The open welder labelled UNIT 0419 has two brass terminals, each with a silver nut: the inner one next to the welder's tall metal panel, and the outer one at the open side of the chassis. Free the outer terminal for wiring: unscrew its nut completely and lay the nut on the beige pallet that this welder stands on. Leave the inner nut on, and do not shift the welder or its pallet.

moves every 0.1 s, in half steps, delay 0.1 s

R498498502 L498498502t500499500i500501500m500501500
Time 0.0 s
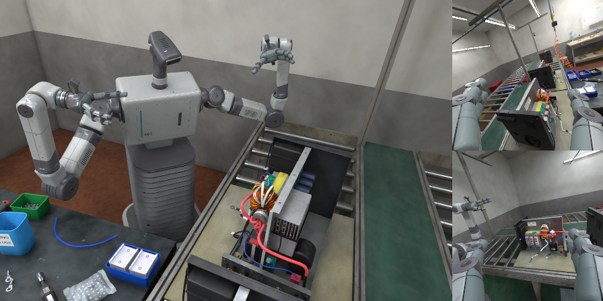C533 R416607481600507494493516402126t500425646i512574647m488574647e350695485 L550586547495507400409541508126t500575645i512426647m488426647e571672616

R502500500502502500500t500506500i500494500m500494500 L498498500500498500500t500494500i500506500m500506500
R510504495506504501500t500512500i500489500m500489500 L498498496502494502500t500488500i500512500m500512500
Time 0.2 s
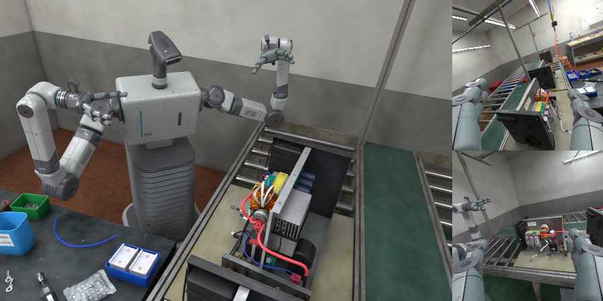C533 R416607481600507493492516402126t500425646i512573647m488573647e349695485 L550586547495507400409540508126t500574646i512427647m488427647e571672616

R523514486512510503500t500511500i500489500m500489500 L495500490505488506500t500489500i500512500m500512500
R540524476521516506500t500509499i500490499m500490499 L495504484505482512500t500491500i500511500m500511500
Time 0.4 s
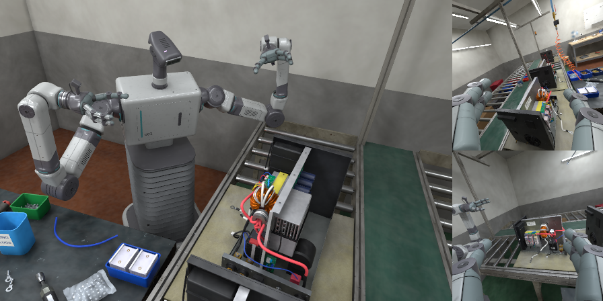C533 R418608480599508492490519402114t500434646i512565647m488565647e349696485 L550586546498508400408539505114t500566646i512435647m488435647e571672617

R557534467529522507500t500507500i500489500m500489500 L496508474507476515500t500493500i500511500m500511500
R572544457537526509500t500506500i500489500m500489500e490492499 L497510466512468519500t500494500i500511500m500511500
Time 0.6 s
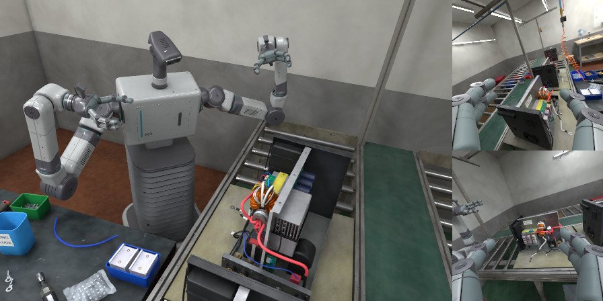C533 R421610477599510488485525404106t500438646i512561647m488561647e348696486 L550586545502509400407536501105t500562646i512440647m488440647e571670618

R584550450541530510500t500506500i500488500m500488500e497484488 L496510462514464521500t500494500i500511500m500511500
R590552447543532512500t500506500i500489500m500489500e506472477 L494512462514460521500t500493500i500510500m500510500
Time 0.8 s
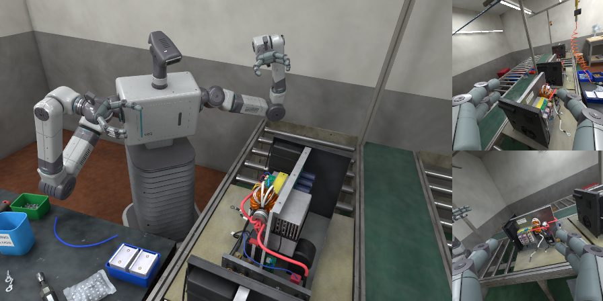C533 R431616472596518479473539412092t500443646i512552647m488552647e346695486 L551588540515515402405528489091t500557646i512449647m488449647e572665622

R591552445545534512500t500507500i500489500m500489500e519464468 L494512460514460521500t500493500i500504500m500504500
R588550448543534512500t500508500i500488500m500488500e537466462 L496512460512462523500t500492500i500504500m500504500
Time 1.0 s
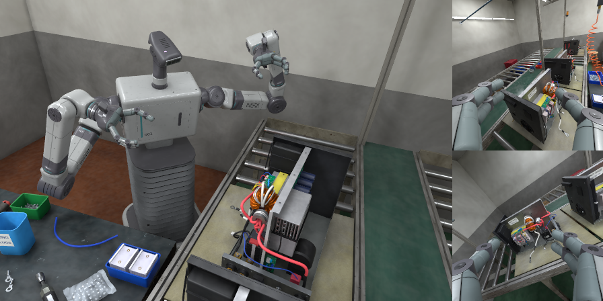C533 R441622466592526471462551423081t500446646i512545647m488545647e347692484 L551590536528522407405522477081t500553646i512454647m488454647e572656627

R589552445545534512500t500509500i500488500m500488500e557466461 L496512460512460523500t500497500i500501500m500501500
R589552445545534512500t500509500i500488500m500488500e571470463 L496510460512462523500t500495500i500508500m500508500
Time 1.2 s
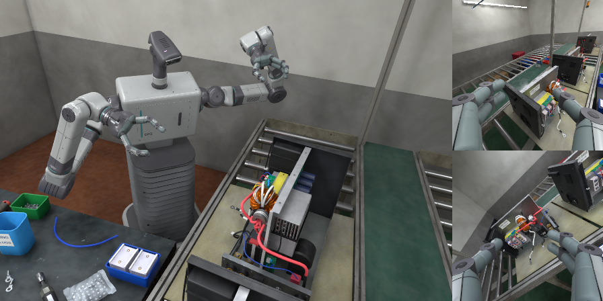C533 R448627461588533466453558433073t500450646i512540647m488540647e350689480 L551591533536527411407517467078t500550646i512455647m488455647e571644633

R591552445545534512500t500509500i500488500m500488500e583470466 L496510458514462523500t500500499i500501500m500501500
R591550445543534512500t500509500i500495500m500495500e588472472 L496512458514462523500t500496500
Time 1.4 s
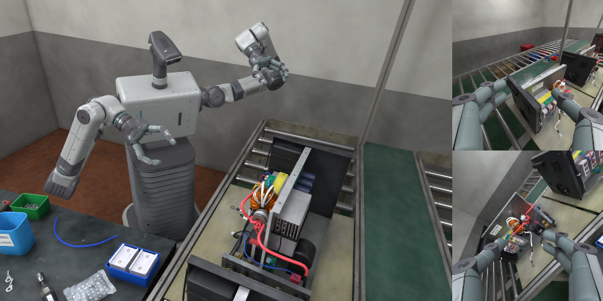C533 R460634454580545462441566454057t500457646i512531647m488531647e358685476 L551593528548537420413510452071t500547646i512459647m488459647e567629638

R591550443543534512500t500512500i500494500m500494500e594472477 L496510458512460523500t500492499i500505499m500505499
R591552443545534512500t500512500i500496500m500496500e599472483 L496510458512460523500t500498500i500499500m500499500
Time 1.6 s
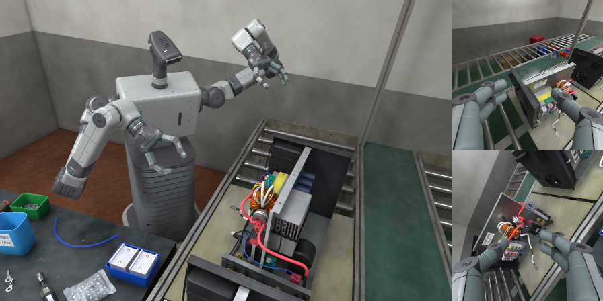C533 R467639449575553461435569468049t500461646i512527647m488527647e366682473 L551595524553543427418506444071t500547646i512458647m488458647e561613639

R591552445545534512500i500499500m500499500e599472489 L496510458512462521500
R591550445543532510500t500508498i500492498m500492498e598468495 L498510458514464521500t500502500
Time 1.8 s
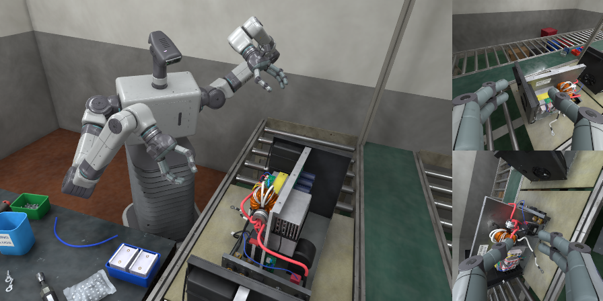C533 R477645443568562461429569487039t500469646i512525647m488525647e376680471 L551596520559551438427502432064t500542645i512461646m488461646e555599636

R584544450539530510500t500503500i500499500m500499500e593464501 L499508464512466521500
R574540455537528509500t500506499i500496499m500496499 L497508468510470519500
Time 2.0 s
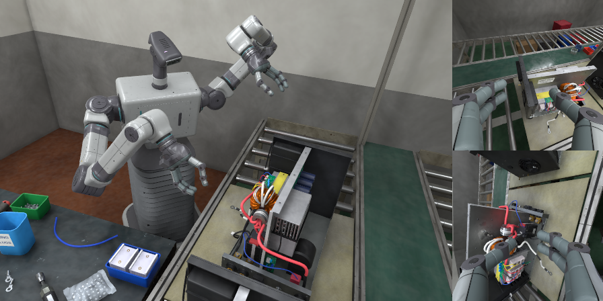C533 R488652436559573465425566511030t500474645i512522646m488522646e386676471 L552598514563560451439501421069t500544645i512458647m488458647e549589630

R561532464529522507500t500512497i500492498m500492498 L496506474507474513500
R546526474523516506500t500501500i500502500m500502500e542460498 L496504480507480509500e485474445
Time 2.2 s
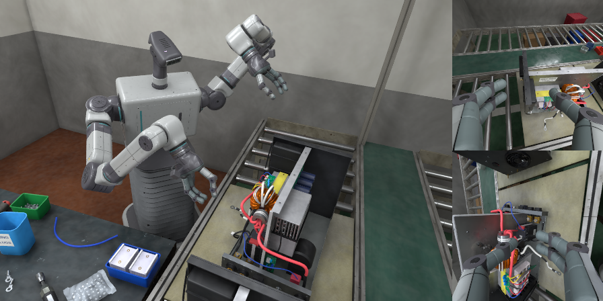C533 R494655433554578469425562523029t500476645i512521646m488521646e395672471 L552599512564565458446500416069t500544645i512458647m488458647e545582623

R530516481516512502500t500497501i500504501m500504501e526464496 L497500486505486508500e500490454
R519508486510508501500t500494502 L497500492503492506500e509500463
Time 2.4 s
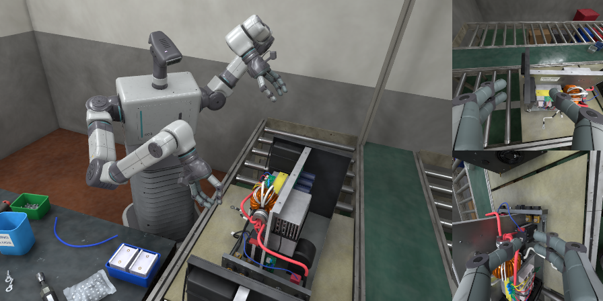C533 R501659429549583473425556535021t500480644i512519646m488519646e400668472 L552600509564569467454500411069t500544645i512458647m488458647e543579618

R510502495504504502500 L498498496502496502500e508502477
R502498502502502500500
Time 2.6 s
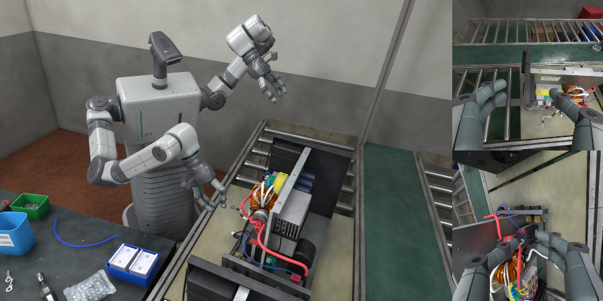C533 R502661428548584475426554539028t500477645i512522646m488522646e402666471 L552601508564571469456500410069t500544645i512458647m488458647e544579615

L498498502500500500500
L496496502
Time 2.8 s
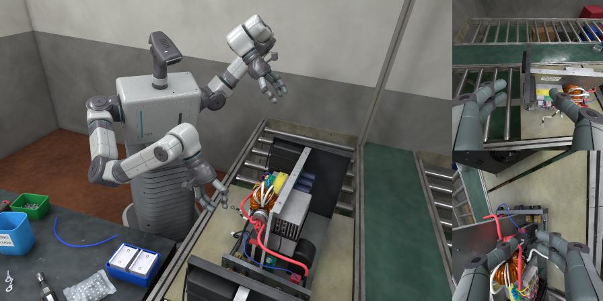C533 R503661428548584475426554539029t500476646i512523646m488523646e403665471 L552601508564571469456500410069t500544645i512458647m488458647e544579614

hold
hold
hold
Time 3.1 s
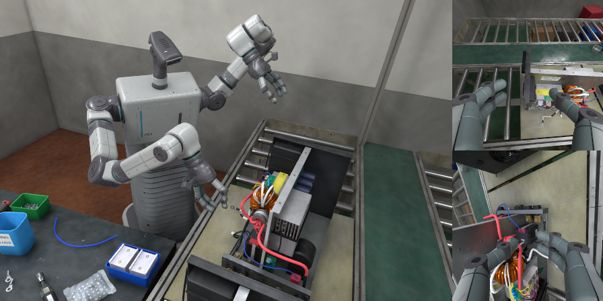C533 R503661428548584475426554539029t500476646i512523647m488523647e403665472 L552601508564571469456500410069t500544645i512458647m488458647e544579614

R496494500 L494494503
hold
R496494502
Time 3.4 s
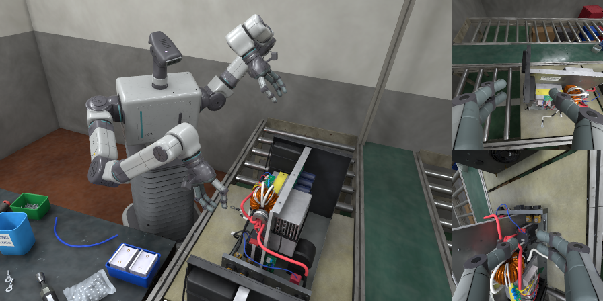C533 R503661428548584475426554539029t500476646i512523647m488523647e403665471 L552601508564571469456500410069t500544645i512458647m488458647e544579614

R496496502
hold
hold
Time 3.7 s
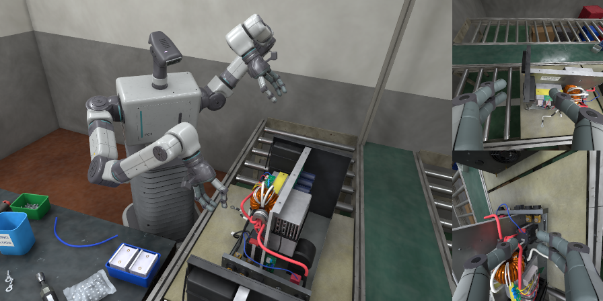C533 R502660428548584475426554539029t500476646i512523647m488523647e402665471 L551600509564571469456500410069t500544645i512458647m488458647e544579614

R498508500e493498493 L498506500e491500495
R498526498e484506479 L500524496e484508496
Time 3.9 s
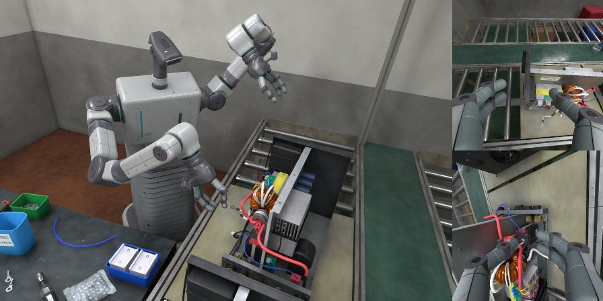C533 R502660428548584475426554539029t500476646i512523647m488523647e402665471 L552600509564571469456500410069t500544645i512458647m488458647e544579614

R498544496502500502500e481522470 L499542494502500500500e481526494
R498556496e485538467 L499552494e485542491
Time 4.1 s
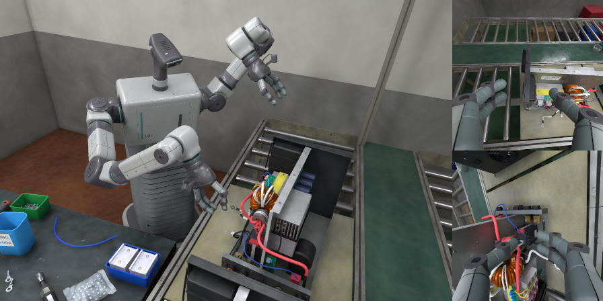C533 R502664428548584475426554539029t500476646i512523647m488523647e400666470 L552604508564571469456500410069t500544645i512458647m488458647e542579614

R500562498e483546467 L500558496e491548493
R498548500e487544471 L498548500500500500500e495548492
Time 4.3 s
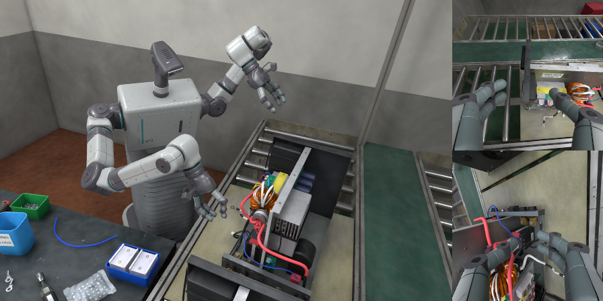C533 R503672427547585476425553540029t500476646i512523647m488523647e399670466 L552611507563571470456501410069t500544645i512458647m488458647e541584614

R496536504e493542472 L496538504e497548490
R496532504e497542472 L496534504e497550488
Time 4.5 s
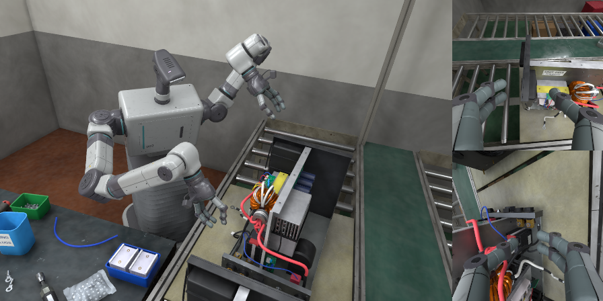C533 R503677427547585476425553540029t500476646i512523647m488523647e397674463 L552616506563571470456501410069t500544645i512458647m488458647e540589614

R498538502e499544472 L496536504e499552488
R498536500e500544474 L496536502e499554488
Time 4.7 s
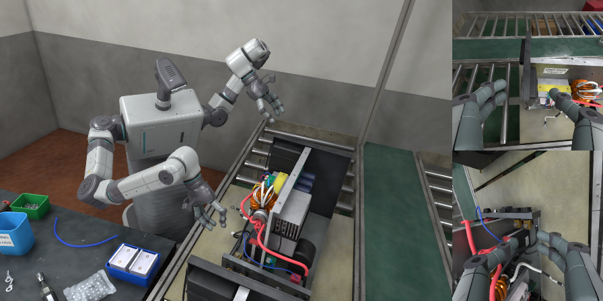C533 R503681427548585475425553540029t500476646i512523647m488523647e396679460 L552621507563571470456501410069t500544645i512458647m488458647e540595614

R498534500e499542472 L496534502e499554488
R496532504e497542470 L497534506e497556490
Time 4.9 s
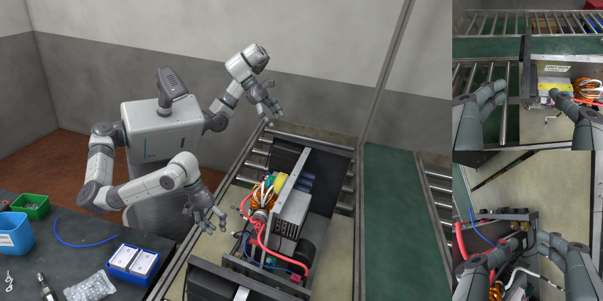C533 R503686427548585475425553540029t500476646i512523647m488523647e396684457 L552625507563571470456501410069t500544645i512458647m488458647e540600614

R495524507e499538470 L495528509e495558492
R495508507498500498500e501528472 L493514511498498500500e493552493
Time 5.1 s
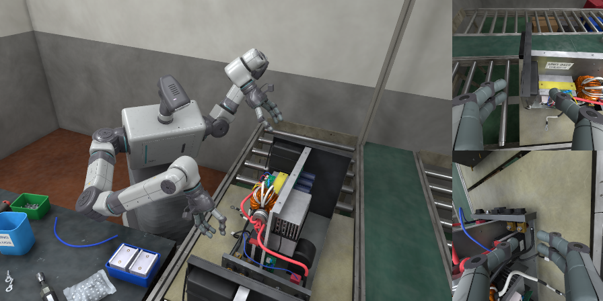C533 R503690427548584476425553540029t500476646i512523647m488523647e395688454 L552629507563571470456501410069t500544645i512458647m488458647e540607614

R497492506e501506484 L493496511e490526497
L495490509498500498500
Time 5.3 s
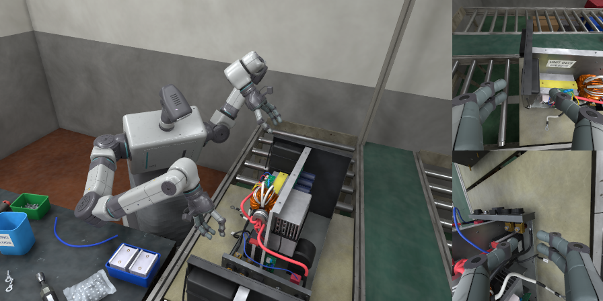C533 R502691427548584475426554540029t500476646i512523647m488523647e395691451 L552631508563571470456501410069t500544645i512458647m488458647e539613614

hold
hold
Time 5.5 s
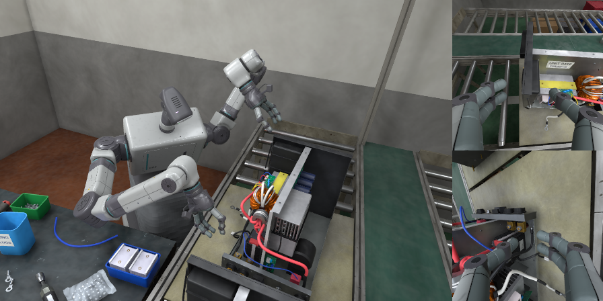C533 R502688428548584474426555539029t500476646i512523647m488523647e395690450 L551629509564570469456500410069t500544645i512458647m488458647e538614615

hold
R502510496502502502500 L507510493t500497500i500503500m500503500
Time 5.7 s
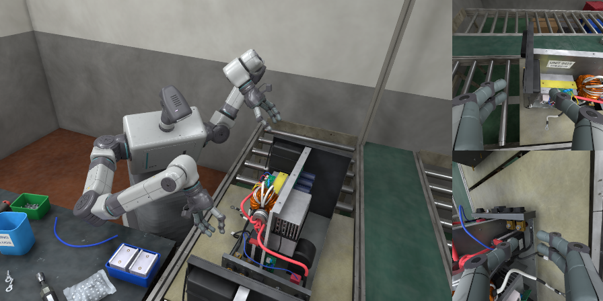C533 R502689428548584475426555539029t500476646i512523647m488523647e395690450 L551629509564570469456500410069t500544645i512458647m488458647e538614615

R506514497502502504500 L514516495t500495500i500505500m500505500e525508484
R512522497503504506500 L522528494500500502500t500495500e542518478
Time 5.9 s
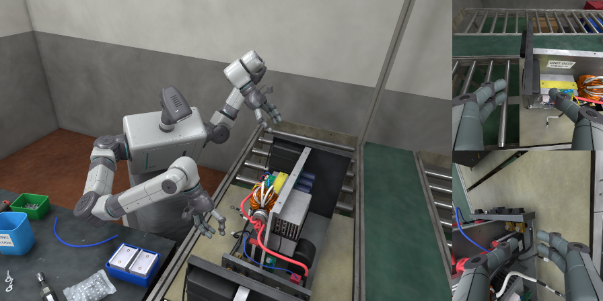C533 R503690428547585475426553540029t500476646i512523647m488523647e395690450 L552631508564570469456500410067t500542645i512459647m488459647e538614615

R520530496505508510500 L529536489t500495500i500505500m500505500e550522473
R526538494507510513500 L531538485t500495500i500505500m500505500e548524471
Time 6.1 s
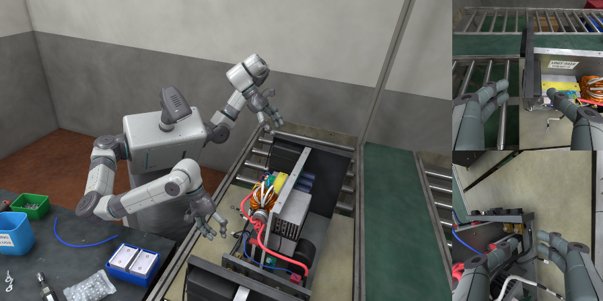C533 R504692427546585475425552541029t500476646i512523647m488523647e397690450 L554633508564571469456500410062t500540645i512461647m488461647e543616613

R529536493509512515500 L531536485t500495500i500505500m500505500e538520476
R531534493511514515500 L525530490t500495500i500505500m500505500e522514482
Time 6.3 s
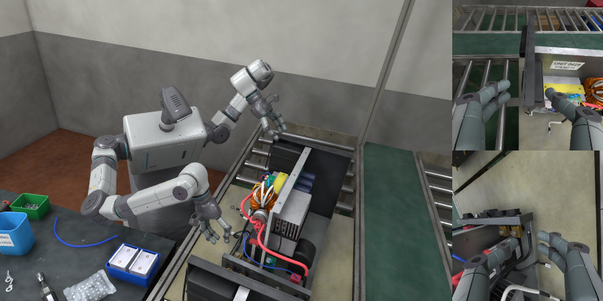C533 R507698426539589476424546546029t500476646i512523647m488523647e401690451 L559638505563571469456500410055t500536645i512465647m488465647e548618612

R535530493512514517500 L519522492t500495500i500505500m500505500
R535526491509512513500 L511514493t500495500i500506500m500506500
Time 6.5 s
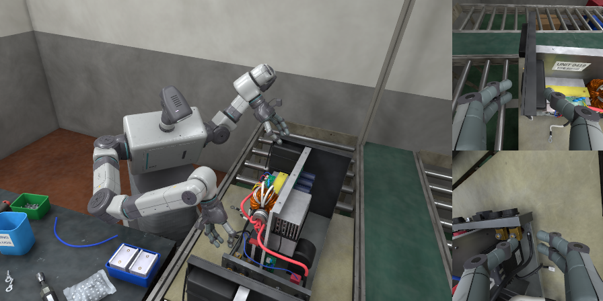C533 R510700426534591478424541551029t500476646i512523647m488523647e406688453 L561641505563571469456500410050t500534645i512467647m488467647e550620611

R535518489505506506500 L506506495t500495500i500506500m500506500
R531516489 L500502498t500495500i500506500m500506500
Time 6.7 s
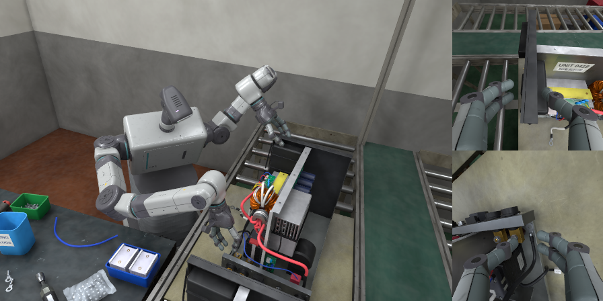C533 R515704425527594480425534556029t500476646i512523647m488523647e413686455 L563643504563571469456500410043t500530645i512471647m488471647e551621610

R523512490 Lt500495500i500506500m500506500
R515506493 Lt500495500i500506500m500506500
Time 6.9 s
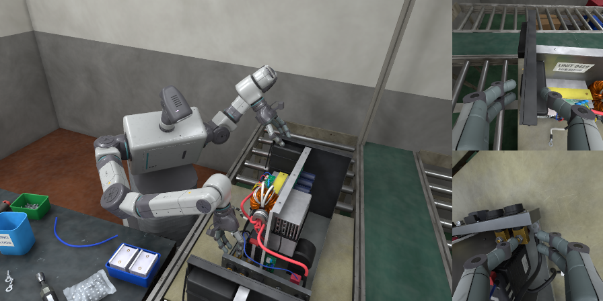C533 R517705424527594480424533556029t500476646i512523647m488523647e416685457 L563643503563571469456500410038t500529646i512473647m488473647e551621610

R510504495 Lt500495500i500506500m500506500
L500500502502500500500t500495500i500506500m500506500
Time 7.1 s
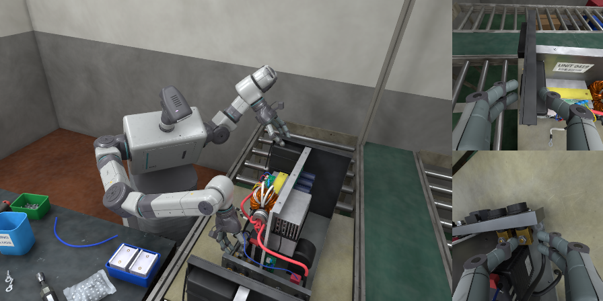C533 R520706422527594480425534556030t500476646i512523647m488523647e418685457 L563643503563571469456499410031t500526646i512478647m488478647e551621610

Lt500495500i500506500m500506500
L498500502t500494500i500506500m500506500
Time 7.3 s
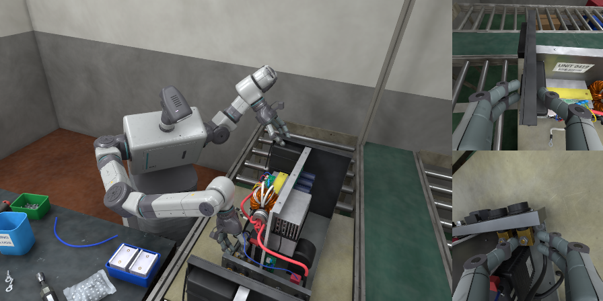C533 R520707422527594480425534556030t500476646i512523647m488523647e419685458 L563643503563571469456500410026t500524646i512481647m488481647e551621610

Lt500494500i500506500m500506500
Lt500494500i500506500m500503500
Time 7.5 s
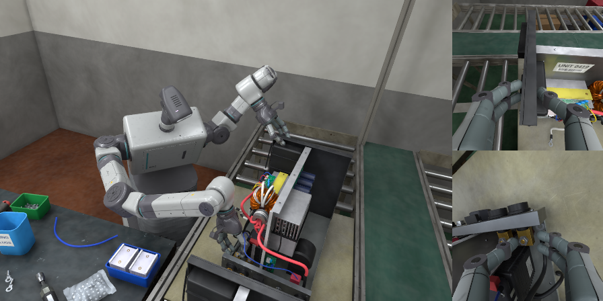C533 R520707422527594480425534556030t500476646i512523647m488523647e419685458 L563643503563571469456500410022t500522646i512484647m488484647e551621610

R498498502498502500500 Lt500494499i500501499m500501499
R498500504 Lt500494499
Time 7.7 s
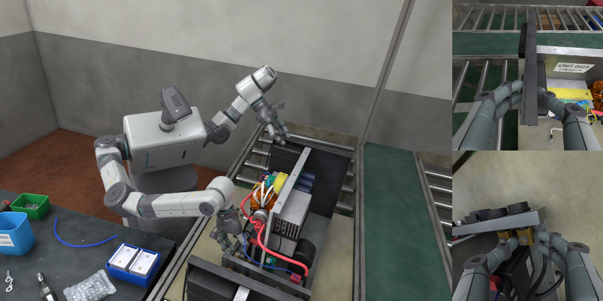C533 R520707422527594480425534556030t500476646i512523647m488523647e419685458 L563643503563571469456500410017t500519646i512485648m488485648e551621610

R497500514 Lt500494499
R492498525 Lt500495500
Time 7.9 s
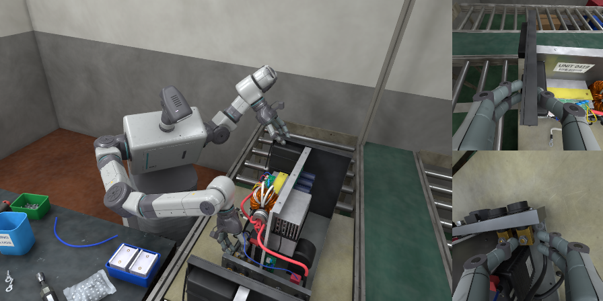C533 R520707423527594479425534557030t500476646i512523647m488523647e419685458 L563643503563571469456500410015t500516646i512485647m488484647e551621610

R484496528 L498500502t500495500
R478496520 Lt500490496i500510497m500510497
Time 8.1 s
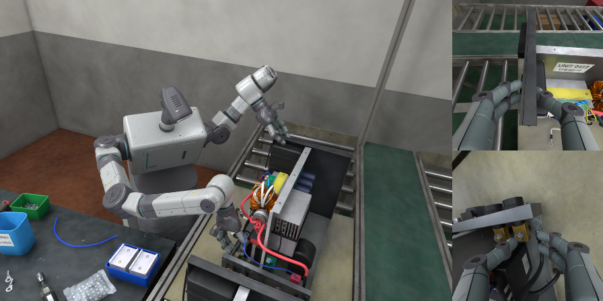C533 R520707426527594479425534557031t500474646i512523647m488523647e418686457 L563643503563571469456500410014t500515646i512484647m488484647e551621610

R473498511t500503499 Lt500480489i500518492m500518492
R472500499t500503499 Lt500472482i500524488m500524488
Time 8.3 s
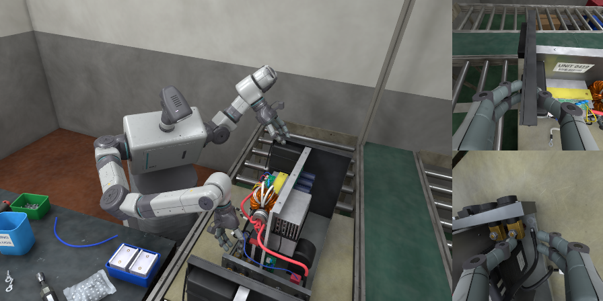C533 R518707427527594479425535556032t500474646i512523647m488523647e416687456 L563643503563571469456500410012t500514646i512485647m488485647e551621610

R472498484t500503499 Lt500474484i500523489m500523489
R477496474 Lt500474485
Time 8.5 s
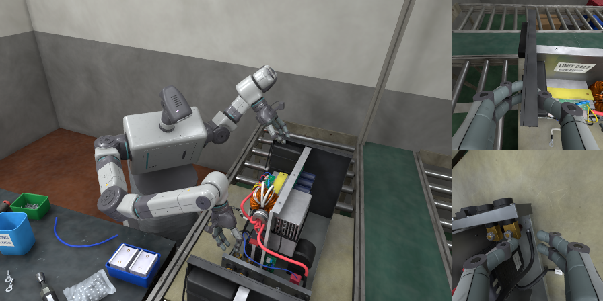C533 R515707427527594479425535556028t500478645i512523647m488523647e414688455 L563643503563571469456500410008t500512644i512487646m488487646e551621610

R496494474 Lt500475486
R508492477t500498500
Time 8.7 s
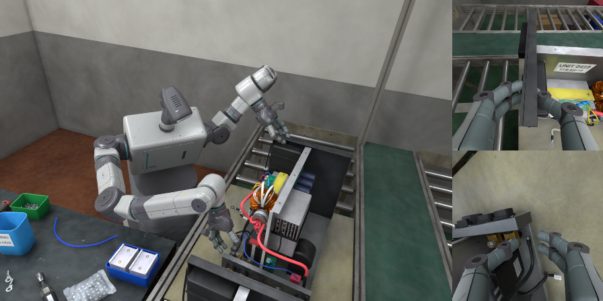C533 R513707424527594479425534557027t500479645i512523647m488523647e412688455 L563643503564571470457501410007t500511644i512487646m488487646e551621610

R517494484t500497501
R523496492t500496501
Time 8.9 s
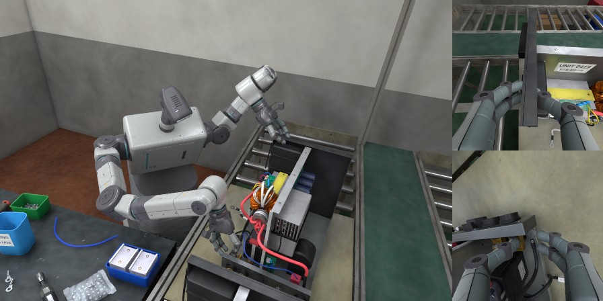C533 R514707422527594479425534557027t500479644i512523647m488523647e413686455 L563643503564571470457501410007t500511644i512487646m488487646e551621610

R524500504t500497501
R522504516
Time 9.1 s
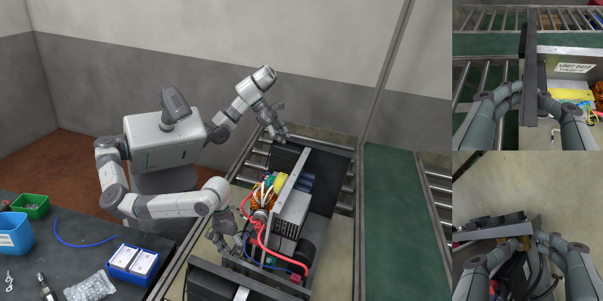C533 R517706421527594479425534557029t500476645i512523647m488523647e416685456 L563643503564571470457501410007t500511644i512487646m488487646e551621610

R510502523t500499501
R500500526
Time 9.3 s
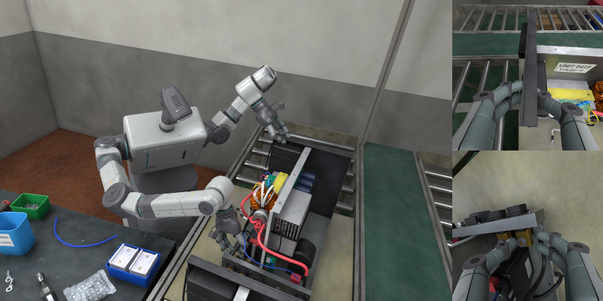C533 R520707423527594479425534557031t500474646i512523647m488523647e418685457 L563643503564571470457501410007t500511644i512487646m488487646e551621610

R488496525t500501500
R478496520
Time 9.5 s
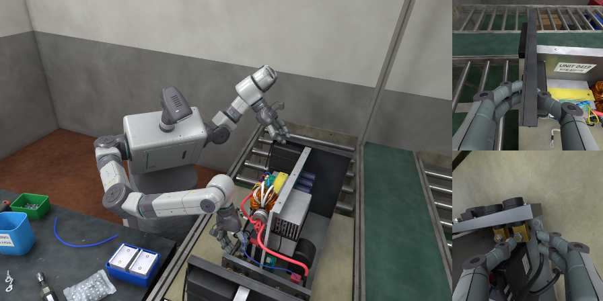C533 R520707426527594479425534557032t500473646i512523647m488523647e418685457 L563643503564571470457501410007t500511644i512487646m488487646e551621610

R473496509t500503499
R468498497
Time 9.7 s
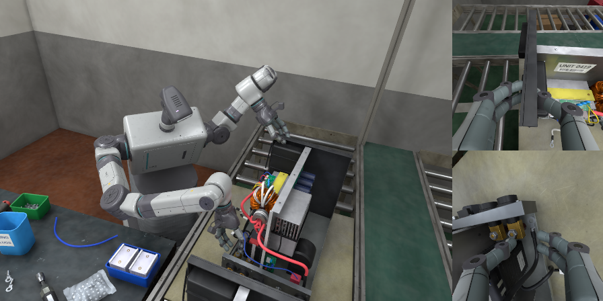C533 R518707427527594479425534556032t500473646i512523647m488523647e416686456 L563643503564571470457501410007t500511644i512487646m488487646e551621610

R470498485t500503499
R477498472
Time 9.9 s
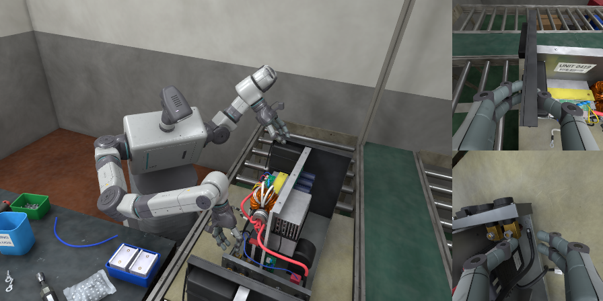C533 R515707427527594479425535556028t500477645i512523647m488523647e414687455 L563643503564571470457501410008t500511644i512487646m488487646e551621610

R495494472
R506492475t500498501
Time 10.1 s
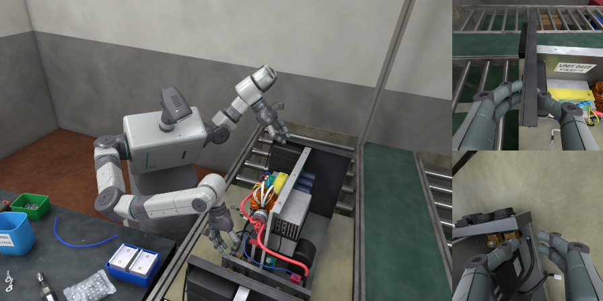C533 R513707424527594479425534557026t500479644i512523647m488523647e412687455 L563643503564571470457501410007t500511644i512487646m488487646e551621610

R517494484t500496502
R524498494t500496501
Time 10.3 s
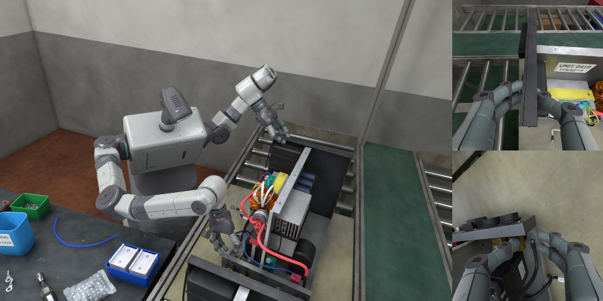C533 R514706421527594479425534557027t500479645i512523647m488523647e413686455 L563643503564571470457501410007t500511644i512487646m488487646e551621610

R524500504t500496501
R522502516
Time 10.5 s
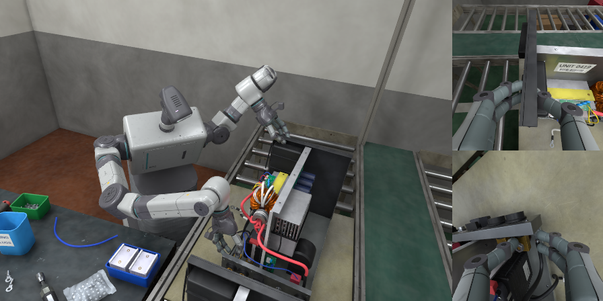C533 R517707421527594479425534557030t500476646i512523647m488523647e415685456 L563643503564571470457501410007t500511644i512487646m488487646e551621610

R512500523
R503498528
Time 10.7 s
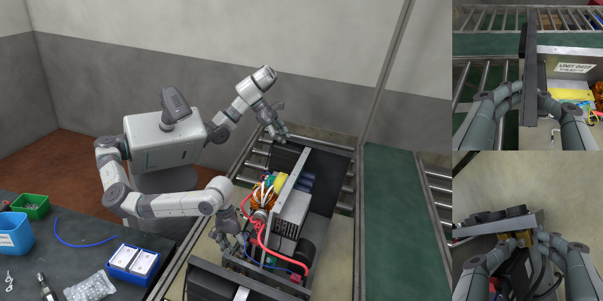C533 R520707423527594479425534557032t500474646i512523647m488523647e418684457 L563643503564571470457501410007t500511644i512487646m488487646e551621610

R488496525t500501500
R478496520t500502500
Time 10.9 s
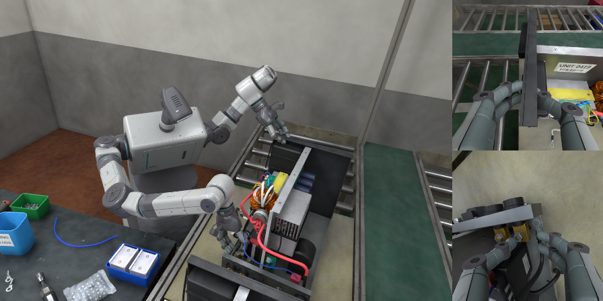C533 R520707426527594479425534557032t500474646i512523647m488523647e418685457 L563643503564571470457501410007t500511644i512487646m488487646e551621610

R471496511
R470496497t500504499
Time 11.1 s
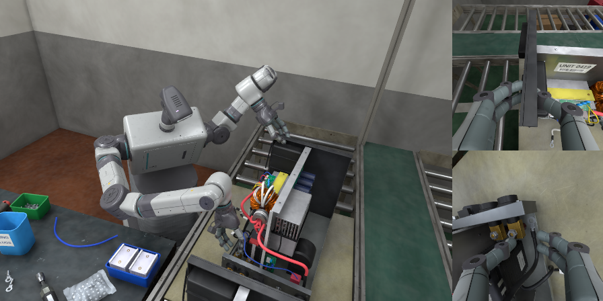C533 R518707427527594479425534556033t500473646i512523647m488523647e416686456 L563643503564571470457501410007t500511644i512487646m488487646e551621610

R472498483
R477498472
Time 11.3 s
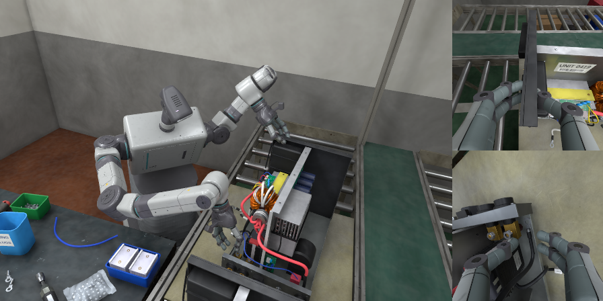C533 R516707428528594479425535556029t500477646i512523647m488523647e413687455 L563643503564571470457501410008t500511644i512487646m488487646e551621610

R493496472
R506494475t500497501 Lt500476487i500523489m500523489
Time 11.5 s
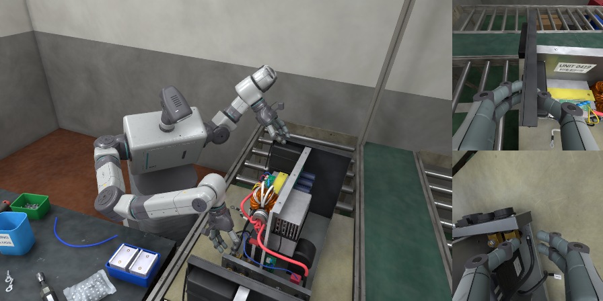C533 R513707424527594479425534557026t500480645i512523647m488523647e412687455 L563643503564571470457501410007t500511644i512487646m488487646e551621610

R518494482t500495501
R524496494t500495501
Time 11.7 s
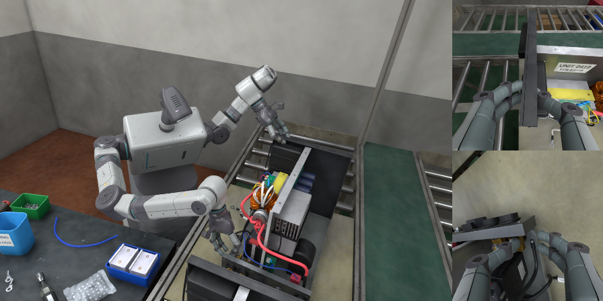C533 R514707422527594479425534557025t500481644i512523647m488523647e413686455 L563643503564571470457501410008t500511644i512487646m488487646e551621610

R527500506t500494502
R524500518t500496501
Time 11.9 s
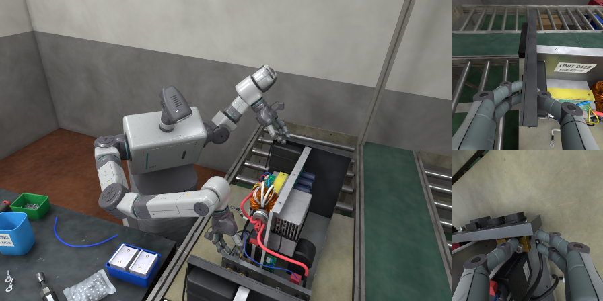C533 R517707421527594479425534557030t500476645i512523647m488523647e415685456 L563643503564571470457501410007t500511644i512487646m488487646e551621610

R512498525
R500496526
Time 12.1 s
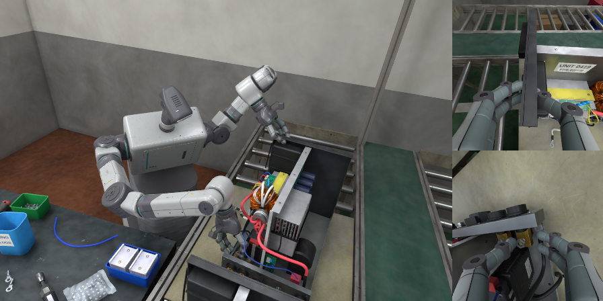C533 R520707423527594479425534557032t500473646i512523647m488523647e418684457 L563643503564571470457501410007t500511644i512487646m488487646e551621610

R488496525t500502500e498516498
R480496520
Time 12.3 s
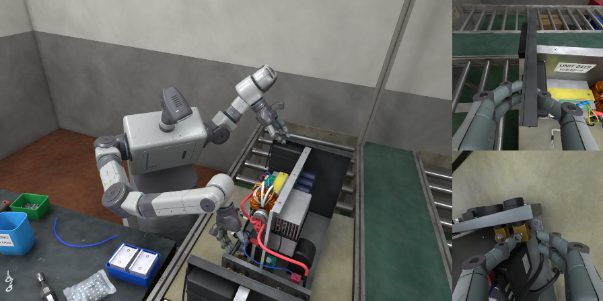C533 R520707425527594479425534557033t500472646i512523647m488523647e417685457 L563643503564571470457501410007t500511644i512487646m488487646e551621610

R473496511t500504499
R470496497t500504499
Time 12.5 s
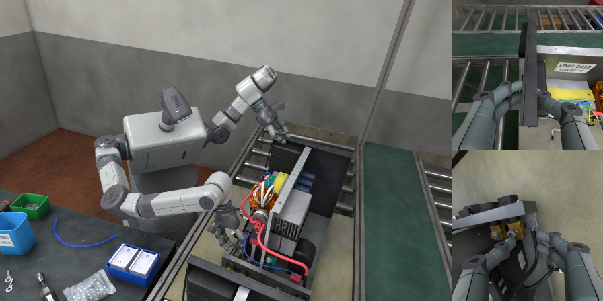C533 R518707427527594479425534556033t500472647i512523647m488523647e416687456 L563643503564571470457501410007t500511644i512487646m488487646e551621610

R472498483t500504499
R477498472
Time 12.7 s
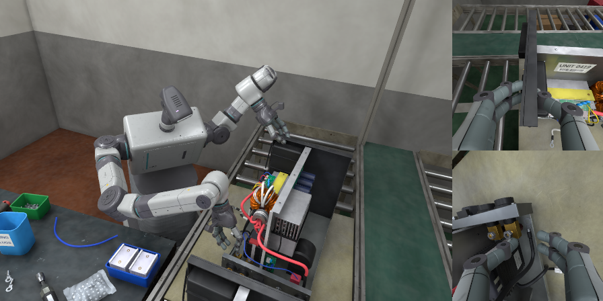C533 R515706428527594479425534556028t500478645i512523647m488523647e414687455 L563643503564571470457501410008t500511644i512487646m488487646e551621610

R493498472t500499500
R506496475
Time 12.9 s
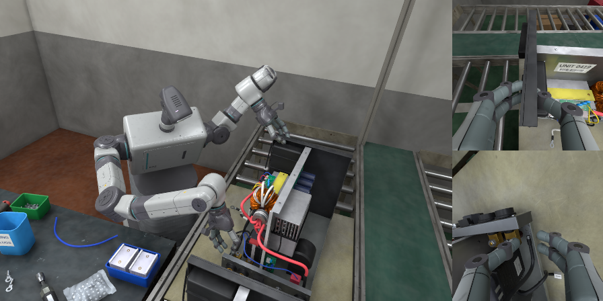C533 R513707424527594479425534557026t500480645i512523647m488523647e412687455 L563643503564571470457501410007t500511644i512487646m488487646e551621610

R517496484t500495501
R524496494t500495501
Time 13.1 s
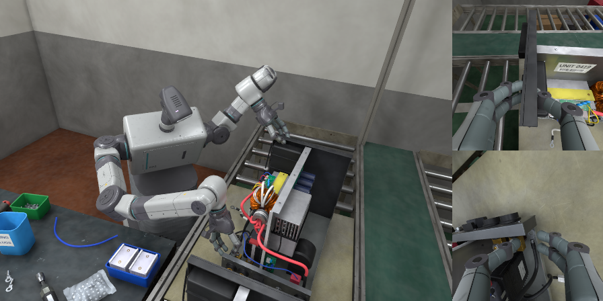C533 R514707421527594479425534557026t500480644i512523647m488523647e413687455 L563643503564571470457501410007t500511644i512487646m488487646e551621610

R527498506t500494502
R526496516
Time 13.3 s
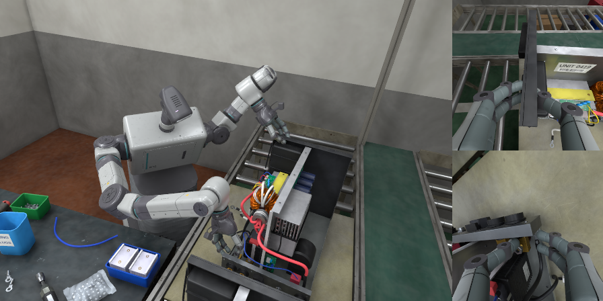C533 R516706421527594479425534557027t500478645i512523647m488523647e415685456 L563643503564571470457501410007t500511644i512487646m488487646e551621610

R513496513t500498501
R503496506t500501500
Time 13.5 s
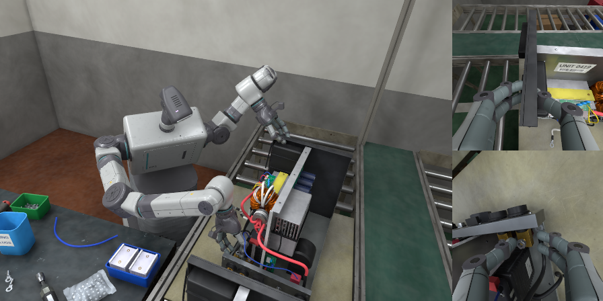C533 R519707422527594479425534557032t500474646i512523647m488523647e418685457 L563643504564571470457501410007t500511644i512487646m488487646e551621610

Rt500502499
hold
R496498502
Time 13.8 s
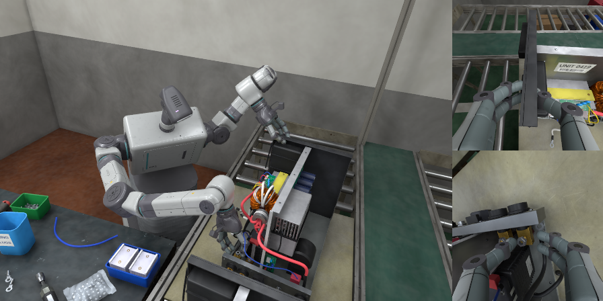C533 R520706423527594479425534557031t500474646i512523647m488523647e418684457 L563643504564571470457501410007t500511644i512487646m488487646e551621610

R497496512t500502500
R498496522
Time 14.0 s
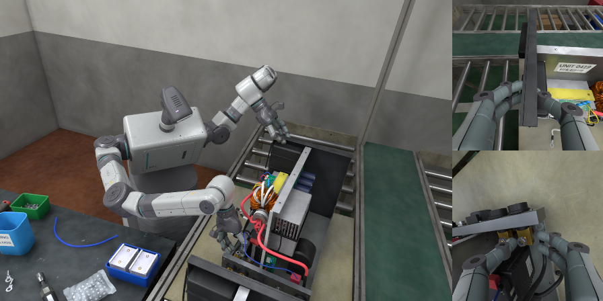C533 R520706423527594479425534557031t500475646i512523647m488523647e418685457 L563643504564571470457501410007t500511644i512487646m488487646e551621610

R492496527
R482496522t500503499
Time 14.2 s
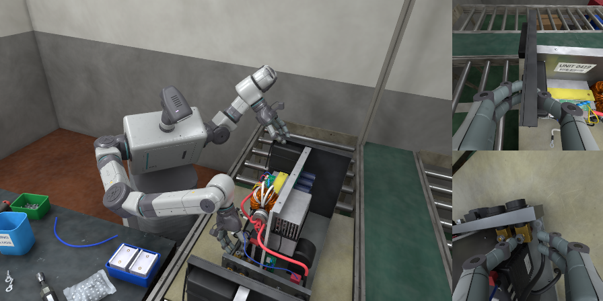C533 R520706425527594479425534557031t500474646i512523647m488523647e418685457 L563643504564571470457501410007t500511644i512487646m488487646e551621610

R475496512
R472496503
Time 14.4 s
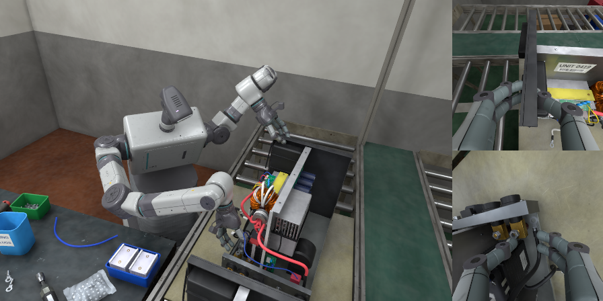C533 R519706427527594479425534557031t500475646i512523647m488523647e416686456 L563643504564571470457501410007t500511644i512487646m488487646e551621610

R473496492
R476496482
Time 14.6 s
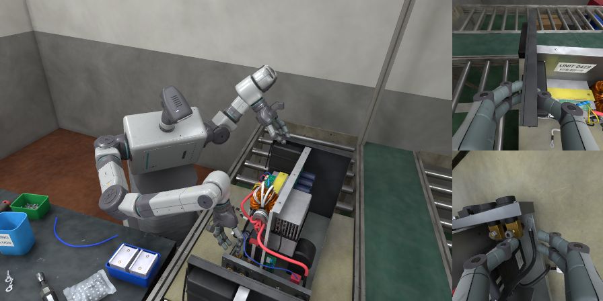C533 R516706428527594479425534556028t500478645i512523647m488523647e414687455 L563643503564571470457501410007t500511644i512487646m488487646e551621610

R486496477
R496496476t500498501
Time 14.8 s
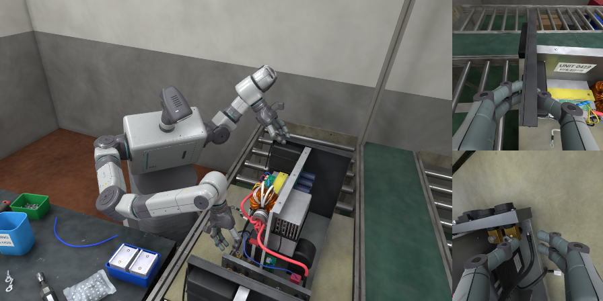C533 R514706426527594479425534557027t500478645i512523647m488523647e412687455 L563643503564571470457501410007t500511644i512487646m488487646e551621610

R508496479
R517498484t500495502
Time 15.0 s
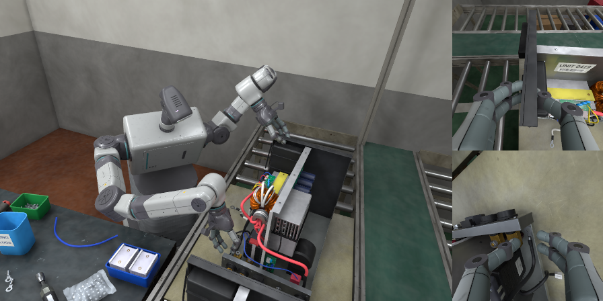C533 R513706423527594479425534557025t500480644i512523647m488523647e412686455 L563643503564571470457501410007t500511644i512487646m488487646e551621610

R524496494t500495502
R526496504t500494501
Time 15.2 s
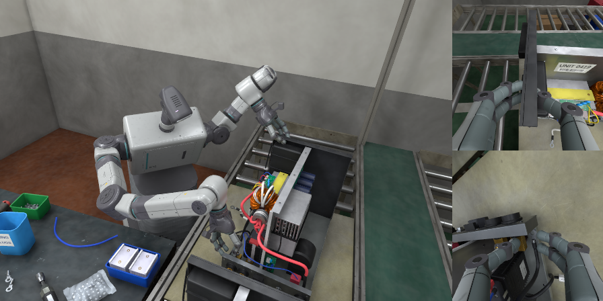C533 R515706421527594479425534557026t500479645i512523647m488523647e414685455 L563643503564571470457501410007t500511644i512487646m488487646e551621610

R524496516t500496501
R514496521t500499500
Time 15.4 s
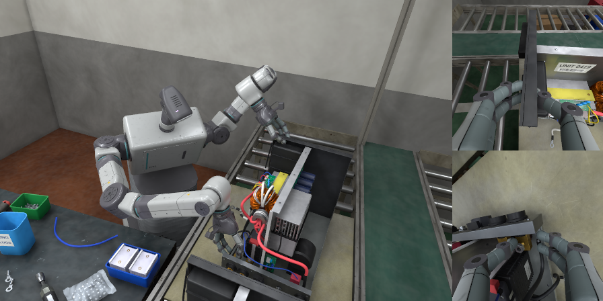C533 R518706421527594479425534557031t500474646i512523647m488523647e417684457 L563643503564571470457501410007t500511644i512487646m488487646e551621610

R504496524
R496496524t500502499
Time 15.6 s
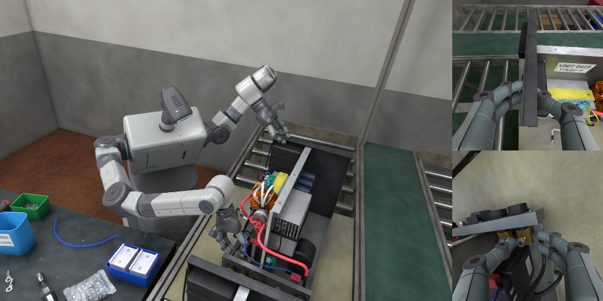C533 R520706423527594479425534557033t500473646i512523647m488523647e418684457 L563643503564571470457501410007t500511644i512487646m488487646e551621610

R494496517t500503499 Lt500477488i500524489
R497496506t500503499
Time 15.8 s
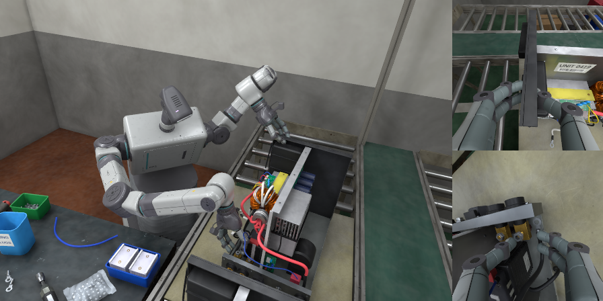C533 R520706426527594479425534557032t500473646i512523647m488523647e418685457 L563643503564571470457501410007t500511644i512487646m488487646e551621610

hold
Rt500502499
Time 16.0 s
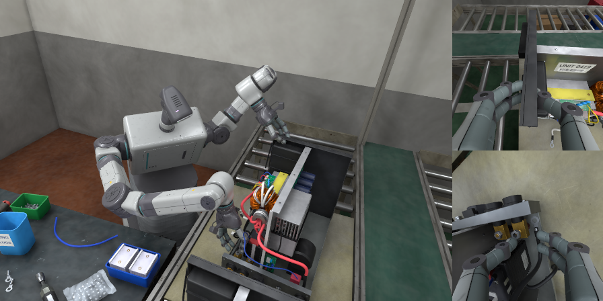C533 R520706426527594479425534557031t500474646i512523647m488523647e418685457 L563643503564571470457501410007t500511644i512487646m488487646e551621610

R496496502t500502500
R487496507t500502500
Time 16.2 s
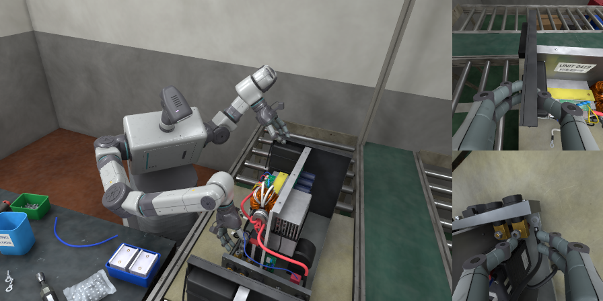C533 R520706426527594479425534557030t500475645i512523647m488523647e418685457 L563643503564571470457501410007t500511644i512487646m488487646e551621610

R477496510
R472498505
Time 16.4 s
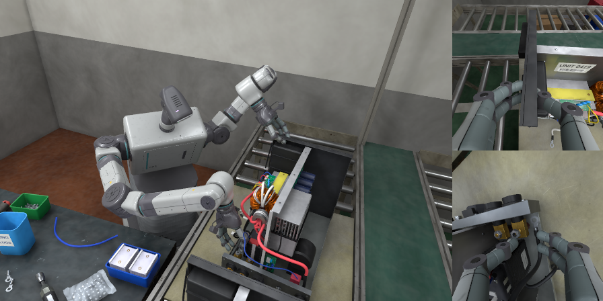C533 R519706427527594479425534557029t500476645i512523647m488523647e417685457 L563643503564571470457501410007t500511644i512487646m488487646e551621610

R471498495
R474498482
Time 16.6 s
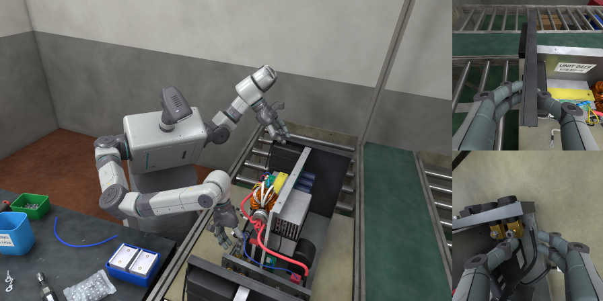C533 R517706428527594479425534556029t500477645i512523647m488523647e415686456 L563643503564571470457501410008t500511644i512487646m488487646e551621610

R482496476t500498500
R489490485
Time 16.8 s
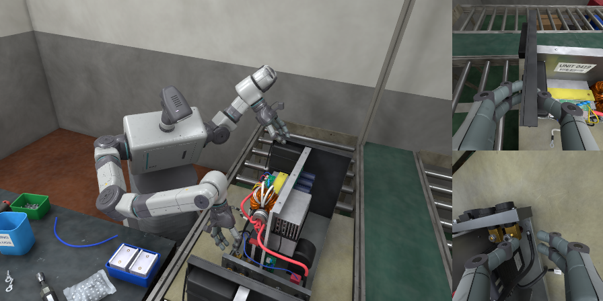C533 R514706426527594479425534556027t500479645i512523647m488523647e412686455 L563643503564571470457501410007t500511644i512487646m488487646e551621610

R493482495t500496501
R508484497
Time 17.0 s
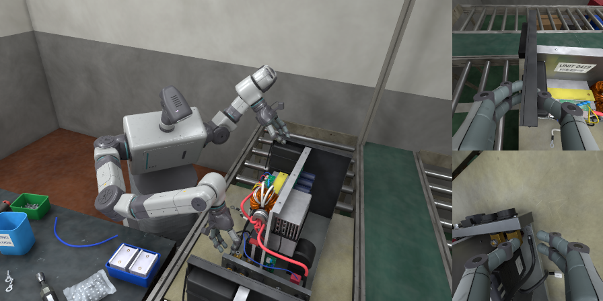C533 R513705424527594479425534557027t500479645i512523647m488523647e412686455 L563643503564571470457501410008t500511644i512487646m488487646e551621610

R522486498500502502500
R529490491507508507500
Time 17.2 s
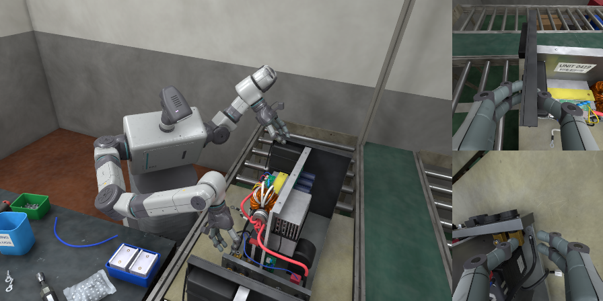C533 R514704424527594479425534557029t500476645i512523647m488523647e413685455 L563643503564571470457501410008t500511644i512487646m488487646e551621610

R531490485511514513500
R533490483513518515500
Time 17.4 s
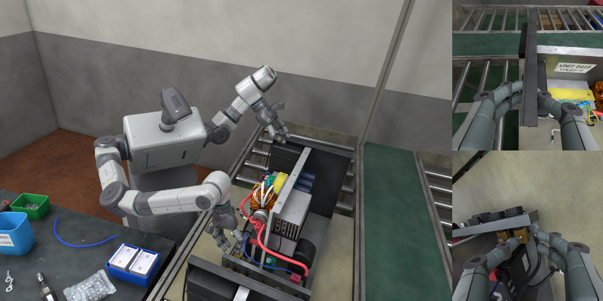C533 R517703423524595480426531559030t500476646i512523647m488523647e418682457 L563643503564571470457501410008t500511644i512487646m488487646e551621610

R523494490513528511500
R508504497510542501500
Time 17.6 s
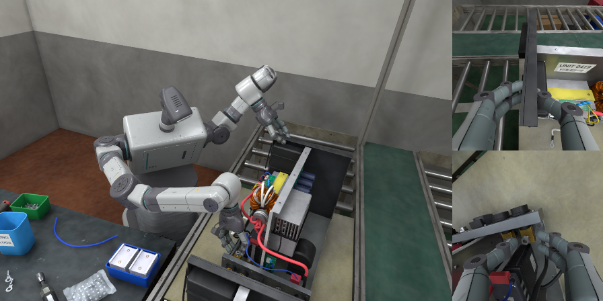C533 R521702421518597484428524565030t500476646i512523647m488523647e427676462 L563643503564571470457501410008t500511644i512487646m488487646e551621610

R496508498508546495500
R494506499505540493500
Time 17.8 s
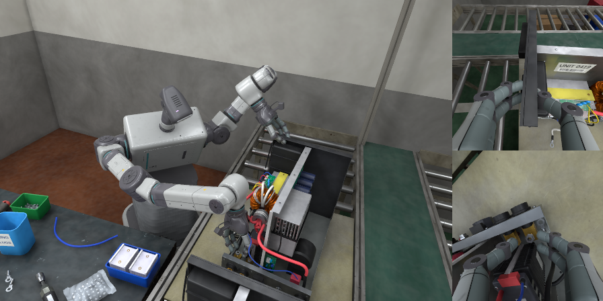C533 R522703421514598486438520576030t500476646i512523647m488523647e431673466 L563643503564571470457501410007t500511644i512487646m488487646e551621610

R496502502504526496500
hold
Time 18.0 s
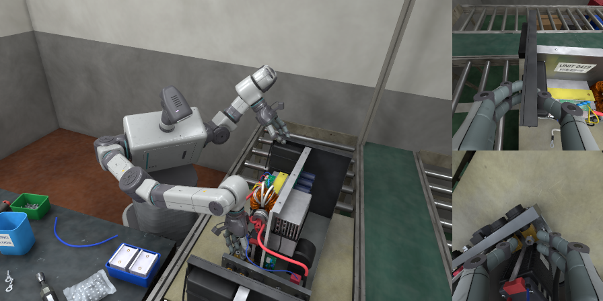C533 R522704420514598486447519583030t500476646i512523647m488523647e431673466 L563643503564571470457501410007t500511644i512487646m488487646e551621610

R496498502
hold
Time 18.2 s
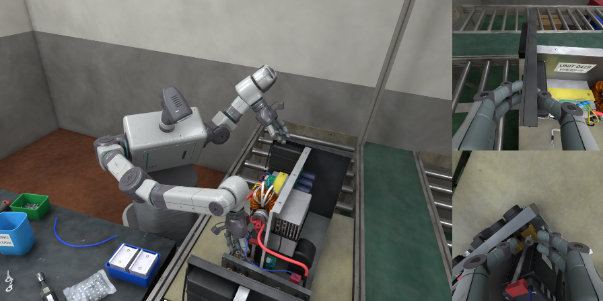C533 R522704420514598486454519587030t500476646i512523647m488523647e431674466 L563643503564571470457501410007t500511644i512487646m488487646e551621610

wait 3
R494498505
Li500524487m500523488
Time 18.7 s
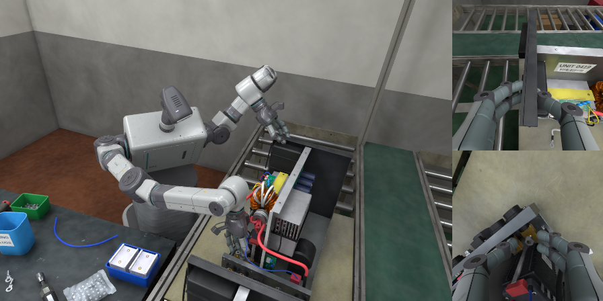C533 R522704420514598486454519587030t500476646i512523647m488523647e431674466 L563643503564571470457501410007t500511644i512487646m488487646e551621610

hold
hold
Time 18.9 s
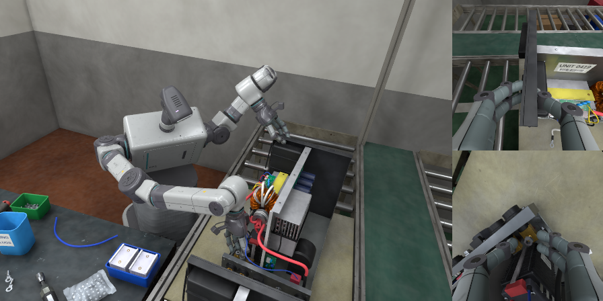C533 R522704421514598486454519587030t500476646i512523647m488523647e430674465 L563643503564571470457501410007t500511644i512487646m488487646e551621610

R496498500502510498500t500505500i500495500m500495500
R494498499504520496500
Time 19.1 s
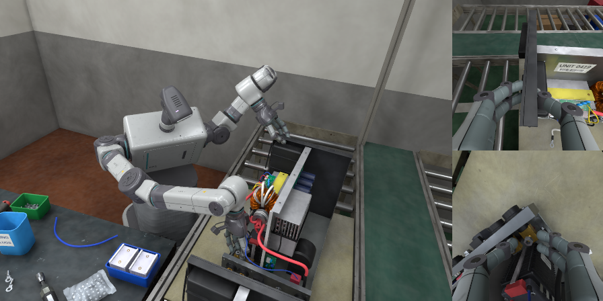C533 R522704421514598486454519587030t500476646i512523647m488523647e430674465 L563643503564571470457501410007t500511644i512487646m488487646e551621610

R494500501502518496500t500505500i500495500m500495500
R496500500502512498500t500505500i500495500m500495500
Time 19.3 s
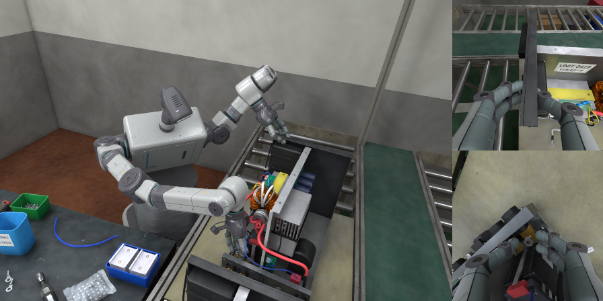C533 R522704420514598486461518590023t500479646i512520647m488520647e430674465 L563643503564571470457501410007t500511644i512487646m488487646e551621610

R496500502502510500500t500505500i500495500m500495500
R496496502502508500500t500505500i500495500m500495500
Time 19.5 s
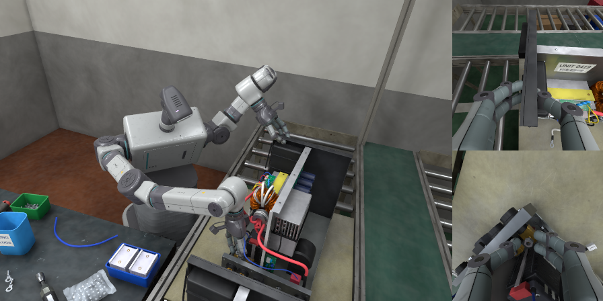C533 R521705420514598486465518592018t500482646i512517647m488517647e430675465 L563643503564571470457501410007t500511644i512487646m488487646e551621610

R496498502500506498500t500505500i500495500m500495500
Rt500505500i500495500m500495500
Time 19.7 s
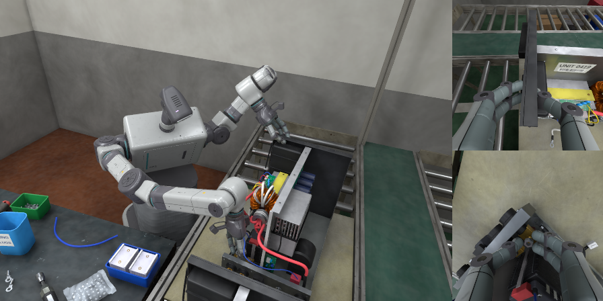C533 R521705420514598486467518593014t500484646i512515647m488515647e430674465 L563643503564571470457501410007t500511644i512487646m488487646e551621610

R496498502500502500500t500503500i500495500m500495500
R496496502500498500500t500499500i500499500m500495500
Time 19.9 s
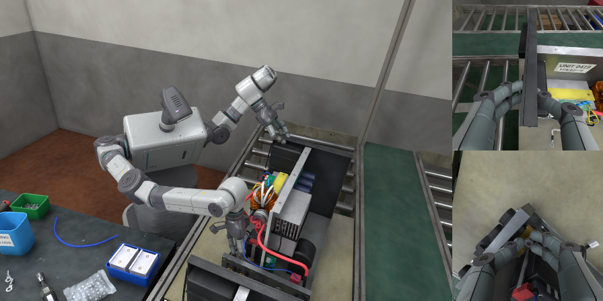C533 R522705420515598486469518593007t500487646i512512647m488512647e430675465 L563643503564571470457501410007t500511644i512487646m488487646e551621610

R496496502496476502500m500494500
R496496502493448507500t500504499i500497499m500498499
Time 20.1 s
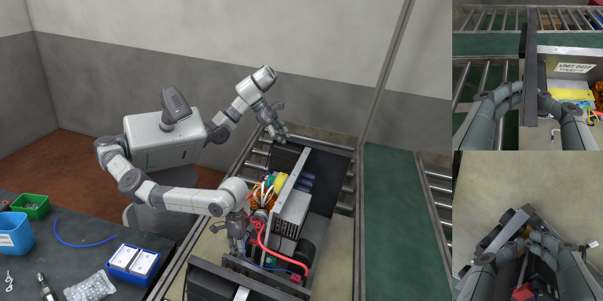C533 R522705420514598486469518593006t500487646i512511647m488510647e430675465 L563643503564571470457501410007t500511644i512487646m488487646e551621610

R496496502489428511500t500508498i500494498m500496498
R498496502487418511500t500510497i500493498m500495497
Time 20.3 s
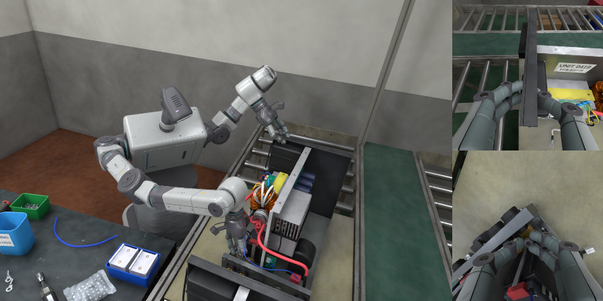C533 R522705420514598486453519586006t500486646i512511647m488509648e430675465 L563643503564571470457501410007t500511644i512487646m488487646e551621610

R498496504489420511500m500494497
R496496504491432509500i500493497
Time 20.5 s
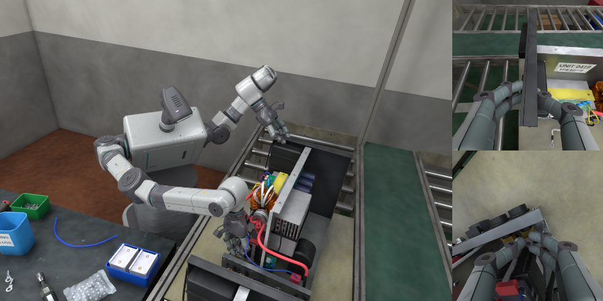C533 R522705420514598486429520568004t500488646i512510647m488509647e430674465 L563643503564571470457501410007t500511644i512487646m488487646e551621610

R496494502493460507500
R496496502496486502500
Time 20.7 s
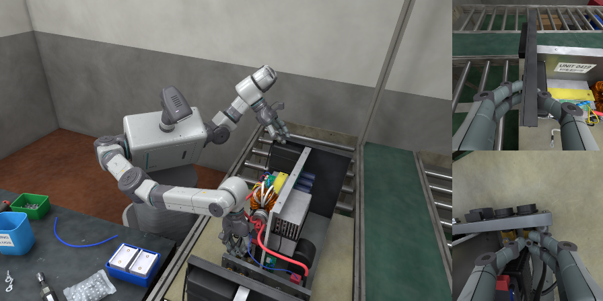C533 R522705420514598487414519547003t500488646i512510647m488508647e430674465 L563643503564571470457501410007t500511644i512487646m488487646e551621610

hold
hold
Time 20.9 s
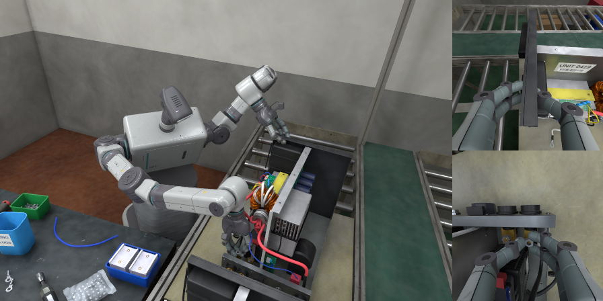C533 R522705420514598486411519541003t500489646i512509647m488509647e430673465 L563643503564571470457501410007t500511644i512487646m488487646e551621610

Ri500494498
R496496502500502500500t500505498i500497499m500498499
Rt500498499i500503500m500504500
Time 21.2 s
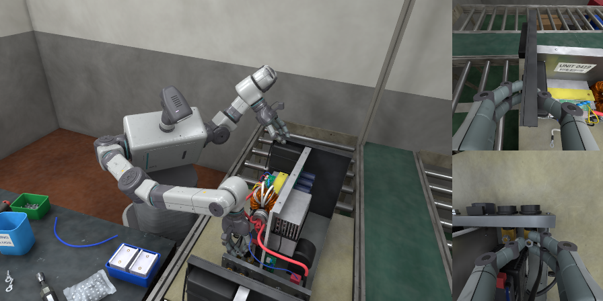C533 R522705420514598486411519541003t500489646i512509647m488508646e430673465 L563643503564571470457501410007t500511644i512487646m488487646e551621610

R496496502500506498500t500494499i500507500m500508500
R494498503504526496500t500494500i500508500m500508500
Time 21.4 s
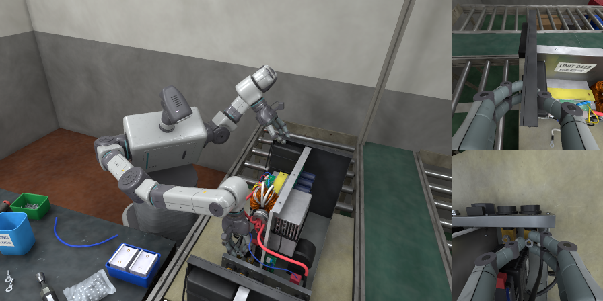C533 R522705420514598486411519542005t500488646i512510647m488510647e430673465 L563643503564571470457501410007t500511644i512487646m488487646e551621610

R494498501507548493500t500494500i500507500m500507500
R496500500509566491500t500496500i500503500m500503500
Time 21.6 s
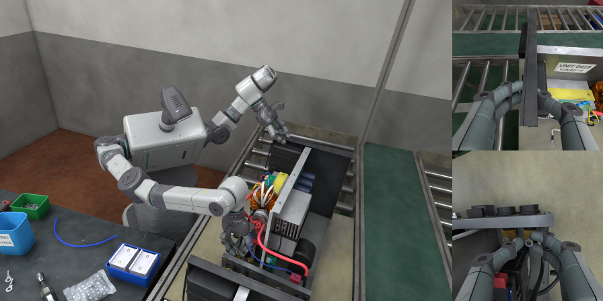C533 R522704420514598486415519549014t500484645i512515647m488515646e430674465 L563643503564571470457501410007t500511644i512487646m488487646e551621610

R496498502511576489500e511508507
R496498502511576489500i500499500m500499500
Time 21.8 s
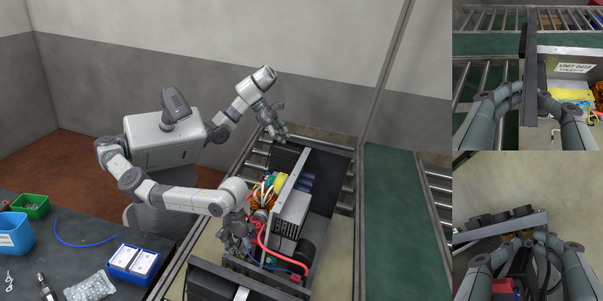C533 R522705420514598486429520567020t500481646i512518647m488518647e430673465 L563643503564571470457501410007t500511644i512487646m488487646e551621610

R494498503509564491500
R496496502503540494500t500501500
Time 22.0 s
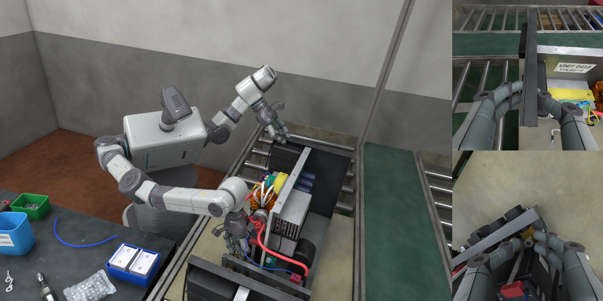C533 R522705420514598487451519585020t500480645i512518647m488518647e430675465 L563643503564571470457501410007t500511644i512487646m488487646e551621610

Rt500502500
hold
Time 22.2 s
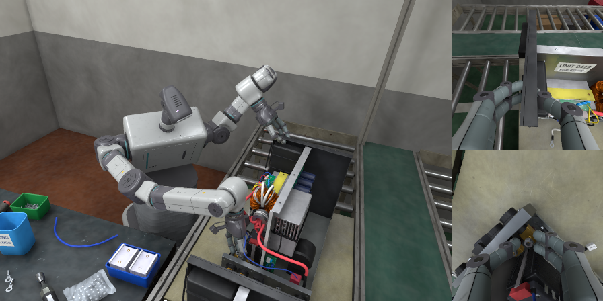C533 R522705420514598486467518593020t500480645i512517647m488517646e430675465 L563643503564571470457501410007t500511644i512487646m488487646e551621610

hold
R496496500502500500500t500502500i500497500m500498500
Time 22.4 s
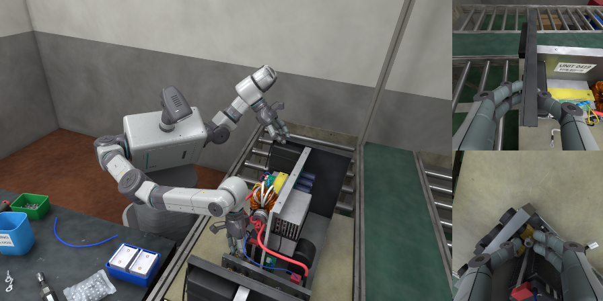C533 R522705420514598486468518593018t500482645i512517647m488517646e430675465 L563643503564571470457501410007t500511644i512487646m488487646e551621610

Rt500505500i500495500m500495500
Ri500495500 Lt500478489m500524488
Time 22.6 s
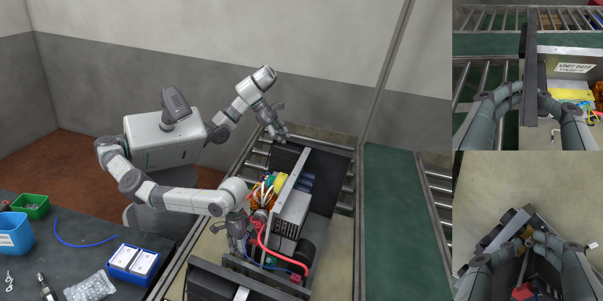C533 R522705420514598487468517593016t500483645i512516647m488516646e430675465 L563643503564571470457501410007t500511644i512487646m488487646e551621610

R496498502500502500500t500505500i500495500m500495500
Rt500505500i500495500m500495500
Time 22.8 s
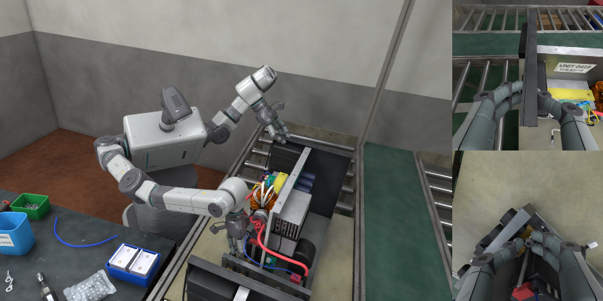C533 R522705420514598487468517593010t500486645i512513647m488513647e431675465 L563643503564571470457501410007t500511644i512487646m488487646e551621610

R496498502500500500500t500501500i500499500m500499500
R496496502496478502500t500503498i500497498m500497498
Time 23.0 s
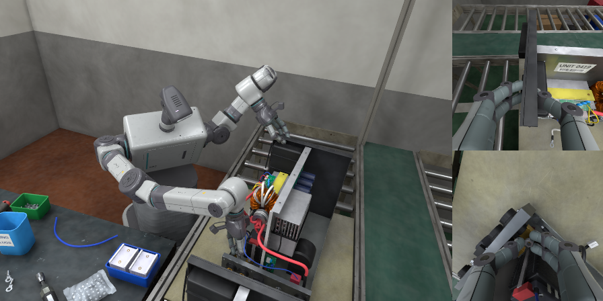C533 R522705420514598487469517593007t500487646i512511647m488512647e431675465 L563643503564571470457501410007t500512644i512487646m488487646e551621610

R496496502492452505500t500507496i500495497m500495497
R496496502491432509500t500509496i500493497m500494497
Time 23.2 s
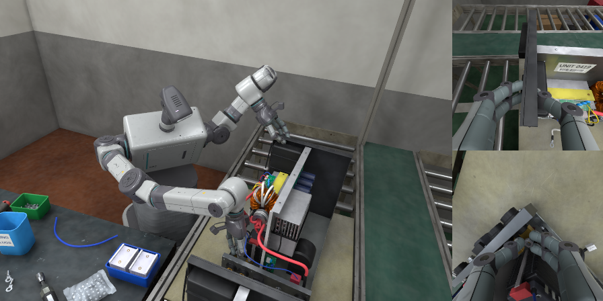C533 R522705420514598486459518589006t500488645i512511646m488511646e431675465 L563643503564571470457501410007t500511644i512487646m488487646e551621610

R496494504489422511500
R496492504489426509500
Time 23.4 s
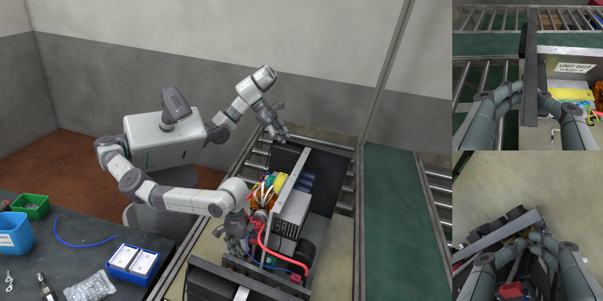C533 R522705420514598487436519575004t500489645i512509646m488510646e430674465 L563643503564571470457501410007t500511644i512487646m488487646e551621610

R496492504491438509500
R496496502494462505500m500495499
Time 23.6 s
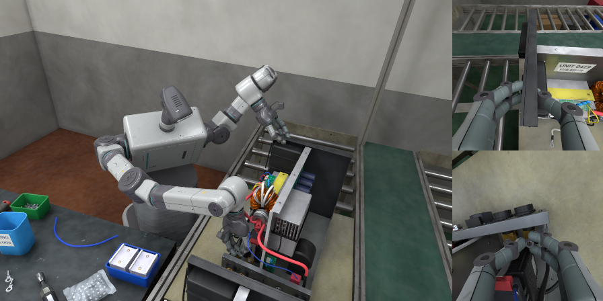C533 R522704420514598487422520559003t500489645i512509646m488510645e430674465 L563643503564571470457501410007t500512644i512487646m488487646e551621610

hold
hold
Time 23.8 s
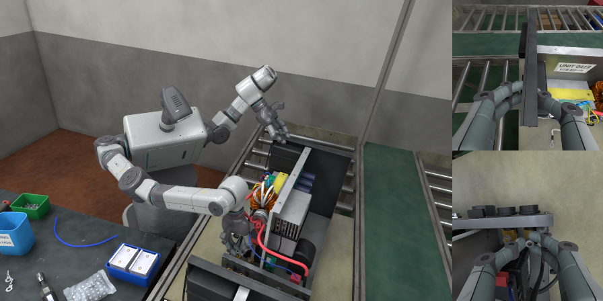C533 R522704420515598487413519545003t500489644i512509646m488510646e430673465 L563643503564571470457501410007t500512644i512487646m488487646e551621610

hold
R490486505
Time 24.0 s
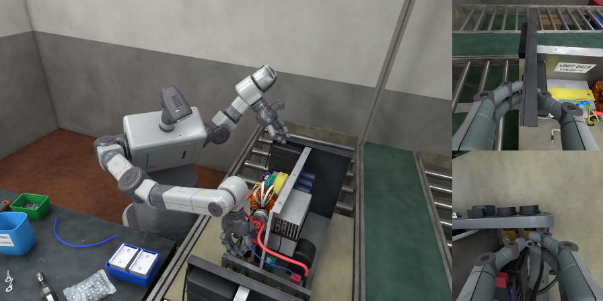C533 R522704420515598487413519545003t500489644i512509646m488510646e430674465 L563643503564571470457501410007t500512644i512487646m488487646e551621610

R481478510
R460480520502500504500
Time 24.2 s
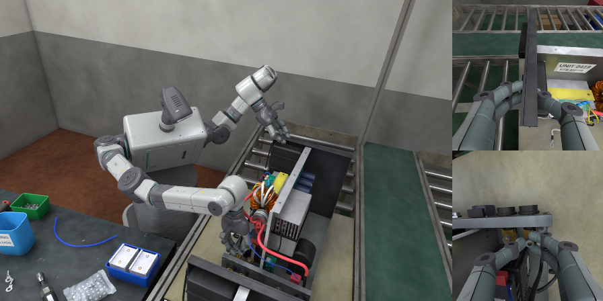C533 R521703421515598487413519545003t500489644i512509646m488510646e430673465 L563643503564571470457501410007t500512644i512487646m488487646e551621610

R441492530507500507500
R431506533511500511500t500508497i500494498m500494498
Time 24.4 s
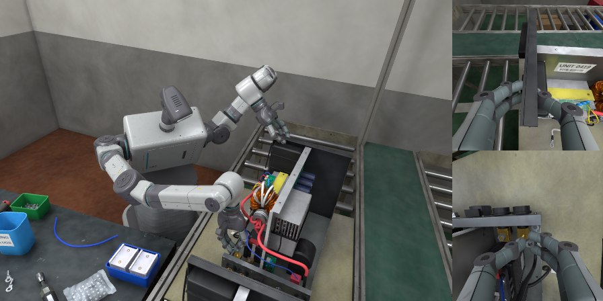C533 R516701423513598488412517545002t500490644i512509646m488510646e427674463 L563643503564571470457501410007t500512644i512487646m488487646e551621610

R433520532513500513500
R446536527513500515500e472522484
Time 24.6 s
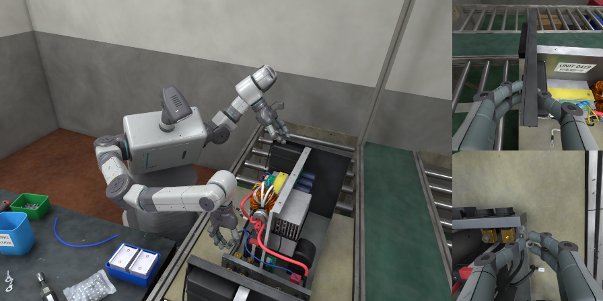C533 R509703426509599491412512546002t500490644i512509646m488510646e421677459 L563643503564571470457501410007t500512644i512487646m488487646e551621610

R460544520513500513500e477510490
R475542512509500509500e485504493
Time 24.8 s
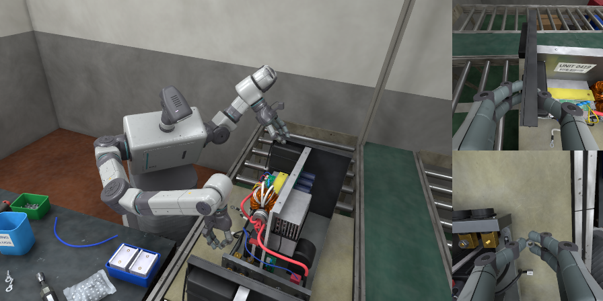C533 R504707429504600496411505546002t500490644i512509646m488510646e417680457 L563643503564571470457501410007t500511644i512487646m488487646e551621610

R485536507507500505500e490502497
R492534505
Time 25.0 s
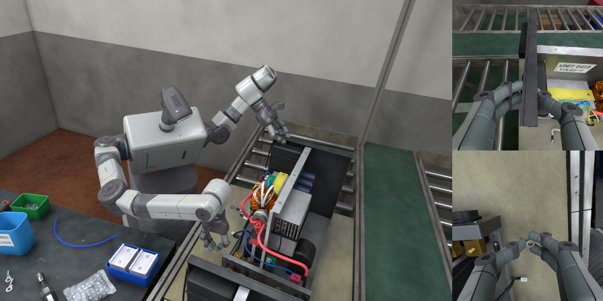C533 R502712430501600499411502546002t500490644i512509646m488510646e415680456 L563643503564571470457501410007t500511644i512487646m488487646e551621610

R494526501
R496518500502500500500
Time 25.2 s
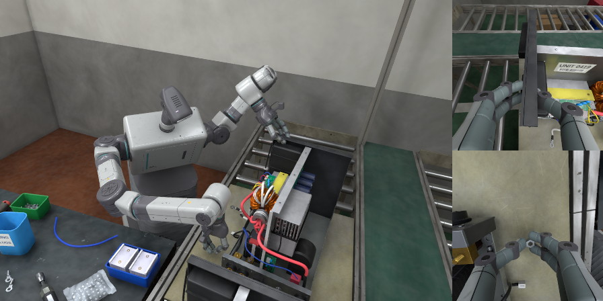C533 R502714430500600500411500546002t500490644i512509646m488510646e414681455 L563643503564571470457501410007t500511644i512487646m488487646e551621610

R498510500
R498504502
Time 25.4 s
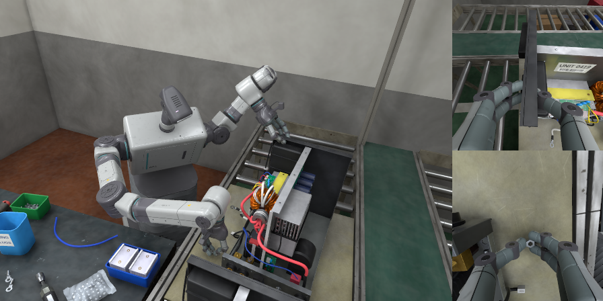C533 R501717430500600501411500546002t500490644i512509646m488510646e413682455 L563643503564571470457501410007t500511644i512487646m488487646e551621610

R498500502
hold
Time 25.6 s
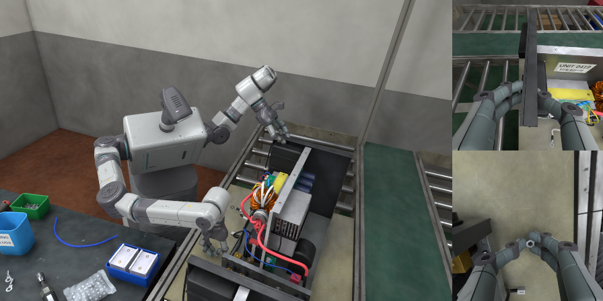C533 R502718430500600501411500546002t500490644i512509646m488510646e413683455 L563643503564571470457501410007t500512644i512487646m488487646e551621610

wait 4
R498498500
hold
hold
hold
R498498502500502500500t500504499i500497499m500497499 Lt500489495i500513494m500512495
R498496502500504500500t500501500i500499500m500499500 Lt500500501i500501500m500501500
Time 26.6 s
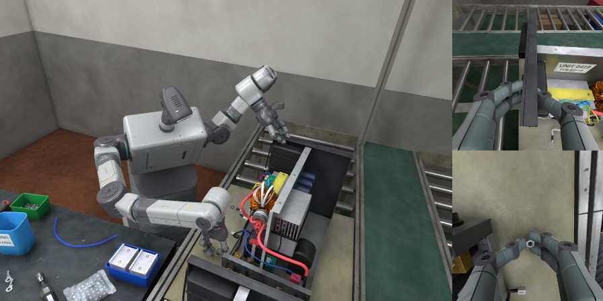C533 R502718430500600501411500546002t500490644i512509646m488510646e414683455 L563643503564571470457501410007t500512644i512487646m488487646e551621610

Rt500499500i500501500m500501500 Lt500501500i500499500m500499500
R498494500500502500500t500499500i500502500m500502500 Lt500502500i500499500m500499500
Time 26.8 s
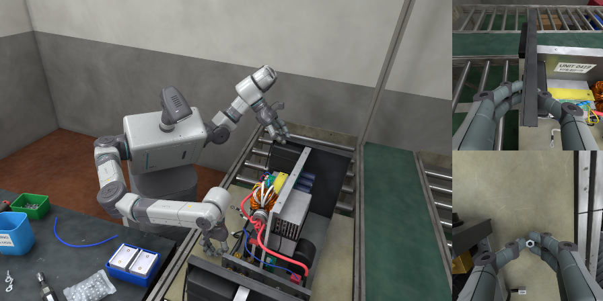C533 R502718430500600501412500547003t500490645i512510646m488510647e414682455 L563643503564571470457501410009t500512644i512486646m488486646e551621610

R498486500t500498500i500503500m500503500 L496498502t500502500i500499500m500499500
R496474502500498500500t500497500i500503500m500503500 L496496502t500503500i500498499m500498499
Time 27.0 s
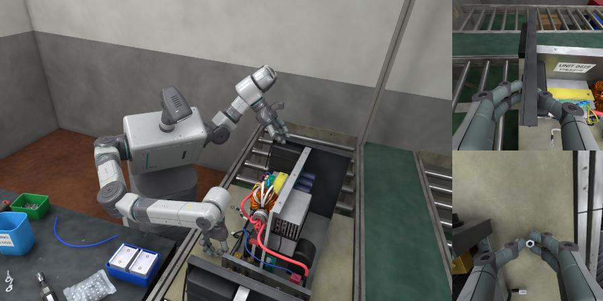C533 R502718430500600501412500548005t500489645i512510647m488511647e414682455 L563643503564571470457501410011t500513644i512485646m488485646e551621610

R494456503498496496500t500490500i500510500m500509500 L492494503t500512501i500491500m500491500
R492444505495494490500t500486500i500515500m500514500 L488488505t500521501i500486500m500486500
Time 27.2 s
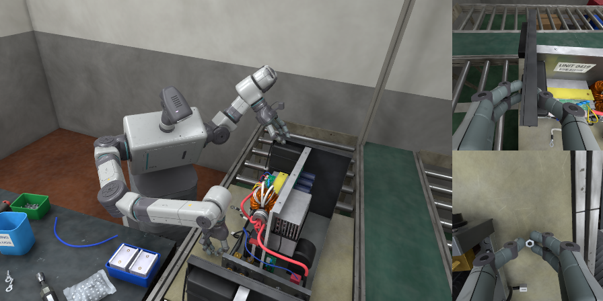C533 R502716430500600501412499548009t500487645i512512647m488513647e414681455 L563643503563571470457500410013t500514644i512484646m488484646e551621610

R483436508488496479500t500483500i500518500m500517500 L483480510t500528501i500482501m500482501
R473436513483500469500t500487500m500513500 L475472512i500482500m500481500
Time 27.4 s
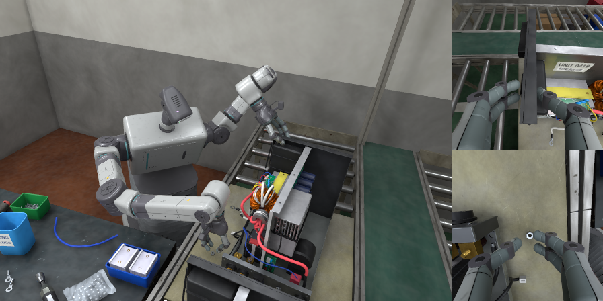C533 R502712430501600500412501547018t500482645i512517647m488517647e413679455 L563643504563571470456500410023t500520644i512480646m488480646e551621610

R465432515481502464500t500492500i500508500m500508500 L467462515t500512500i500485500m500485500
R463432517480502462500 L461456518i500491500m500491500
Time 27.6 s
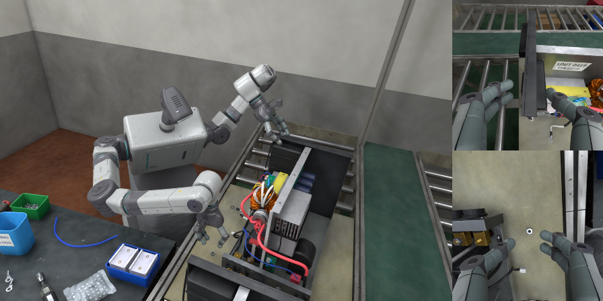C533 R499703431514599493412515545042t500470645i512530647m488529647e405679452 L560640505563571469456500410057t500540645i512466647m488466647e550620611

R466428519483502465500 L460454520
R466428519485500469500t500499500 L456450522
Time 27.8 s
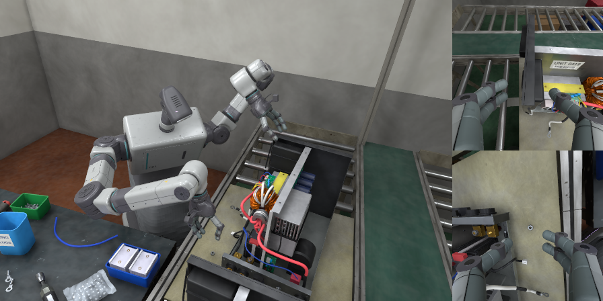C533 R496696432527595486416531544048t500467645i512532647m488532647e395680450 L557636506563571469456500410068t500544645i512459647m488458647e548619611

R469436517488500475500 L462456520
R473448513490500479500 L467464517
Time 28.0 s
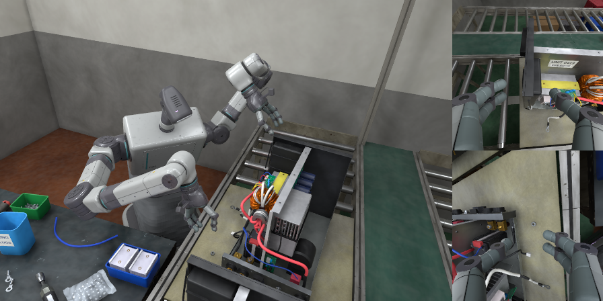C533 R494691434535592481419540543049t500466645i512533647m488533647e388680449 L553632508563571469456500410070t500544645i512458647m488457647e545617612

R483464508493500487500 L479476510
R488478505495500492500 L489484507
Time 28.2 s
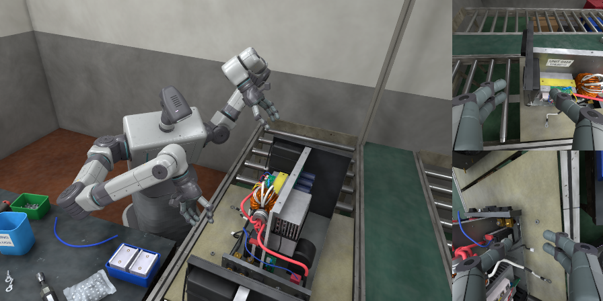C533 R491684435543587477423549541049t500466645i512533647m488533647e383680449 L549628510563571469456500410070t500544645i512458647m488457647e543616612

R494488503 L494490505
R498494502
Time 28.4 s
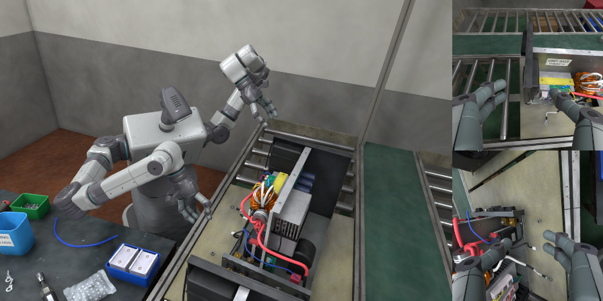C533 R489681436548584475426554540050t500466645i512533647m488533647e381680449 L547626511563571470456500410070t500544645i512458647m488457647e542615612

hold
hold
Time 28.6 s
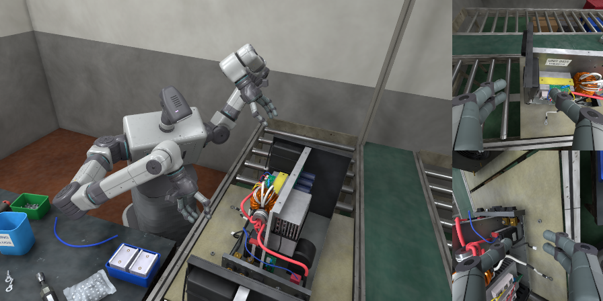C533 R489680436548584475426554539050t500466645i512533647m488533647e381680449 L547625511563571470456500410070t500544645i512458647m488457647e542615612

hold
hold
L500498502
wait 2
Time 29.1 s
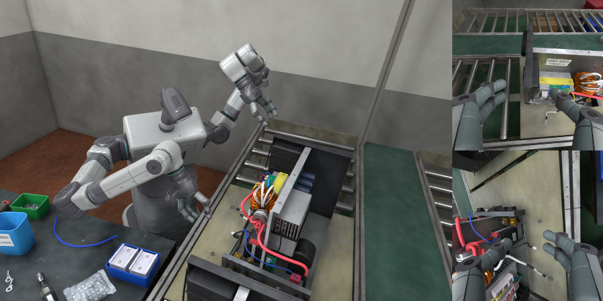C533 R489680436548584475426554539050t500466645i512533647m488533647e381680449 L547625511563571470456500410070t500544645i512458647m488457647e542615612

hold
hold
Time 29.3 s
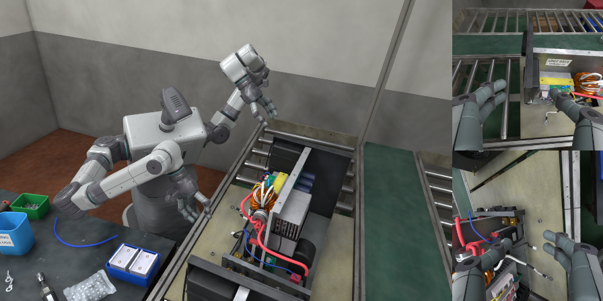C533 R489680436548584475426554539050t500466645i512533647m488533647e381680449 L547625511563571470456500410070t500544645i512458647m488457647e542615612

hold
hold
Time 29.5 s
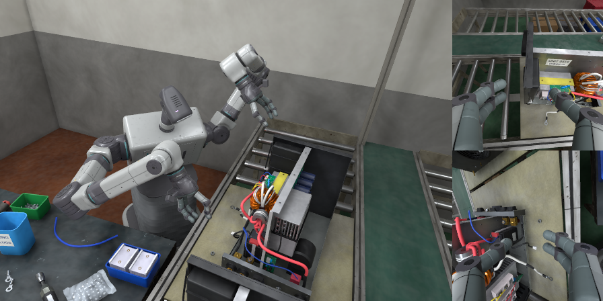C533 R489680436548584475426554539050t500466645i512533647m488533647e381680449 L547625511563571470456500410070t500544645i512458647m488457647e542615612

hold
hold
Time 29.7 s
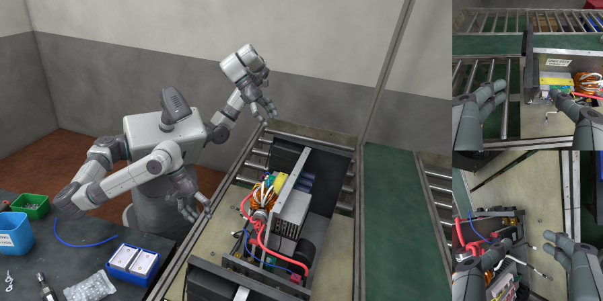C533 R489680436548584475426554539050t500466645i512533647m488533647e381680449 L547625511563571470456500410070t500544645i512458647m488457647e542615612

hold
hold
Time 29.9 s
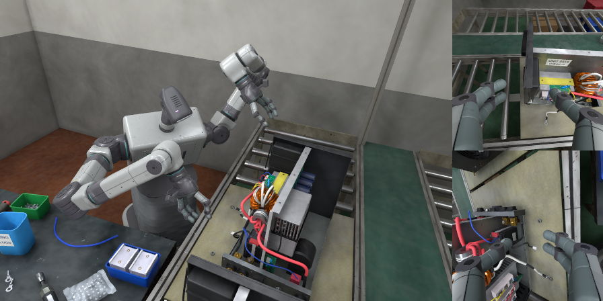C533 R489680436548584475426554539050t500466645i512533647m488533647e381680449 L547625511563571470456500410070t500544645i512458647m488457647e542615612

done
